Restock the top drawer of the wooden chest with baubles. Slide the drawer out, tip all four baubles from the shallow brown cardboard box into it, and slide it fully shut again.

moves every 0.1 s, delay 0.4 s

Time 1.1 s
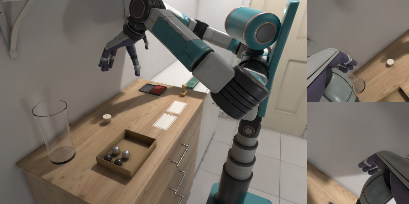C529 R477576536500600500411500546093t515490622i521603619m504605623r487605619l472601598e562562567 L473565422500600500589500454093t515510622i521397619m504395623r487394619l472399598e548557363

hold
L505505499501500501500t500496500i500503501m500504500r500504500l500502501
L512513497504501502500t500493500i500506502m500507500r500507500l500505503
R501499499 L517518497505502502500t500490500i500509503m500510500r500510500l500507504
L518519498505502502500t500490500i500510503m500511500r500510500l500507503e470581511
L518520499505502502500t500489500i500510502m500511500r500510500l501507503e474574518
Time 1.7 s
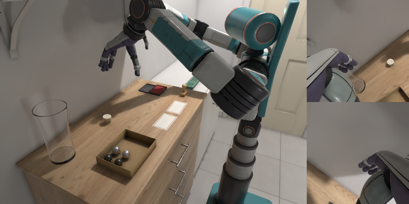C529 R477576536500600500411500546093t515490622i521603619m504605623r487605619l472601598e562562567 L473565422500600500589500454093t515510622i521397619m504395623r487395619l472399598e548557363

R500500501 L520523497506501502500t500489500i500511501m500511500r500511500l501507503e490563515
L527529495508502503500t500490500i500511501m500510500r500511500l500506502e504564513
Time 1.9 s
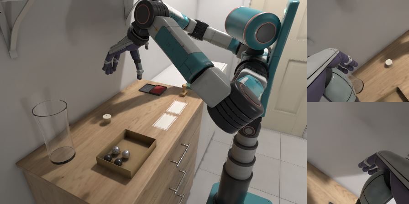C529 R477576536500600500411500546093t515490622i521603619m504605623r487605619l472601598e562562567 L476569422498600504588504453089t515504622i521401620m504400623r488400620l472402600e547566361

L533536492509502504500t500493500i500511500m500511500r500511500l500507502e519568511
L534540491510503504500t500495500i500504500m500505500r500504500l500508502e533566509
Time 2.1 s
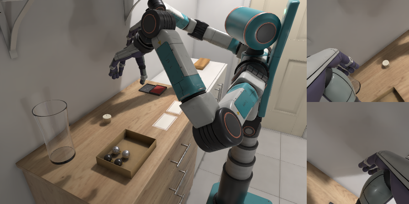C529 R477576536500600500411500546093t515490622i521603619m504605623r487605619l472601598e562562567 L480573422496600508587508452075t515498622i521408622m504408623r488407620l472407603e540584364

L535540491510503504500t500495500i500501500m500505500r500505500l500507502e544560508
L535540491510503504500t500494500i500503500m500503500l500506501e555554508
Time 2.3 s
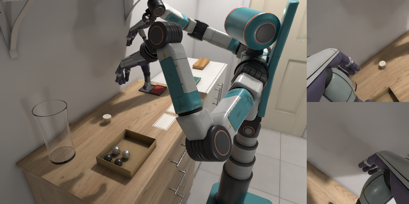C529 R477576536500600500411500546093t515490622i521603619m504605623r487605619l472601598e562562567 L485578421494599514587512451061t515491622i521415623m504415623r488414620l472411604e537598367

L534540491510503504500t500500499i500505499l500501500e564549509
L534539490511503504500t501484496i499514498m500507498l500501500e570544515
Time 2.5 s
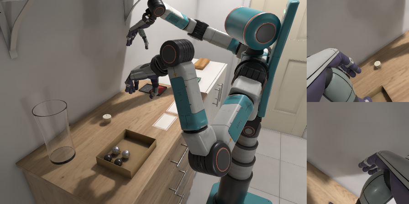C529 R477576536500600500411500546093t515490622i521603619m504605623r487605619l472601598e562562567 L492587420490597521585519451050t515486622i521421623m504421623r488420620l472416606e541614370

L534539490511503504500t500502500i500501500m500501500e564543529
L534539492510503505500t500501501m500499500
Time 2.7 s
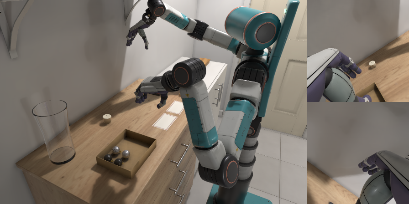C529 R477576536500600500411500546093t515490622i521603619m504605623r487605619l472601598e562562567 L499596419487595530583526451046t515483622i521421623m504423623r488422620l472420607e550628372

L534540496510503505500l501502500
L533540500510503504500
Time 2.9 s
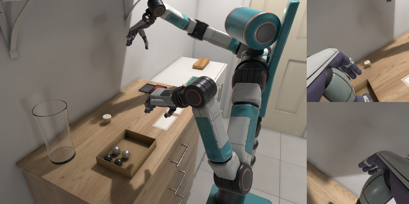C529 R477576536500600500411500546093t515490622i521603619m504605623r487605619l472601598e562562567 L506605417485591538581533452041t515482622i521426623m504425623r488424620l472422607e564639375

L532541504509503503500i500499500e557516546
L529541508509503503500l500501501e554509546
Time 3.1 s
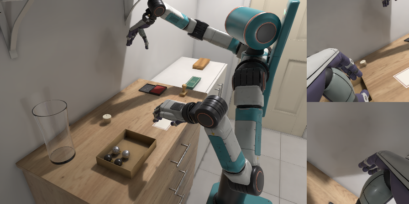C529 R478576536500600500411500546093t515490622i521603619m504605623r487605619l472601598e562562567 L514613415482587546579541453034t516477621i521429623m504427622r488424620l472422607e578649381

L527542512509503503500e551502545
L524542517508503504500l500500501e554492537
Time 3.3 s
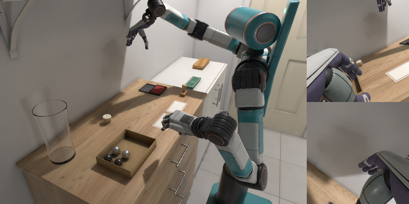C529 R477576536500600500411500546093t515490622i521603619m504605623r487605619l472601598e562562567 L521622415479582553576548455039t515480622i521426623m504425623r488424620l473423607e590657393

L522542519507502503500l500498500e554484527
L519541520506502503500e547480519
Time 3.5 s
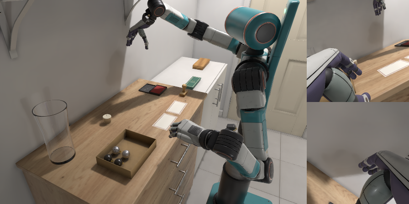C529 R477576536500600500411500546093t515490622i521603619m504605623r487605619l472601598e562562567 L528631416478578559574553457040t515480622i521425623m504425623r488424620l473424607e602661404

L515539521506502503500l500499500e538480512
L512534520504501502500e529483506
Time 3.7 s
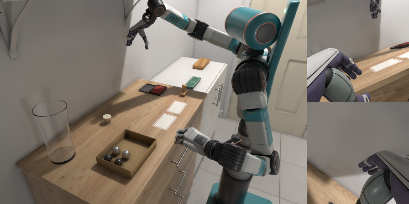C529 R477576536500600500411500546093t515490622i521603619m504605623r487605619l472601598e562562567 L534640420477573565571558460040t515480622i521425623m504425623r488424620l473424607e613662414

L509528517503501501500e521486501
L505521513502501501500e514489496
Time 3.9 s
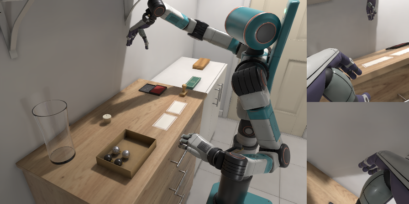C529 R478576536500600500411500546093t515490622i521603619m504605623r487605619l472601598e562562567 L538649424476569569569562462040t515480622i521425623m504425623r488424620l473423607e625659421

L503514509502500501500e509492494
L502507504501500500500
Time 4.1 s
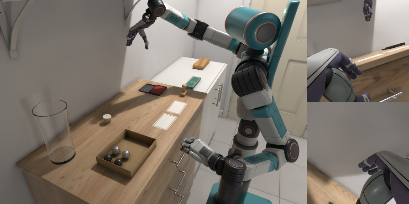C529 R477576536500600500411500546093t515490622i521603619m504605623r487605619l472601598e562562567 L541658429476565572567565464040t515480622i521425623m504425623r488424620l473423607e634654424

hold
hold
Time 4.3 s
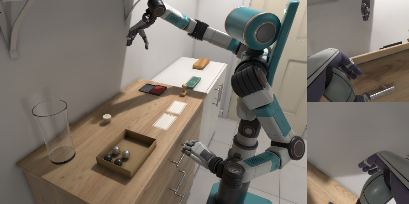C529 R477576536500600500411500546093t515490622i521603619m504605623r487605619l472601598e562562567 L543663433476563574566566465040t515480622i521425623m504425623r488424620l473423607e639651424

hold
hold
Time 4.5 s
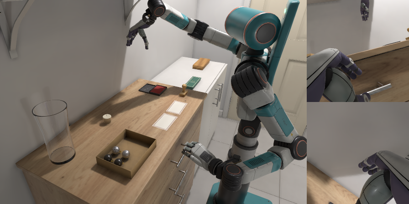C529 R477576536500600500411500546093t515490622i521603619m504605623r487605619l472601598e562562567 L543666435475562574566567466040t515480622i521425623m504425623r488424620l473423607e641649423

L494507504t500497500i500502500m500502500r500503500l500503500e498500494
L488515508t500494500i500505500m500504500r500506500l500505500e496500487
L485519509m500504500r500506500e494500482
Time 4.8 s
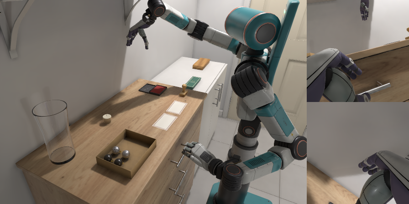C529 R477576536500600500411500546093t515490622i521603619m504605623r487605619l472601598e562562567 L543666435475562574566567466040t515480622i521425623m504425623r488424620l473423607e641649423

L485520510t500495500i500505500m500504500r500506500l500506500e493500479
L488517508t500496500i500505500m500504500r500506500l500508500e493499480
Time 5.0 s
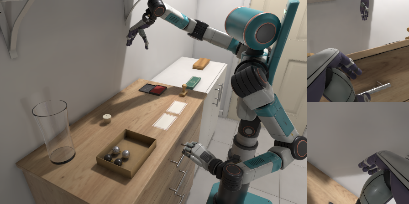C529 R477576536500600500411500546093t515490622i521603619m504605623r487605619l472601598e562562567 L543666435475562574566567466040t515480622i521425623m504425623r488424620l473423607e641649423

L491512506t500496500i500505500m500504500r500506500e495499484
L495506503t499496500i500505500m500504500r500506500l500506500e497499491
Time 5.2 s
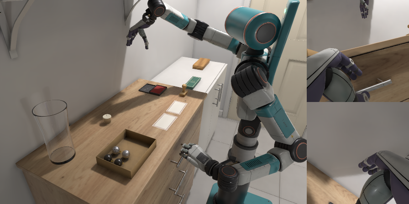C529 R477576536500600500411500546093t515490622i521603619m504605623r487605619l472601598e562562567 L540670437476562574566567466033t515476622i521428623m504428623r488428620l473427607e640649420

Lt499495500i500505500m500504501r500506500
Lt500495500i500505499m500504500r500506500l500503500
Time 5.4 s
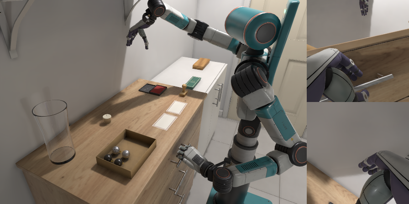C529 R477576536500600500411500546093t515490622i521603619m504605623r487605619l472601598e562562567 L537675439476562574566567466028t516473622i521431623m504430623r488432620l472430607e638649415

Lt500495500i500505499m500505500r500506500l500503500
Lt500495500m500506500r500506500
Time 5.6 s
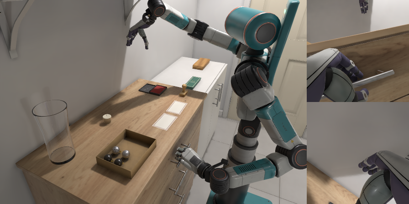C529 R477576536500600500411500546093t515490622i521603619m504605623r487605619l472601598e562562567 L535677440476562574566567466023t516471622i521434623m504433623r488436620l472435607e637649412

Lt500495500i500497501m500505500r500506500l500502500
Lt500495500m500505500l500502500
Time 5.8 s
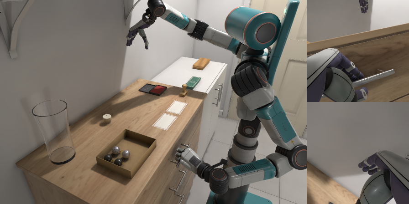C529 R477576536500600500411500546093t515490622i521603619m504605623r487605619l472601598e562562567 L535677440476562574566567466017t515468622i521438623m504435623r488440620l472437607e637649411

Lt500499500m500505500l500502500
Lt500500499m500505500l500502500
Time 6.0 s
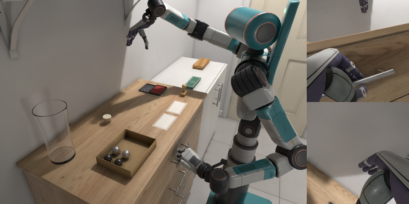C529 R477576536500600500411500546093t515490622i521603619m504605623r487605619l472601598e562562567 L535677440475562574566567466011t515465622i521440622m504439623r488443620l472439607e637649411

L501500500t501492497i500504499m500501499r500498499l500503500
L503500498t502480492i499510498m500503498e503497496
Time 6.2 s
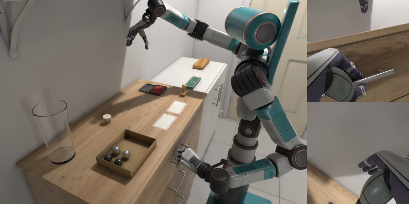C529 R477576536500600500411500546093t515490622i521603619m504605623r487605619l472601598e562562567 L535677440475562574566567466008t515463623i521438623m504442623r488447620l472440607e637649411

L507500496t503475489i499513497m500505497l501500500e506492492
L513499493t504474487i499514496m501508496l502504499e510487489
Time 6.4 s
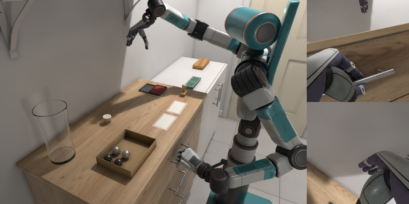C529 R477576536500600500411500546093t515490622i521603619m504605623r487605619l472601598e562562567 L535677440475562574566567466007t515463623i521437623m504445623r488448620l472442607e637649411

L520499489t505472484i500518494m501511494r501504498l503505499e515481486
L527498485t506468479i500520493l502504499e519475483
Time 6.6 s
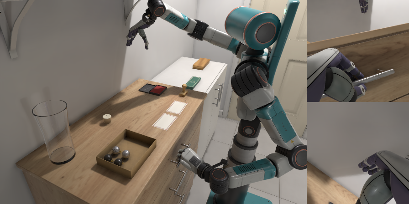C529 R477576536500600500411500546093t515490622i521603619m504605623r487605619l472601598e562562567 L535677440475562574566567466004t515461622i521439622m504445623r488447619l471442608e637649411

L532498483t507465476i499522492m500512494l502502500e522470482
L537498480t508462472i498524491m501513493e523468486
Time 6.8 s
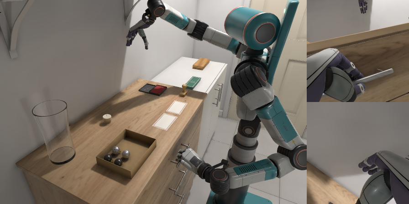C529 R477576536500600500411500546093t515490622i521603619m504605623r487605619l472601598e562562567 L536678440476562574566567465002t514459622i520438623m504444623r487445619l471440608e637648409

L541498478t509463473e523466490
L542498477t509463473l502505499e522466493
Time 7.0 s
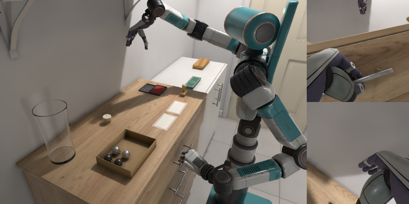C529 R477576536500600500411500546093t515490622i521603619m504605623r487605619l472601598e562562567 L539678438476563574566567465002t514458621i521438623m504444623r488446619l471441608e640644406

L542497479l500505499e519467493
L539497481e516470493
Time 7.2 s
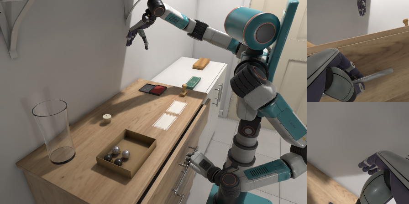C529 R477576536500600500411500546093t515490622i521603619m504605623r487605619l472601598e562562567 L546678435476563574566567465001t513457621i520438622m503444623r488446618l471440608e644639402

L535497482t508463473i493524491l499500500e513475496
L532497484e510478496
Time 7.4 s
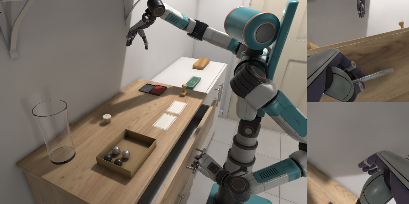C529 R477576536500600500411500546093t515490622i521603619m504605623r487605619l472601598e562562567 L554678430475563574566567465000t514457621i526439623m506445622r488447618l473440608e648632400

L528497486e509482499
L524497487e508488504
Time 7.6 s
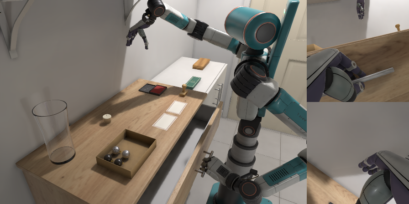C529 R477576536500600500411500546093t515490622i521603619m504605623r487605619l472601598e562562567 L562678426475563574566567466000t514457621i527439623m506445622r488448618l473442607e652625398

L521497489e507494508
L517497490e506496508
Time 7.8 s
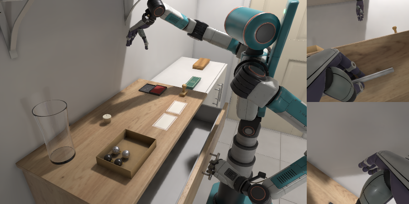C529 R477576536500600500411500546093t515490622i521603619m504605623r487605619l472601598e562562567 L568678423475563574566567466000t513456621i522439623m506445622r488448618l472441608e655620397

L514496492e505496506
Le504497505
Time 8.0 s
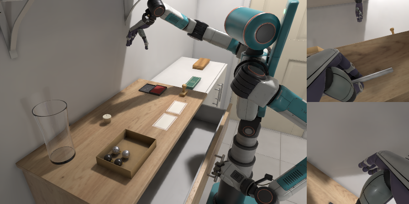C529 R477576536500600500411500546093t515490622i521603619m504605623r487605619l472601598e562562567 L573678421476563574566567465000t513456620i519439622m506445622r488448618l472440608e656617397

L506497496
hold
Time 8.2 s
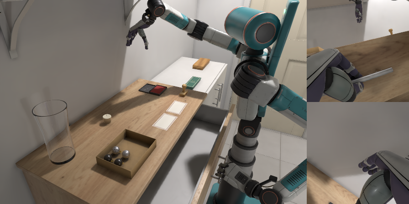C529 R477576536500600500411500546093t515490622i521603619m504605623r487605619l472601598e562562567 L576678419476562574566567465000t513456620i519439622m506445622r488448618l472440608e657616398

hold
L503496498t505480489i501512496m499506497r500501500
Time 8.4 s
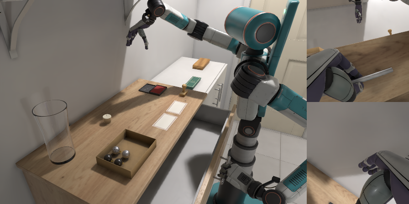C529 R477576536500600500411500546093t515490622i521603619m504605623r487605619l472601598e562562567 L578678418476563574566567465000t512456620i519439622m506445622r488448618l472440608e658616400

L501496499t499500500i500499500m500499500r500499500l500499500
L500497499t500501500e500497497
Lr500499500
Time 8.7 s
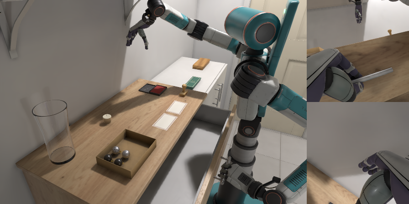C529 R477576536500600500411500546093t515490622i521603619m504605623r487605619l472601598e562562567 L578678418476562574566567465000t512456620i519439622m506445622r488448618l472440608e658616400

Lt501499499i500499500m500499500r500499500l500499500
L501497498t501499499r500498500l500498500
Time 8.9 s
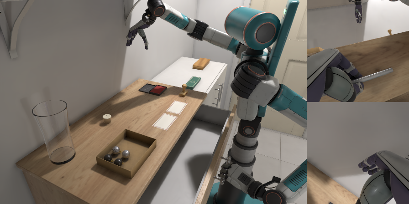C529 R477576536500600500411500546093t515490622i521603619m504605623r487605619l472601598e562562567 L578678418476563574566567465000t512457621i519439622m505445622r488447618l472440608e658616400

L505491493t501503499i499495501m501495500r500495500l500495500e504499507
L508482487t503510499i500492500m500490499r500491501l500492500e507498513
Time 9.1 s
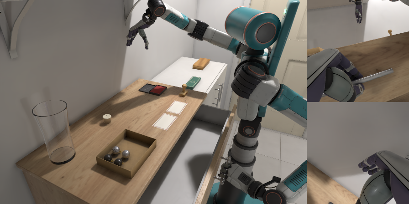C529 R478576536500600500411500546093t515490622i521603619m504605623r487605619l472601598e562562567 L578678418476562574566567465004t512460621i519438622m506443623r488447618l472439608e658616399

L505471481498500500500t503514499i501490500m499488498r500489500l500490500e508497515
L499462478496499500500t502511501i501493500m499493500r500490500l501493500e507496513
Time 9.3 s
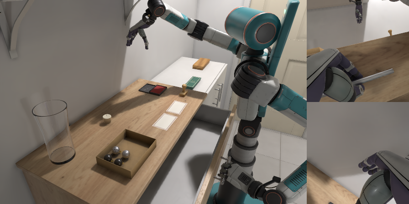C529 R477576536500600500411500546093t515490622i521603619m504605623r487605619l472601598e562562567 L578677418476562574566567466006t512460621i519437622m506443623r488446618l472439608e658616399

L492457478495499501500t501505501i501497499m499498500r500494500l501498500e504497507
L487455479494499501500t500500501i501501499e501498501
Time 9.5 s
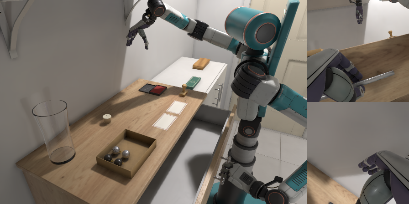C529 R477576536500600500411500546093t515490622i521603619m504605623r487605619l472601598e562562567 L579675416475562574566567466012t512463621i519434623m506438623r488441619l472436608e659615400

L480456481493499501500i501502500l500501500e499497494
L473459484492498501500i501503500e495498487
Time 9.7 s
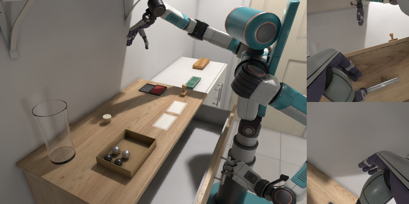C529 R478575536500600500411500546093t515490622i521603619m504605623r487605619l472601598e562562567 L580668411475564573566566464028t515472621i519428624m505430622r488434619l472429608e661614404

L465465489490498501500i501503500e492499481
L458471495489498501500i500503500m499501501e488500475
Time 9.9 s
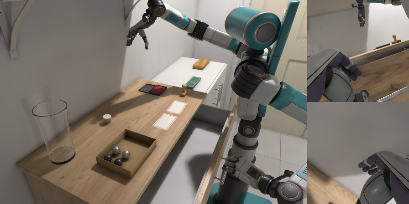C529 R477576536500600500411500546093t515490622i521603619m504605623r487605619l472601598e562562567 L577658406474567570566565462032t515475621i520426623m505430622r488431619l473428608e662613406

L454478500488497501500e482507474
L451483504487497502500e475522477
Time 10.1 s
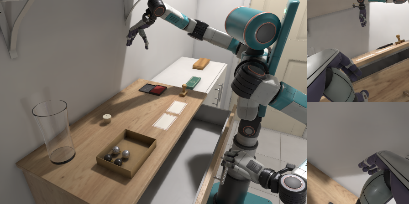C529 R477576536500600500411500546093t515490622i521603619m504605623r487605619l472601598e562562567 L572649402474571565566562458030t515474622i521428623m505430622r488430619l473429608e662613404

L449486505487497502500e466534477
L449488505487497502500e458536475
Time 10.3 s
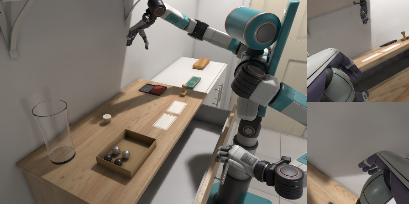C529 R477576536500600500411500546093t515490622i521603619m504605623r487605619l472601598e562562567 L564641400473576559567559454029t515474622i521430623m505430622r488430619l473429608e660612400

L449488505487497502500e452533474
L449487505487497502500e445527472
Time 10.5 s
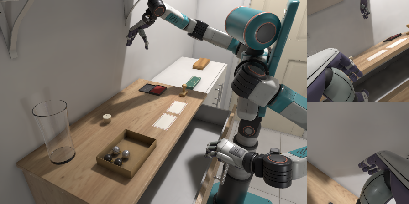C529 R477576536500600500411500546093t515490622i521603619m504605623r487605619l472601598e562562567 L554637400472582550567554450028t515474622i521431623m504431623r488430619l473429608e656613394

L448488506487497501500e445512467
L448490509487497501500e447494463
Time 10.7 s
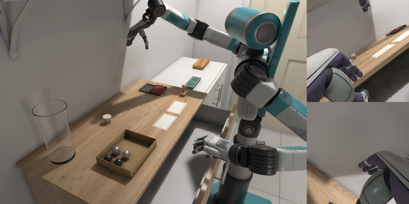C529 R477576536500600500411500546093t515490622i521603619m504605623r487605619l472601598e562562567 L542635400470586542568550446028t515474622i521431623m504431623r488430619l473429608e649620388

L449493513486497502500e446484464
L451495516485498502500e444480467
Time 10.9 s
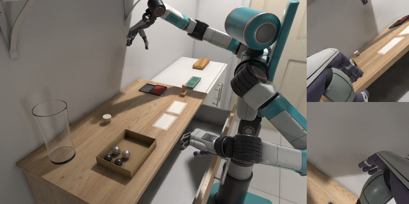C529 R477576536500600500411500546093t515490622i521603619m504605623r487605619l472601598e562562567 L531632401468589532568545442028t515474622i521431623m504431623r488430619l473429608e638627382

L452497521485498501500
L453499526486497501500
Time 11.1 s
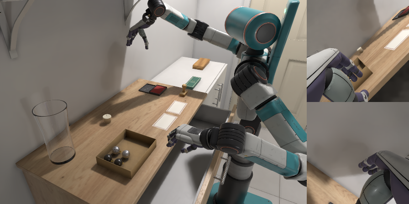C529 R477576536500600500411500546093t515490622i521603619m504605623r487605619l472601598e562562567 L519629402467592523569540440028t515474622i521431623m504431623r488430619l473429608e626630375

L456502532485497502500
L459503535485497502500
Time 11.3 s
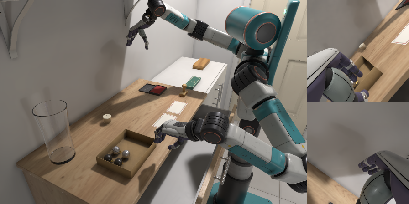C529 R477576536500600500411500546093t515490622i521603619m504605623r487605619l472601598e562562567 L508628405466593512570534437028t515474622i521431623m504431623r488430619l473429608e614626366

L462504536486497502500
L464505535486498501500
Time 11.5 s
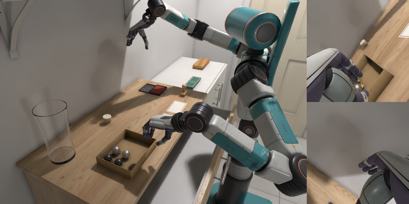C529 R477576536500600500411500546093t515490622i521603619m504605623r487605619l472601598e562562567 L498627410466594501571527435028t515474622i521431623m504431623r488430619l473429608e601621360

L468505532487498501500
L473504527489498501500
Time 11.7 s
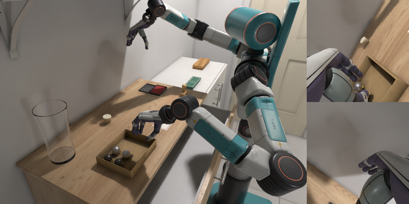C529 R477576536500600500411500546093t515490622i521603619m504605623r487605619l472601598e562562567 L488628416465593490572520434028t515474622i521431623m504431623r488430619l473429608e585616356

L481503519492499501500
L487502513495499500500
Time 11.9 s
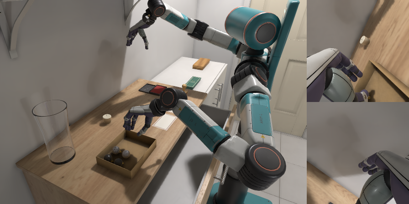C529 R477576536500600500411500546093t515490622i521603619m504605623r487605619l472601598e562562567 L480628424464591480573514433028t515474622i521431623m504431623r488430619l473429608e569608355

L493502506
L498501502
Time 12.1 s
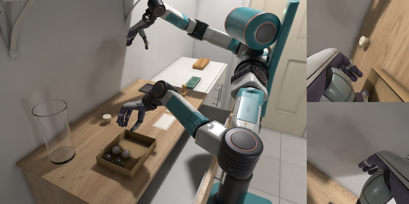C529 R477576536500600500411500546093t515490622i521603619m504605623r487605619l472601598e562562567 L473629431464589471574509433028t515474622i521431623m504431623r488430619l473429608e554597357

L501500500500500501500
hold
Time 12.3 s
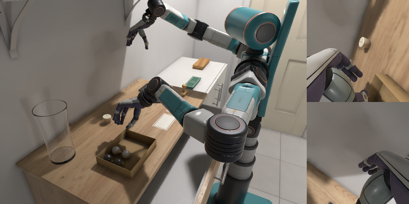C529 R477576536500600500411500546093t515490622i521603619m504605623r487605619l472601598e562562567 L469629434464587466575505434028t515474622i521431623m504431623r488430619l473429608e545588361

hold
L498508496t500499500i500502500m500503500l500501500
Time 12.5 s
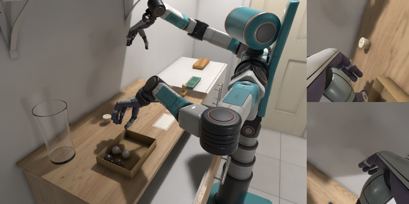C529 R477576536500600500411500546093t515490622i521603619m504605623r487605619l472601598e562562567 L468630435464587465575504434028t515474622i521431623m504431623r488430619l473429608e541584363

L496517492t500496500i500505500m500506500r499504500l500504500
L495523490t500496500i500505500m500506500
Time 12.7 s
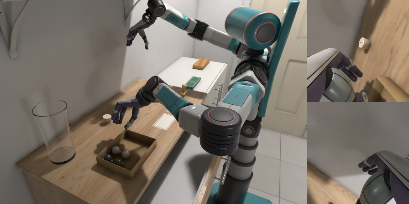C529 R477576536500600500411500546093t515490622i521603619m504605623r487605619l472601598e562562567 L468630435463586465575505434028t515474622i521431623m504431623r488430619l473429608e541584363

L495523490t500496500i500506499m500506499r500504500l500504500
L496519492t500496500i500506499m500506499r500504500l500505500
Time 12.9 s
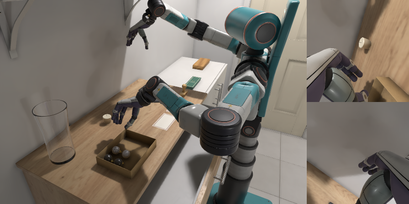C529 R477576536500600500411500546093t515490622i521603619m504605623r487605619l472601598e562562567 L468630435463586465575505434028t515474622i521431623m504431623r488430619l473429608e541584363

L498514494t500496500m500506500r500504500l500505500
L499507497t500496500r500504500l500506500
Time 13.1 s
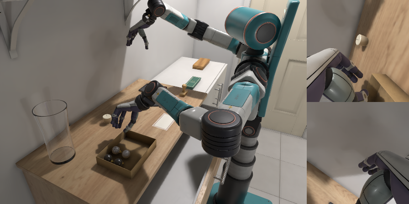C529 R477576536500600500411500546093t515490622i521603619m504605623r487605619l472601598e562562567 L466635433463586465575505434022t515472622i521434623m504435623r487433619l473431608e542585362

L500502499t500496500i500502499m500505500r500504500l500506500
Lt500496500i500504499m500505500r500504500l500506499
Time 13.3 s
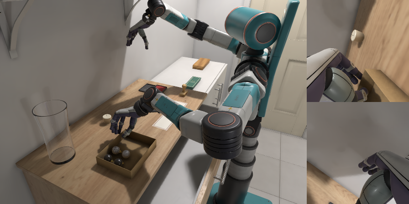C529 R477576536500600500411500546093t515490622i521603619m504605623r487605619l472601598e562562567 L465640431463586465575505434016t515469622i521438623m504439623r487435619l473433608e543586362

Lt500496500i501500500m500504500r500504500l500506499
Lt500496500i500498501r500504500
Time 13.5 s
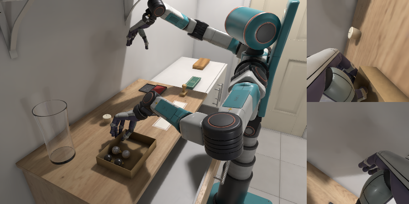C529 R477576536500600500411500546093t515490622i521603619m504605623r487605619l472601598e562562567 L465643430464586465575505434010t515467622i521441622m504443623r487438619l473437608e543587362

Lt500496500r500504500l500501500
Lt500501500i500499500r500504500
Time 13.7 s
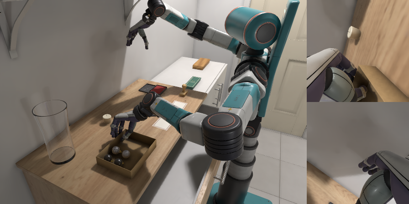C529 R477576536500600500411500546093t515490622i521603619m504605623r487605619l472601598e562562567 L465643430463586465575505434006t515465622i521442622m504446623r487440619l473441608e543587362

Li500504499r500504500l500501500
Li500502500
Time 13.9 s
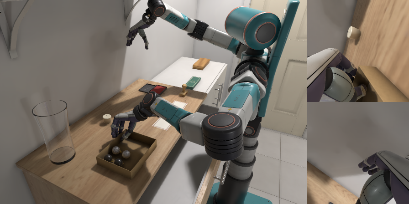C529 R477576536500600500411500546093t515490622i521603619m504605623r487605619l472601598e562562567 L465643430463586465575505434002t515462622i521443622m504448623r487443619l473445607e543587362

Li500499501
Li500499501
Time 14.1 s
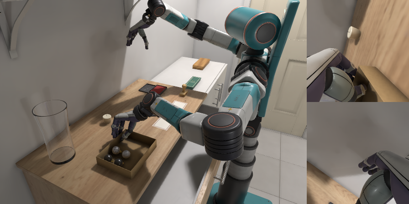C529 R477576536500600500411500546093t515490622i521603619m504605623r487605619l472601598e562562567 L465643430463586465575505434002t515462622i521441622m504447623r487445619l473445607e543587362

Li500503499
Li500505499
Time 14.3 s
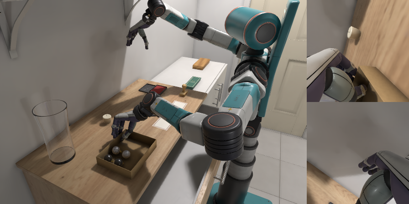C529 R477576536500600500411500546093t515490622i521603619m504605623r487605619l472601598e562562567 L465643430463586465575505434003t515463622i521443622m504448623r487448619l473446607e543587362

Li500503499
hold
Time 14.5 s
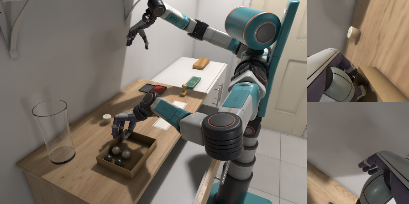C529 R477576536500600500411500546093t515490622i521603619m504605623r487605619l472601598e562562567 L465643430463586465575505434003t515463622i521442622m504448623r487449619l473446607e543587362

Lt501491497m501503499r500503500l500503499
Lt502483493i500505498m501505497
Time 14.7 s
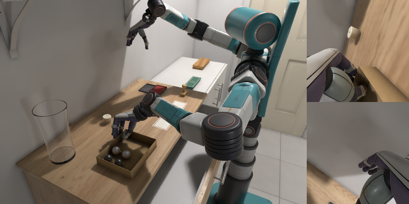C529 R477576536500600500411500546093t515490622i521603619m504605623r487605619l472601598e562562567 L465643430463586465575505434002t515463622i521444621m504448623r487449619l473446607e543587362

Lt503477490i499510497m501507497
Lm500507496r501503499
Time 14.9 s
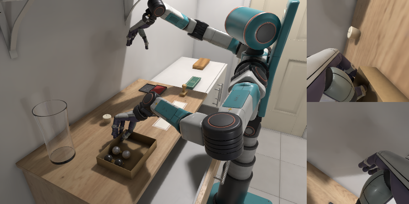C529 R477576536500600500411500546093t515490622i521603619m504605623r487605619l472601598e562562567 L465643430463586465575505434002t515464622i521445621m504448623r487449619l473446607e543587362

Lt502480491i499511496m500508496r501504498
hold
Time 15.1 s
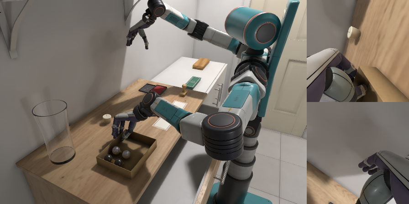C529 R477576536500600500411500546093t515490622i521603619m504605623r487605619l472601598e562562567 L465643430463586465575505434000t515462622i521445621m504449623r487450619l473448606e543587362

hold
L500496500499500497500r501503499
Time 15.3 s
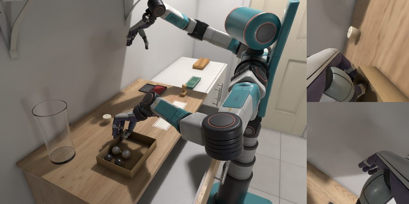C529 R477576536500600500411500546093t515490622i521603619m504605623r487605619l472601598e562562567 L465643430463586465575505434000t516460621i521445621m505448623r487450620l473449606e543587362

L501493500497500495500
L501490500496500493500
L502489501496500492500
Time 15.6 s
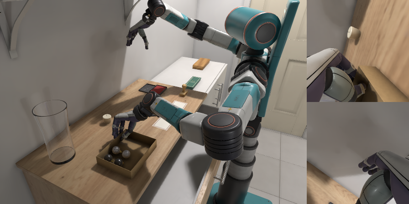C529 R477576536500600500411500546093t515490622i521603619m504605623r487605619l472601598e562562567 L465643430463586465575505434000t516460621i520446621m504449623r487451619l473449606e543587362

L501489501496500492500
L501490500496500492500
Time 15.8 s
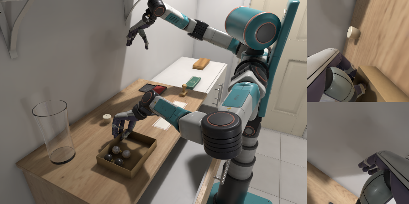C529 R477576536500600500411500546093t515490622i521603619m504605623r487605619l472601598e562562567 L465642430466587464575502434000t516460621i520446621m504449623r488452619l473449606e543586362

L502492500496500494500
L501494500497500496500t500481491
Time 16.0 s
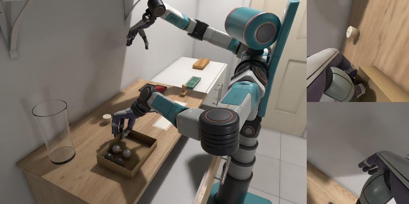C529 R477576536500600500411500546093t515490622i521603619m504605623r487605619l472601598e562562567 L465640430471587461575495434000t516460621i520446621m504450623r488453619l473449606e541584363

L501496500
hold
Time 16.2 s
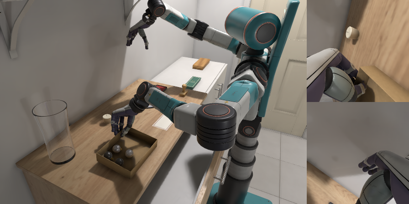C529 R477576536500600500411500546093t515490622i521603619m504605623r487605619l472601598e562562567 L466638430476588458574489434000t516460621i520446621m504450622r488453618l473449606e539581364

hold
Lt498482491
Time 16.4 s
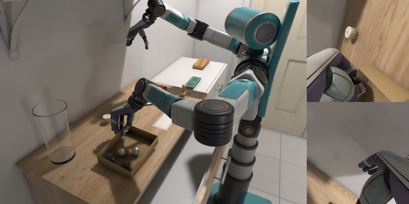C529 R477576536500600500411500546093t515490622i521603619m504605623r487605619l472601598e562562567 L466636430480587456574484434000t518459621i520445621m504450622r488453618l473449606e537579366

L501499500
L503494498500498500500
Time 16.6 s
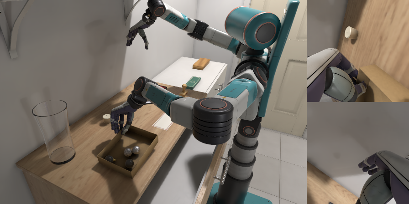C529 R477576536500600500411500546093t515490622i521603619m504605623r487605619l472601598e562562567 L466636430481587455574483435000t518459621i520445621m504450622r488454618l473449606e537578366

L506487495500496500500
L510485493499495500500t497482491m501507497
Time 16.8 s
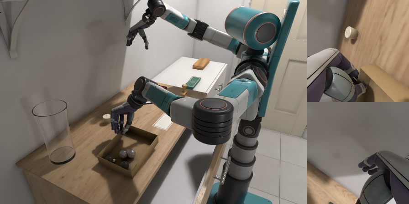C529 R477576536500600500411500546093t515490622i521603619m504605623r487605619l472601598e562562567 L466636430481587455574483435000t518459621i520445621m504450622r488454618l473449606e537578366

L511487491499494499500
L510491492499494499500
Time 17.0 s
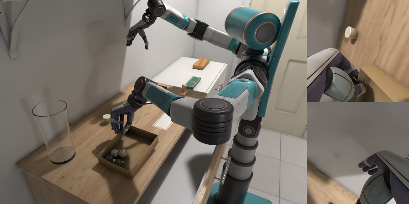C529 R477576536500600500411500546093t515490622i521603619m504605623r487605619l472601598e562562567 L466635430481587455574483435000t517459621i520446621m504450622r488454618l473449606e537578366

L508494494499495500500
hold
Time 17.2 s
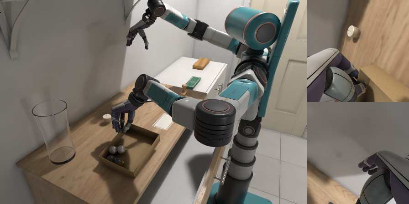C529 R477576536500600500411500546093t515490622i521603619m504605623r487605619l472601598e562562567 L468632428483587455576483437000t517459621i520445621m504450623r488454618l473449606e538579365

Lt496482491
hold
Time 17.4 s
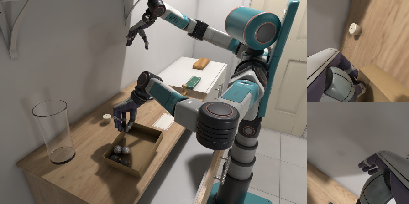C529 R477576536500600500411500546093t515490622i521603619m504605623r487605619l472601598e562562567 L471630426485587453579482441000t517459621i520446621m504449623r488454618l473449606e539580364

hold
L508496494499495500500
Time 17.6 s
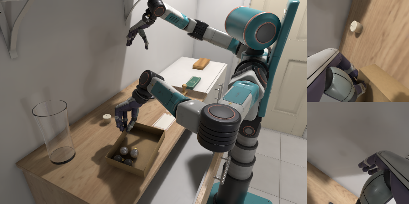C529 R477576536500600500411500546093t515490622i521603619m504605623r487605619l472601598e562562567 L472629425487587453581482444000t517459621i520446621m504449623r488454618l473449606e540582363

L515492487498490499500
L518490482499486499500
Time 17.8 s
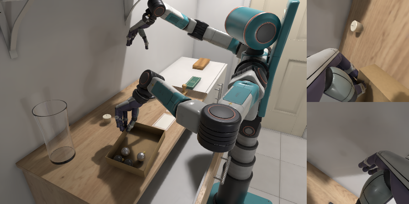C529 R477576536500600500411500546093t515490622i521603619m504605623r487605619l472601598e562562567 L472629425487587452581482444000t517460621i520446621m504449623r488454618l473449606e540582363

L519490479500483499500
L518490475503480498500t495482492m501508496e513513492
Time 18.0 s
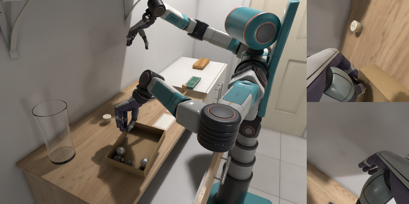C529 R477576536500600500411500546093t515490622i521603619m504605623r487605619l472601598e562562567 L472629425487587452581481445000t517460621i520446621m504449623r488454618l473449606e540581363

L516491473506479497500
L514492472510479497500
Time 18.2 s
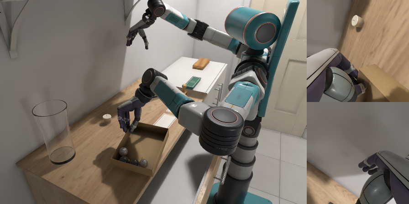C529 R477576536500600500411500546093t515490622i521603619m504605623r487605619l472601598e562562567 L476627421492586450586480453000t517460621i520446621m504449623r488454618l473449606e542583363

L512493472513481499500
L511496473515483501500
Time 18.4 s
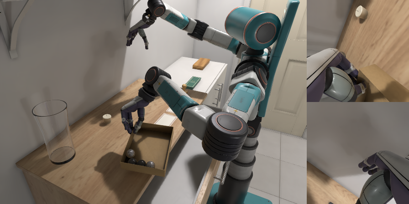C529 R477576536500600500411500546093t515490622i521603619m504605623r487605619l472601598e562562567 L481625416499587451591480465000t517460621i520446621m504449623r488454618l473449606e544587361

L511497475516484502500
L510498475516484504500
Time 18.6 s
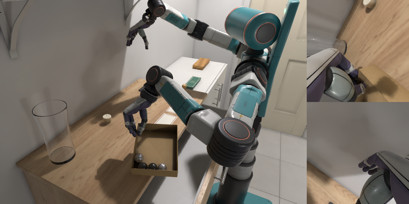C529 R477576536500600500411500546093t515490622i521603619m504605623r487605619l472601598e562562567 L484623410509590457596480479000t516460622i520446621m505449623r488454618l473449606e548590359

L510499476516484505500
L510501476516485506500
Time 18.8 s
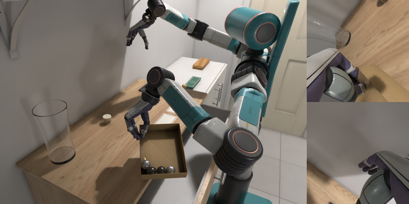C529 R477576536500600500411500546093t515490622i521603619m504605623r487605619l472601598e562562567 L487622405514594469598482490000t516460622i520446621m505449623r488454618l473449606e553597358

L510502476516485507500
L511504477515485508500
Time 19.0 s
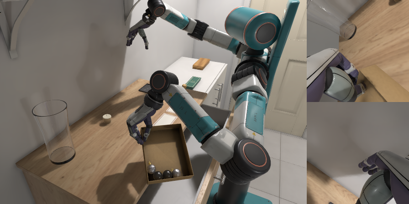C529 R477576536500600500411500546093t515490622i521603619m504605623r487605619l472601598e562562567 L489621400515597483599485500000t516460622i520446621m505449623r488454618l473449606e559605357

L511506477515486508500e531532513
L512509477516487510500
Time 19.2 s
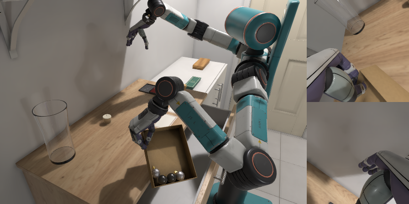C529 R477576536500600500411500546093t515490622i521603619m504605623r487605619l472601598e562562567 L491622395512599498599489510000t516460622i520446621m505449623r488454618l473449606e566613358

L513512477516488511500
L514516478516490512500
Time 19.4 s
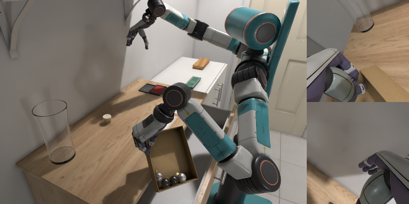C529 R477576536500600500411500546093t515490622i521603619m504605623r487605619l472601598e562562567 L493622390505599511598492521000t516460622i520446621m505449623r488454618l473449606e572621360

L514519479517491512500
L514520482517493512500
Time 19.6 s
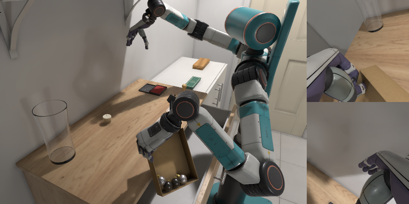C529 R477576536500600500411500546093t515490622i521603619m504605623r487605619l472601598e562562567 L496624385497597523595496530000t516460622i520446621m505449623r488454618l473449606e579628363

L513520484516495513500
L512519487515497512500
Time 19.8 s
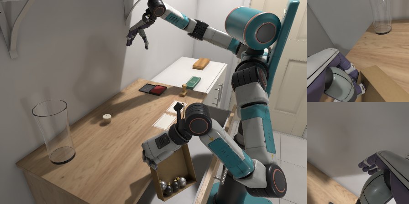C529 R477576536500600500411500546093t515490622i521603619m504605623r487605619l472601598e562562567 L498627381485593534592500538000t516460622i520446621m505449623r488454618l473449606e586637369

L511518490514498511500
L510515492513498510500t495482491i500509497m500509495
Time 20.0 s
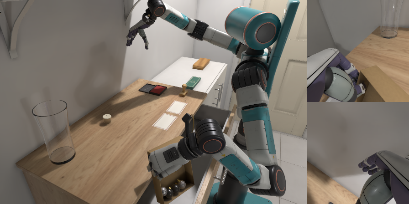C529 R477576536500600500411500546093t515490622i521603619m504605623r487605619l472601598e562562567 L501631377474586545590503544000t516460622i520446621m505449623r488454618l473449606e593645377

L510512493512499510500
L509509495512499509500
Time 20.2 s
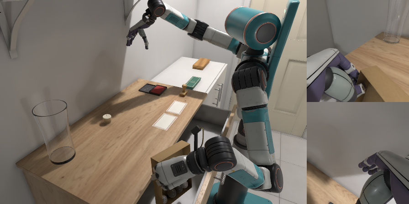C529 R477576536500600500411500546093t515490622i521603619m504605623r487605619l472601598e562562567 L503635374465576554588507548000t516460622i520446621m505449623r488454618l473449606e598652385

L508508496512499509500
L507506496511499509500t496481491i500506498
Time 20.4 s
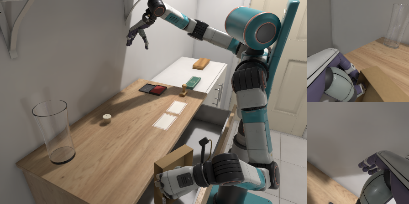C529 R477576536500600500411500546093t515490622i521603619m504605623r487605619l472601598e562562567 L505639372458567561586509550000t516460622i520446621m505449623r488454618l473449606e600656392

L507506496511499508500
L507505496511499508500
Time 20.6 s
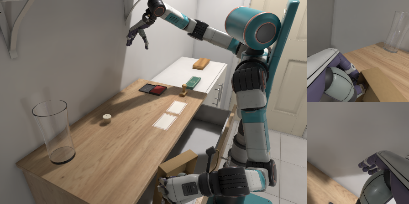C529 R477576536500600500411500546093t515490622i521603619m504605623r487605619l472601598e562562567 L507641371453558566585511551000t515461622i521448620m505448623r488454618l473449606e602659398

L506504497510499508500
L504502498508499506500
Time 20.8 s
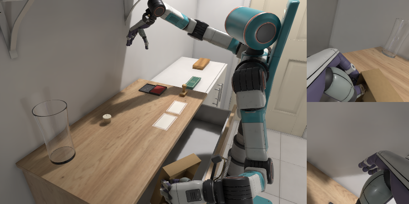C529 R477576536500600500411500546093t515490622i521603619m504605623r487605619l472601598e562562567 L509642370448548571584512553000t515461622i521448620m505448623r488454618l473449606e602661402

L503501498506499504500t497481491i499505498m500511494
L502501499
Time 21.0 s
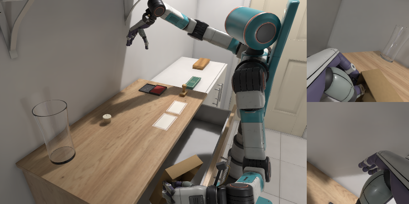C529 R477576536500600500411500546093t515490622i521603619m504605623r487605619l472601598e562562567 L510643369445539574583513555000t515461622i521448620m505448623r488454618l473449606e601662405

hold
L500499500500500500500
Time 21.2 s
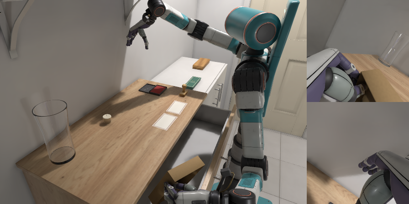C529 R477576536500600500411500546093t515490622i521603619m504605623r487605619l472601598e562562567 L511644369442530576581514556000t515461622i522448620m505448623r488454618l473449606e601663408

L500499500
hold
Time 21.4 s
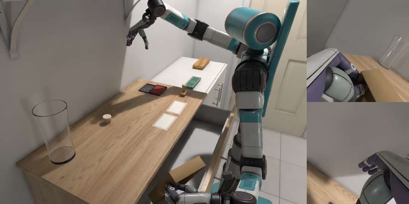C529 R477576536500600500411500546093t515490622i521603619m504605623r487605619l472601598e562562567 L511644368441525577581514558000t515461622i521448620m506448623r488454618l473449606e600664410

hold
hold
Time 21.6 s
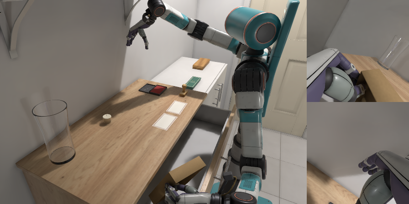C529 R477576536500600500411500546093t515490622i521603619m504605623r487605619l472601598e562562567 L512644368441525577581514558000t515461622i521448620m506448623r488454618l473449606e600664410

hold
hold
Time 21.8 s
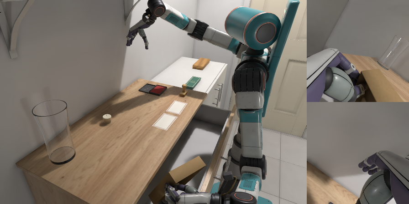C529 R477576536500600500411500546093t515490622i521603619m504605623r487605619l472601598e562562567 L511644368441525577581514558000t515461622i521448620m506448623r488454618l473449606e600664410

hold
L498498501496501496500t498481491m499512494
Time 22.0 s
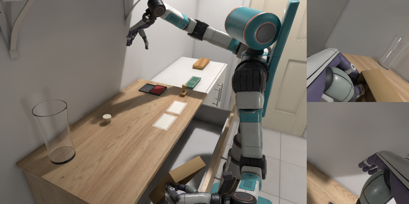C529 R477576536500600500411500546093t515490622i521603619m504605623r487605619l472601598e562562567 L511644368441525577581514558000t515461622i521448620m506448623r488454618l473449606e600664410

L495496503490501492500
L491492505484502488500
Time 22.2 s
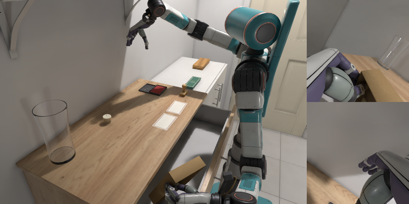C529 R477576536500600500411500546093t515490622i521603619m504605623r487605619l472601598e562562567 L511644368441525577581514558000t515461622i521448620m506448623r488454618l473449606e600664410

L488489507481502485500e502489473
L486484509479502484500
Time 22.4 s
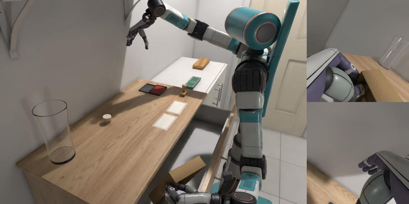C529 R477576536500600500411500546093t515490622i521603619m504605623r487605619l472601598e562562567 L511644369441526577581513557000t515461622i521448620m506448623r488454618l473449606e600664410

L485480511478503483500
L484475514478503482500
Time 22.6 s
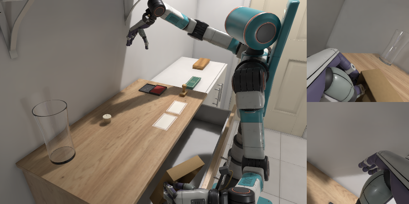C529 R477576536500600500411500546093t515490622i521603619m504605623r487605619l472601598e562562567 L510643369445538574582513555000t515461622i521448620m506448623r488454618l473449606e601663407

L483472517478504483500t499481491m499513493
L483472521478506484500
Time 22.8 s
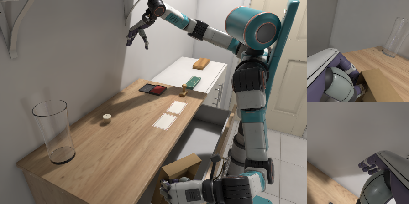C529 R477576536500600500411500546093t515490622i521603619m504605623r487605619l472601598e562562567 L507641371452555568585511552000t515461622i521448620m506448623r488454618l473449606e602660401

L483474525479509484500m500512494
L484478527480512485500m501509495
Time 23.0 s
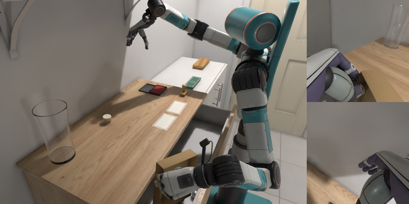C529 R477576536500600500411500546093t515490622i521603619m504605623r487605619l472601598e562562567 L504637373462572558587508548000t515461622i521448620m506448623r488454618l473449606e601656392

L485483528480514486500
L486488528480516488500
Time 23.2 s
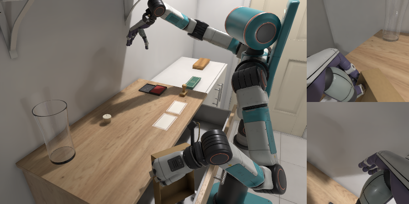C529 R477576536500600500411500546093t515490622i521603619m504605623r487605619l472601598e562562567 L501631377474585545590504544000t515461622i521447620m504449623r488454618l473449606e597649381

L487491528480518490500
L488494529481519491500m502508496
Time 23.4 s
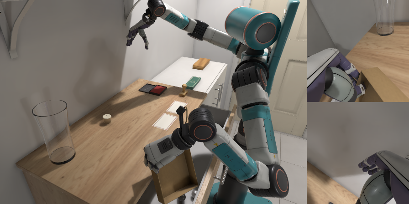C529 R477576536500600500411500546093t515490622i521603619m504605623r487605619l472601598e562562567 L497626382488594532593499537000t515461622i521447621m503449623r488454618l473449606e589639370

L488497529481519492500
L489500529480519494500
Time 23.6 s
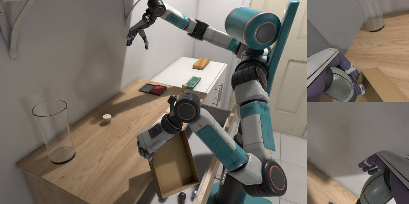C529 R477576536500600500411500546093t515490622i521603619m504605623r487605619l472601598e562562567 L495623388501598518596494527000t515461622i521447621m503449623r488454618l473449606e580629363

L489501530480519495500
L488503531481520498500
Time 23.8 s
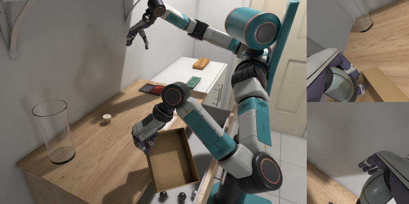C529 R477576536500600500411500546093t515490622i521603619m504605623r487605619l472601598e562562567 L492622393510600501599490514000t515461622i521447621m503449623r488454618l473449606e572619359

L486505533483521500500
L484508534487524502500
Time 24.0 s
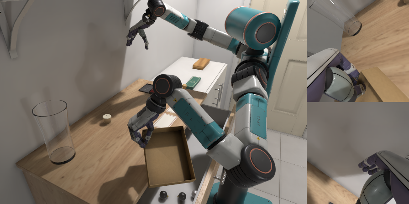C529 R477576536500600500411500546093t515490622i521603619m504605623r487605619l472601598e562562567 L489622399515598484599485501000t515461622i521447621m503449623r488454618l473449606e564610357

L481511533491526503500
L475517533491525504500
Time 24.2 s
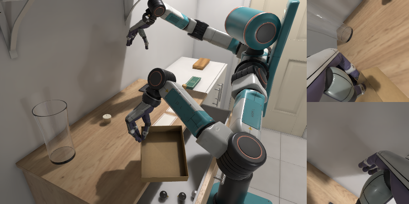C529 R477576536500600500411500546093t515490622i521603619m504605623r487605619l472601598e562562567 L487622405514593467598481489000t515461622i521447621m503449623r488454618l473449606e556600357

L469524532490522505500m501509495
L471527527491517505500
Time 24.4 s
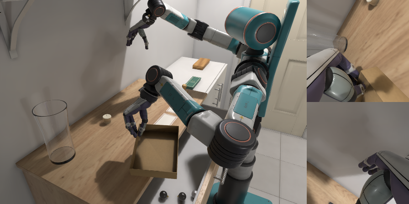C529 R477576536500600500411500546093t515490622i521603619m504605623r487605619l472601598e562562567 L483623412507588454595479475000t515461622i521447621m503449623r488454618l473449606e548591359

L477527520493512504500e475484522
L485523512496507503500
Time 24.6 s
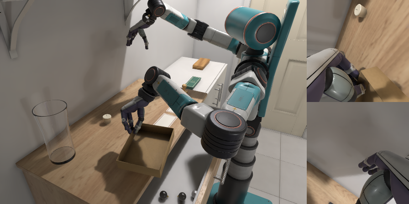C529 R477576536500600500411500546093t515490622i521603619m504605623r487605619l472601598e562562567 L478626419495585447589479459000t515461622i521447621m503449623r488454618l473449606e543585362

L491518505
L496509501
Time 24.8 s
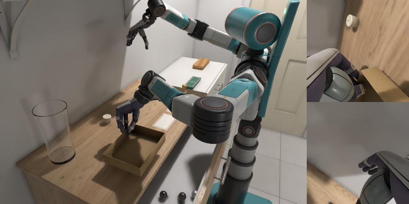C529 R477576536500600500411500546093t515490622i521603619m504605623r487605619l472601598e562562567 L471632426484579441582477447000t515461622i521447621m503449623r488454618l473449606e536577366

L499502500
hold
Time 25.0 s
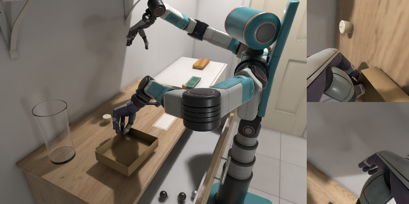C529 R477576536500600500411500546093t515490622i521603619m504605623r487605619l472601598e562562567 L466638430478576438578476442000t515461622i521447621m502450623r488454618l473449606e530573372

hold
L501499501t499485494i500505498m502506497l500501500
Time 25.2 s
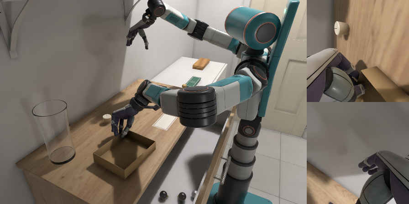C529 R477576536500600500411500546093t515490622i521603619m504605623r487605619l472601598e562562567 L464641430477575438578476442000t515461622i521447621m502450623r488454618l473449606e528572374

L501499502t499495498i500502499m501502499l500500501
Lt500501500i499500500m499500500
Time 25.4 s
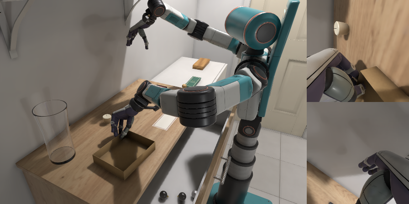C529 R477576536500600500411500546093t515490622i521603619m504605623r487605619l472601598e562562567 L464641430476575439578477442000t515461622i521447621m502449623r488454618l473449606e527572374

Li499500500m499500500r500499500l500499500
Lt500500499i500499500m500499499r500498500l499497501
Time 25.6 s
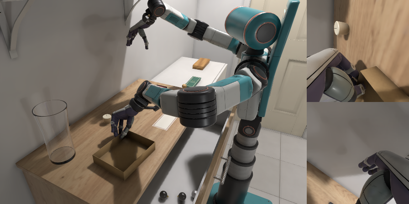C529 R477576536500600500411500546093t515490622i521603619m504605623r487605619l472601598e562562567 L464641430476576439578477442000t515461622i521447621m502449623r488454618l473449606e528572374

L501498500t500500499r500498500l499496501
L502493503t500502500i501497501m500497500r500496500l500496501
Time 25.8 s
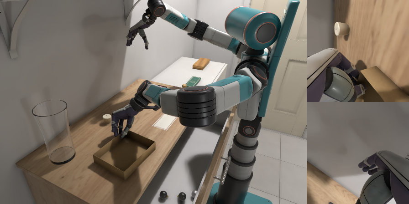C529 R477576536500600500411500546093t515490622i521603619m504605623r487605619l472601598e562562567 L465641431476576439578477441000t515461622i521446621m503449623r488454618l473449606e527572375

L505486505t499507500i500493502m500492500r500490501l499493500
L510476503502500501500t500509500i500491502m500488500r500487501l500489500
L515470496504500502500t500506500m501491500r500491500l499491500
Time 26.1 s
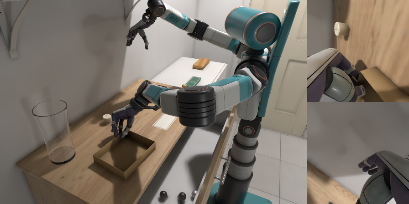C529 R477576536500600500411500546093t515490622i521603619m504605623r487605619l472601598e562562567 L465641431476576439578477442001t515463622i520445621m502448623r488453618l473448607e527572375

L520477481507501503500t500501500r499492500l501494500
L523489469509501504500m501498500l501497500
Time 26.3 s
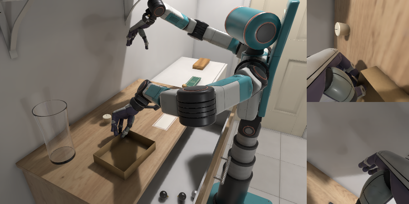C529 R477576536500600500411500546093t515490622i521603619m504605623r487605619l472601598e562562567 L465640431476576439578477442003t515463622i521444621m502447622r488451618l472445607e527572375

L524496462510501505500t500499500r499496501
L524497458511501506500l500499500e573575477
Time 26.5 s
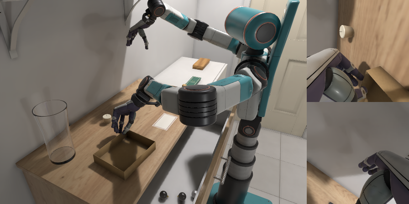C529 R477576536500600500411500546093t515490622i521603619m504605623r487605619l472601598e562562567 L467635432476576440578478441015t515469622i521438623m502440623r488443619l472440608e529572373

L525498454511501506500l500499500e578569490
L527498451512501506500e580557501
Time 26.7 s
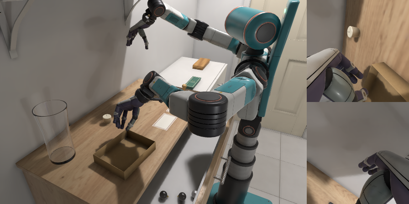C529 R477576536500600500411500546093t515490622i521603619m504605623r487605619l472601598e562562567 L471630429474579444578483440020t515471622i521435623m503436623r488438619l472435608e536578366

L530498452513501506500
L535499455513501507500
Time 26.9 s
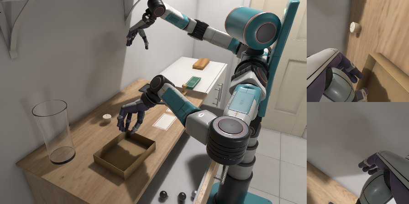C529 R477576536500600500411500546093t515490622i521603619m504605623r487605619l472601598e562562567 L476629421470582451578491438020t515470622i521435623m504435623r487435619l473433608e550594359

L540501461514501507500
L546503467515501507500
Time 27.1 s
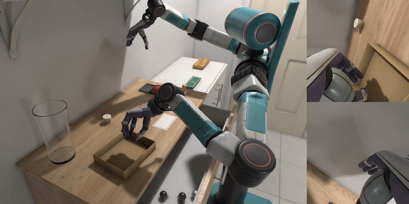C529 R477576536500600500411500546093t515490622i521603619m504605623r487605619l472601598e562562567 L481628411465584459577501437020t515470622i521435623m504435623r487434620l473433608e568609356

L549506473515501507500
L551509479515501507500
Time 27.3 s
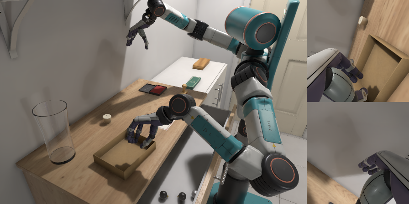C529 R477576536500600500411500546093t515490622i521603619m504605623r487605619l472601598e562562567 L488628401461586468576511436020t515470622i521435623m504435623r487434620l473432608e586620358

L551511483515501507500
L552513486515502507500
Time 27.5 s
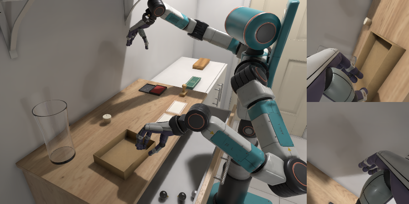C529 R477576536500600500411500546093t515490622i521603619m504605623r487605619l472601598e562562567 L496628393456587478575522437020t515470622i521435623m504435623r487434620l473432608e603627363

L552515488515502507500
L552515489515502507500
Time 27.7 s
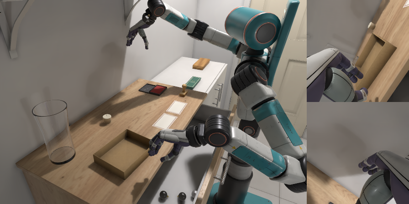C529 R477576536500600500411500546093t515490622i521603619m504605623r487605619l472601598e562562567 L507629387450586488573534440020t515470622i521435623m504435623r487434620l473432608e619632372

L552517490514502506500e522505542
L550522490514502506500e516503536
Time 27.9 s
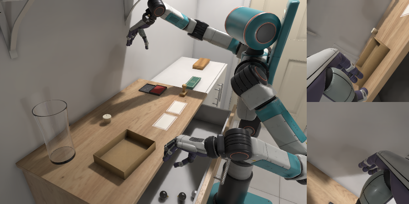C529 R477576536500600500411500546093t515490622i521603619m504605623r487605619l472601598e562562567 L518631384445584498570545444020t515470622i521435623m504435623r487434620l473432608e631636383

L545529492514503506500e508506531
L535539497513503506500e500510526
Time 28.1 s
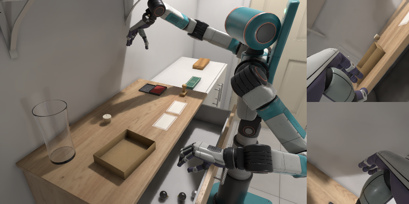C529 R477576536500600500411500546093t515490622i521603619m504605623r487605619l472601598e562562567 L529634381440580508566555449020t515470622i521435623m504435623r487434620l473432608e639639396

L524548502511503505500e495512520
L514553507509502503500e497506510
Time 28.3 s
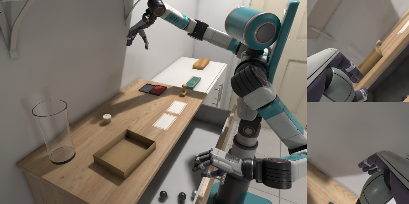C529 R477576536500600500411500546093t515490622i521603619m504605623r487605619l472601598e562562567 L541637379436575517562564455020t515470622i521435623m504435623r487434620l473432608e644640406

L504551509507502502500e502498500
L496542510505501501500e502495493
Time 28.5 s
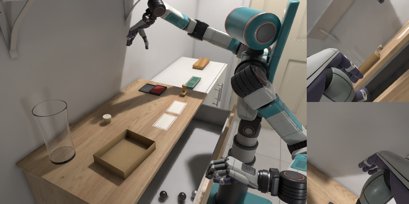C529 R478575536500600500411500546093t515490622i521603619m504605623r487605619l472601598e562562567 L551643377432569525558571461020t515470622i521435623m504435623r487434620l473432608e646642413

L488529512503501500500e502495491
L480514515e503494489
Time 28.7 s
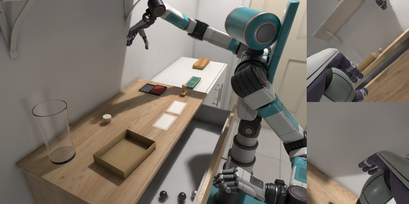C529 R477576536500600500411500546093t515490622i521603619m504605623r487605619l472601598e562562567 L557653378429563531554577466020t515470622i521435623m504435623r487434620l473432608e645644418

L473503516e504491486
L462501521e501492481
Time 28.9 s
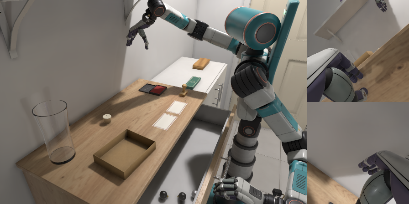C529 R477576536500600500411500546093t515490622i521603619m504605623r487605619l472601598e562562567 L558664380428560536552580470020t515470622i521435623m504435623r487434620l473432608e645644419

L452502526i501491501m500495502r500497501e496494476
L449502528i501489501m500493503r500496501e491495471
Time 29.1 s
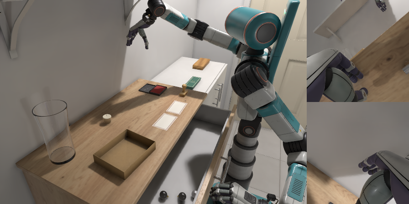C529 R477575536500600500411500546093t515490622i521603619m504605623r487605619l472601598e562562567 L556671382428558538551581472020t515470622i521435623m504435623r487434620l473432608e646643417

L451501528i501487502m500493504r500495501e486499472
R500500500 L452501527i501487501m500492503e480508480
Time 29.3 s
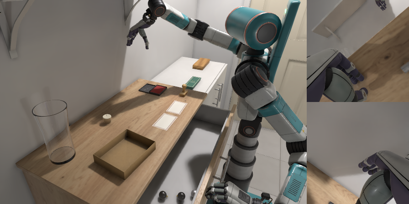C529 R478575536500600500411500546093t515490622i521603619m504605623r487605619l472601598e562562567 L552671385428558538551581473014t515470622i521442622m504439621r487437619l473432608e647641414

L454500526i501487501m500492503r500496501e477515487
L458499524i501486501m500492503e477515491
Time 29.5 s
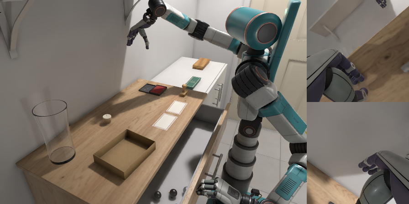C529 R478575536500600500411500546093t515490622i521603619m504605623r487605619l472601598e562562567 L543671389428558538551581473014t515470622i521443622m504439620r488438619l473432608e647639409

L466499520m500492503e479513493
L474498515i501487501e483510494
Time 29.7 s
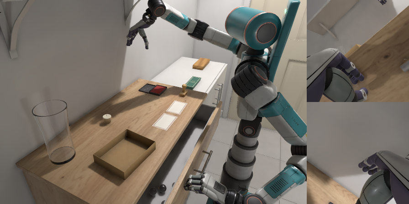C529 R478575536500600500411500546093t515490622i521603619m504605623r487605619l472601598e562562567 L533672394428559537552581472015t515470622i521441622m504438621r488436619l473432608e644638403

L480498512i501488502r500499500e486507495
L483498511m500492503e488506496
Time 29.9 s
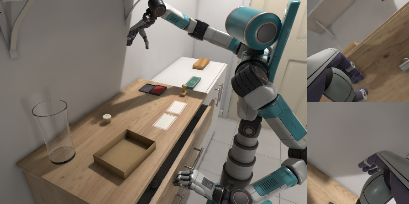C529 R478575536500600500411500546093t515490622i521603619m504605623r487605619l472601598e562562567 L524672399428559537552581472017t515470622i521439622m504437622r488434619l473432608e640641400

L486498509i500488502r500501500e490505497
Le494504498
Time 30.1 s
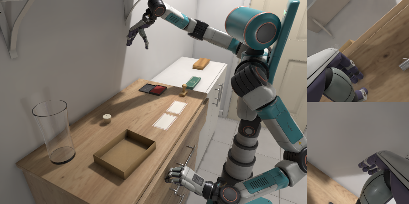C529 R478575536500600500411500546093t515490622i521603619m504605623r487605619l472601598e562562567 L517672403428559537552581472018t515470622i521437622m504436622r488433620l473432608e636644399

L492499506i501485501r500501500
Li501483501m499489503
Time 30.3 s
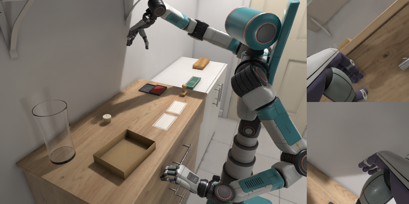C529 R478575536500600500411500546093t515490622i521603619m504605623r487605619l472601598e562562567 L513672405428559537552581472019t515470622i521436622m504436623r488433620l473432608e633645398

hold
Li501482501m499488503
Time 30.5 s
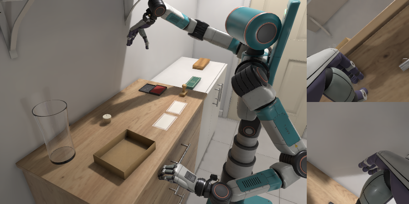C529 R478575536500600500411500546093t515490622i521603619m504605623r487605619l472601598e562562567 L512672406428559538552581472017t515470622i521438622m504437623r488434620l473432608e632645397

Li501481501
L493499505t500501500i501479501m499485503r500499500l500498500
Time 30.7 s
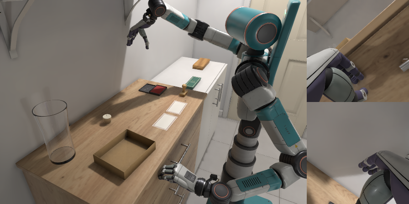C529 R478575536500600500411500546093t515490622i521603619m504605623r487605619l472601598e562563567 L511672406428559538552581472017t515470622i521439622m504438623r488434620l473432608e632646397

L502498500t500505500i501475501m499481502r500494500l500496500
L512495494t500508500i501470500m499476502r500491500l500493499
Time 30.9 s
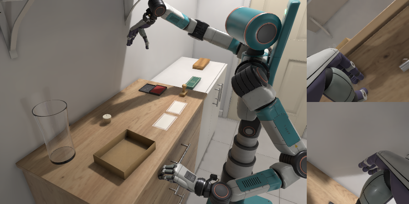C529 R478575536500600500411500546093t515490622i521603619m504605623r487605619l472601598e562562567 L512672406428559538552581472017t515470622i521439622m504438622r488434620l473432608e632646397

L523488486t500510500i501470498m500475500r500490500l500491499e517486501
L530483480t500508500i500480497m500489499r500493500l500492499e522481500
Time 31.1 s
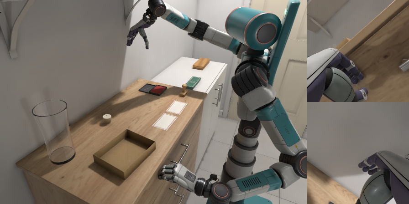C529 R478575536500600500411500546093t515490622i521603619m504605623r487605619l472601598e562562567 L511672406428559538552581472017t515470622i521438622m504438622r488435619l473432608e632646397

L529481477i499507501m501505499e520481499
R500500500 L522480480i499517502m501511499e516483497
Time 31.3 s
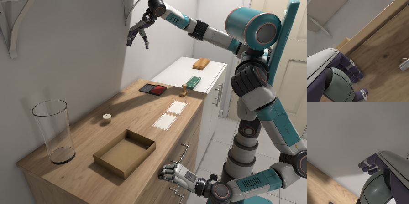C529 R478575536500600500411500546093t515490622i521603619m504605623r487605619l472601598e562562567 L512672405428559538552581472024t515471622i521432622m504432623r488433620l473430608e633645398

L515483485i500516502m500509500
L510488490i500508500m500505500
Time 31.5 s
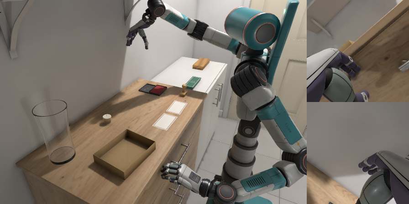C529 R477576536500600500411500546093t515490622i521603619m504605623r487605619l472601598e562562567 L517670403428559538552581472050t515477622i522410622m503414624r488426620l473425608e636643398

L506494495m500502500e502501505
L502498498e500504505
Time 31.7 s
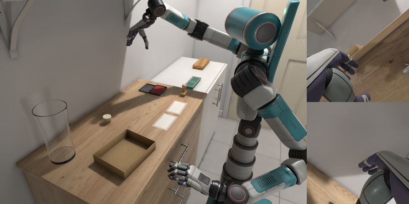C529 R478576536500600500411500546093t515490622i521603619m504605623r487605619l472601598e562562567 L524666398428559538552581472057t515481622i521406621m504413623r488423620l473421607e641638398

Le499502501
hold
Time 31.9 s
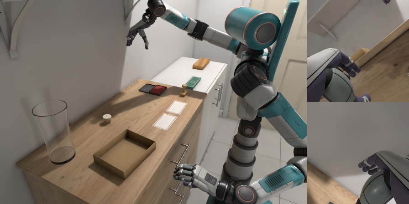C529 R477576536500600500411500546093t515490622i521603619m504605623r487605619l472601598e562562567 L527662394428559538552581472048t515482622i521419623m504420623r488422620l473420607e644635397

hold
R501500500
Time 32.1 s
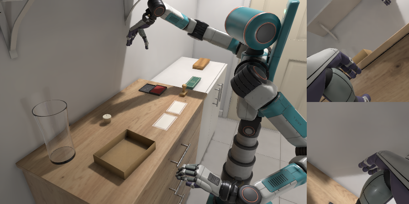C529 R477575536500600500411500546093t515490622i521603619m504605623r487605619l472601598e562562567 L529661393428559538552581472045t515482622i521422623m504422623r488422620l473420607e644635398

hold
hold
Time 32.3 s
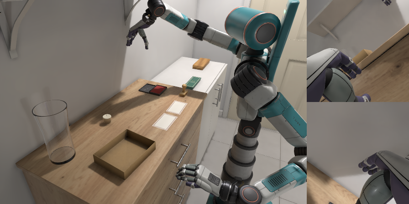C529 R477576536500600500411500546093t515490622i521603619m504605623r487605619l472601598e562562567 L529661393428559538552581472045t515482622i521422623m504422623r488422620l473420607e644635398

hold
hold
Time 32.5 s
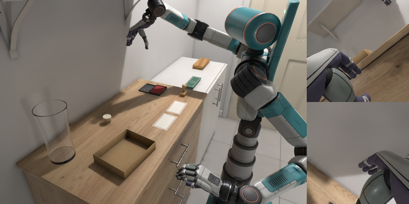C529 R477576536500600500411500546093t515490622i521603619m504605623r487605619l472601598e562562567 L529661393428559538552581472045t515482622i521422623m504422623r488422620l473420607e644635398

hold
hold
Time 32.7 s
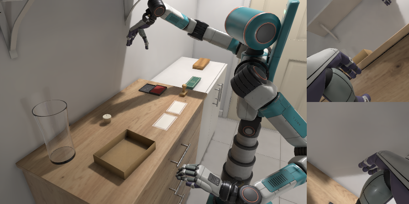C529 R477576536500600500411500546093t515490622i521603619m504605623r487605619l472601598e562562567 L529661393428559538552581472045t515482622i521422623m504422623r488422620l473420607e644635398

hold
hold
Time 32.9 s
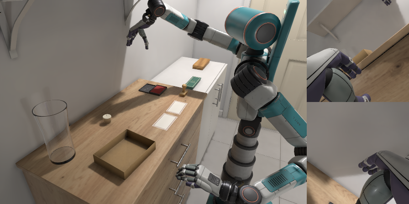C529 R478576536500600500411500546093t515490622i521603619m504605623r487605619l472601598e562562567 L529661393428559538552581472045t515482622i521422623m504422623r488422620l473420607e644635398

hold
hold
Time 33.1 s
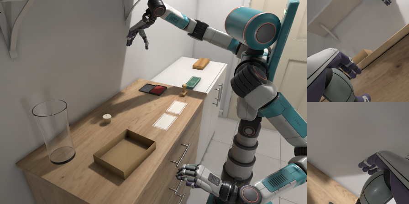C529 R478576536500600500411500546093t515490622i521603619m504605623r487605619l472601598e562562567 L529661393428559538552581472045t515482622i521422623m504422623r488422620l473420607e644635398

done
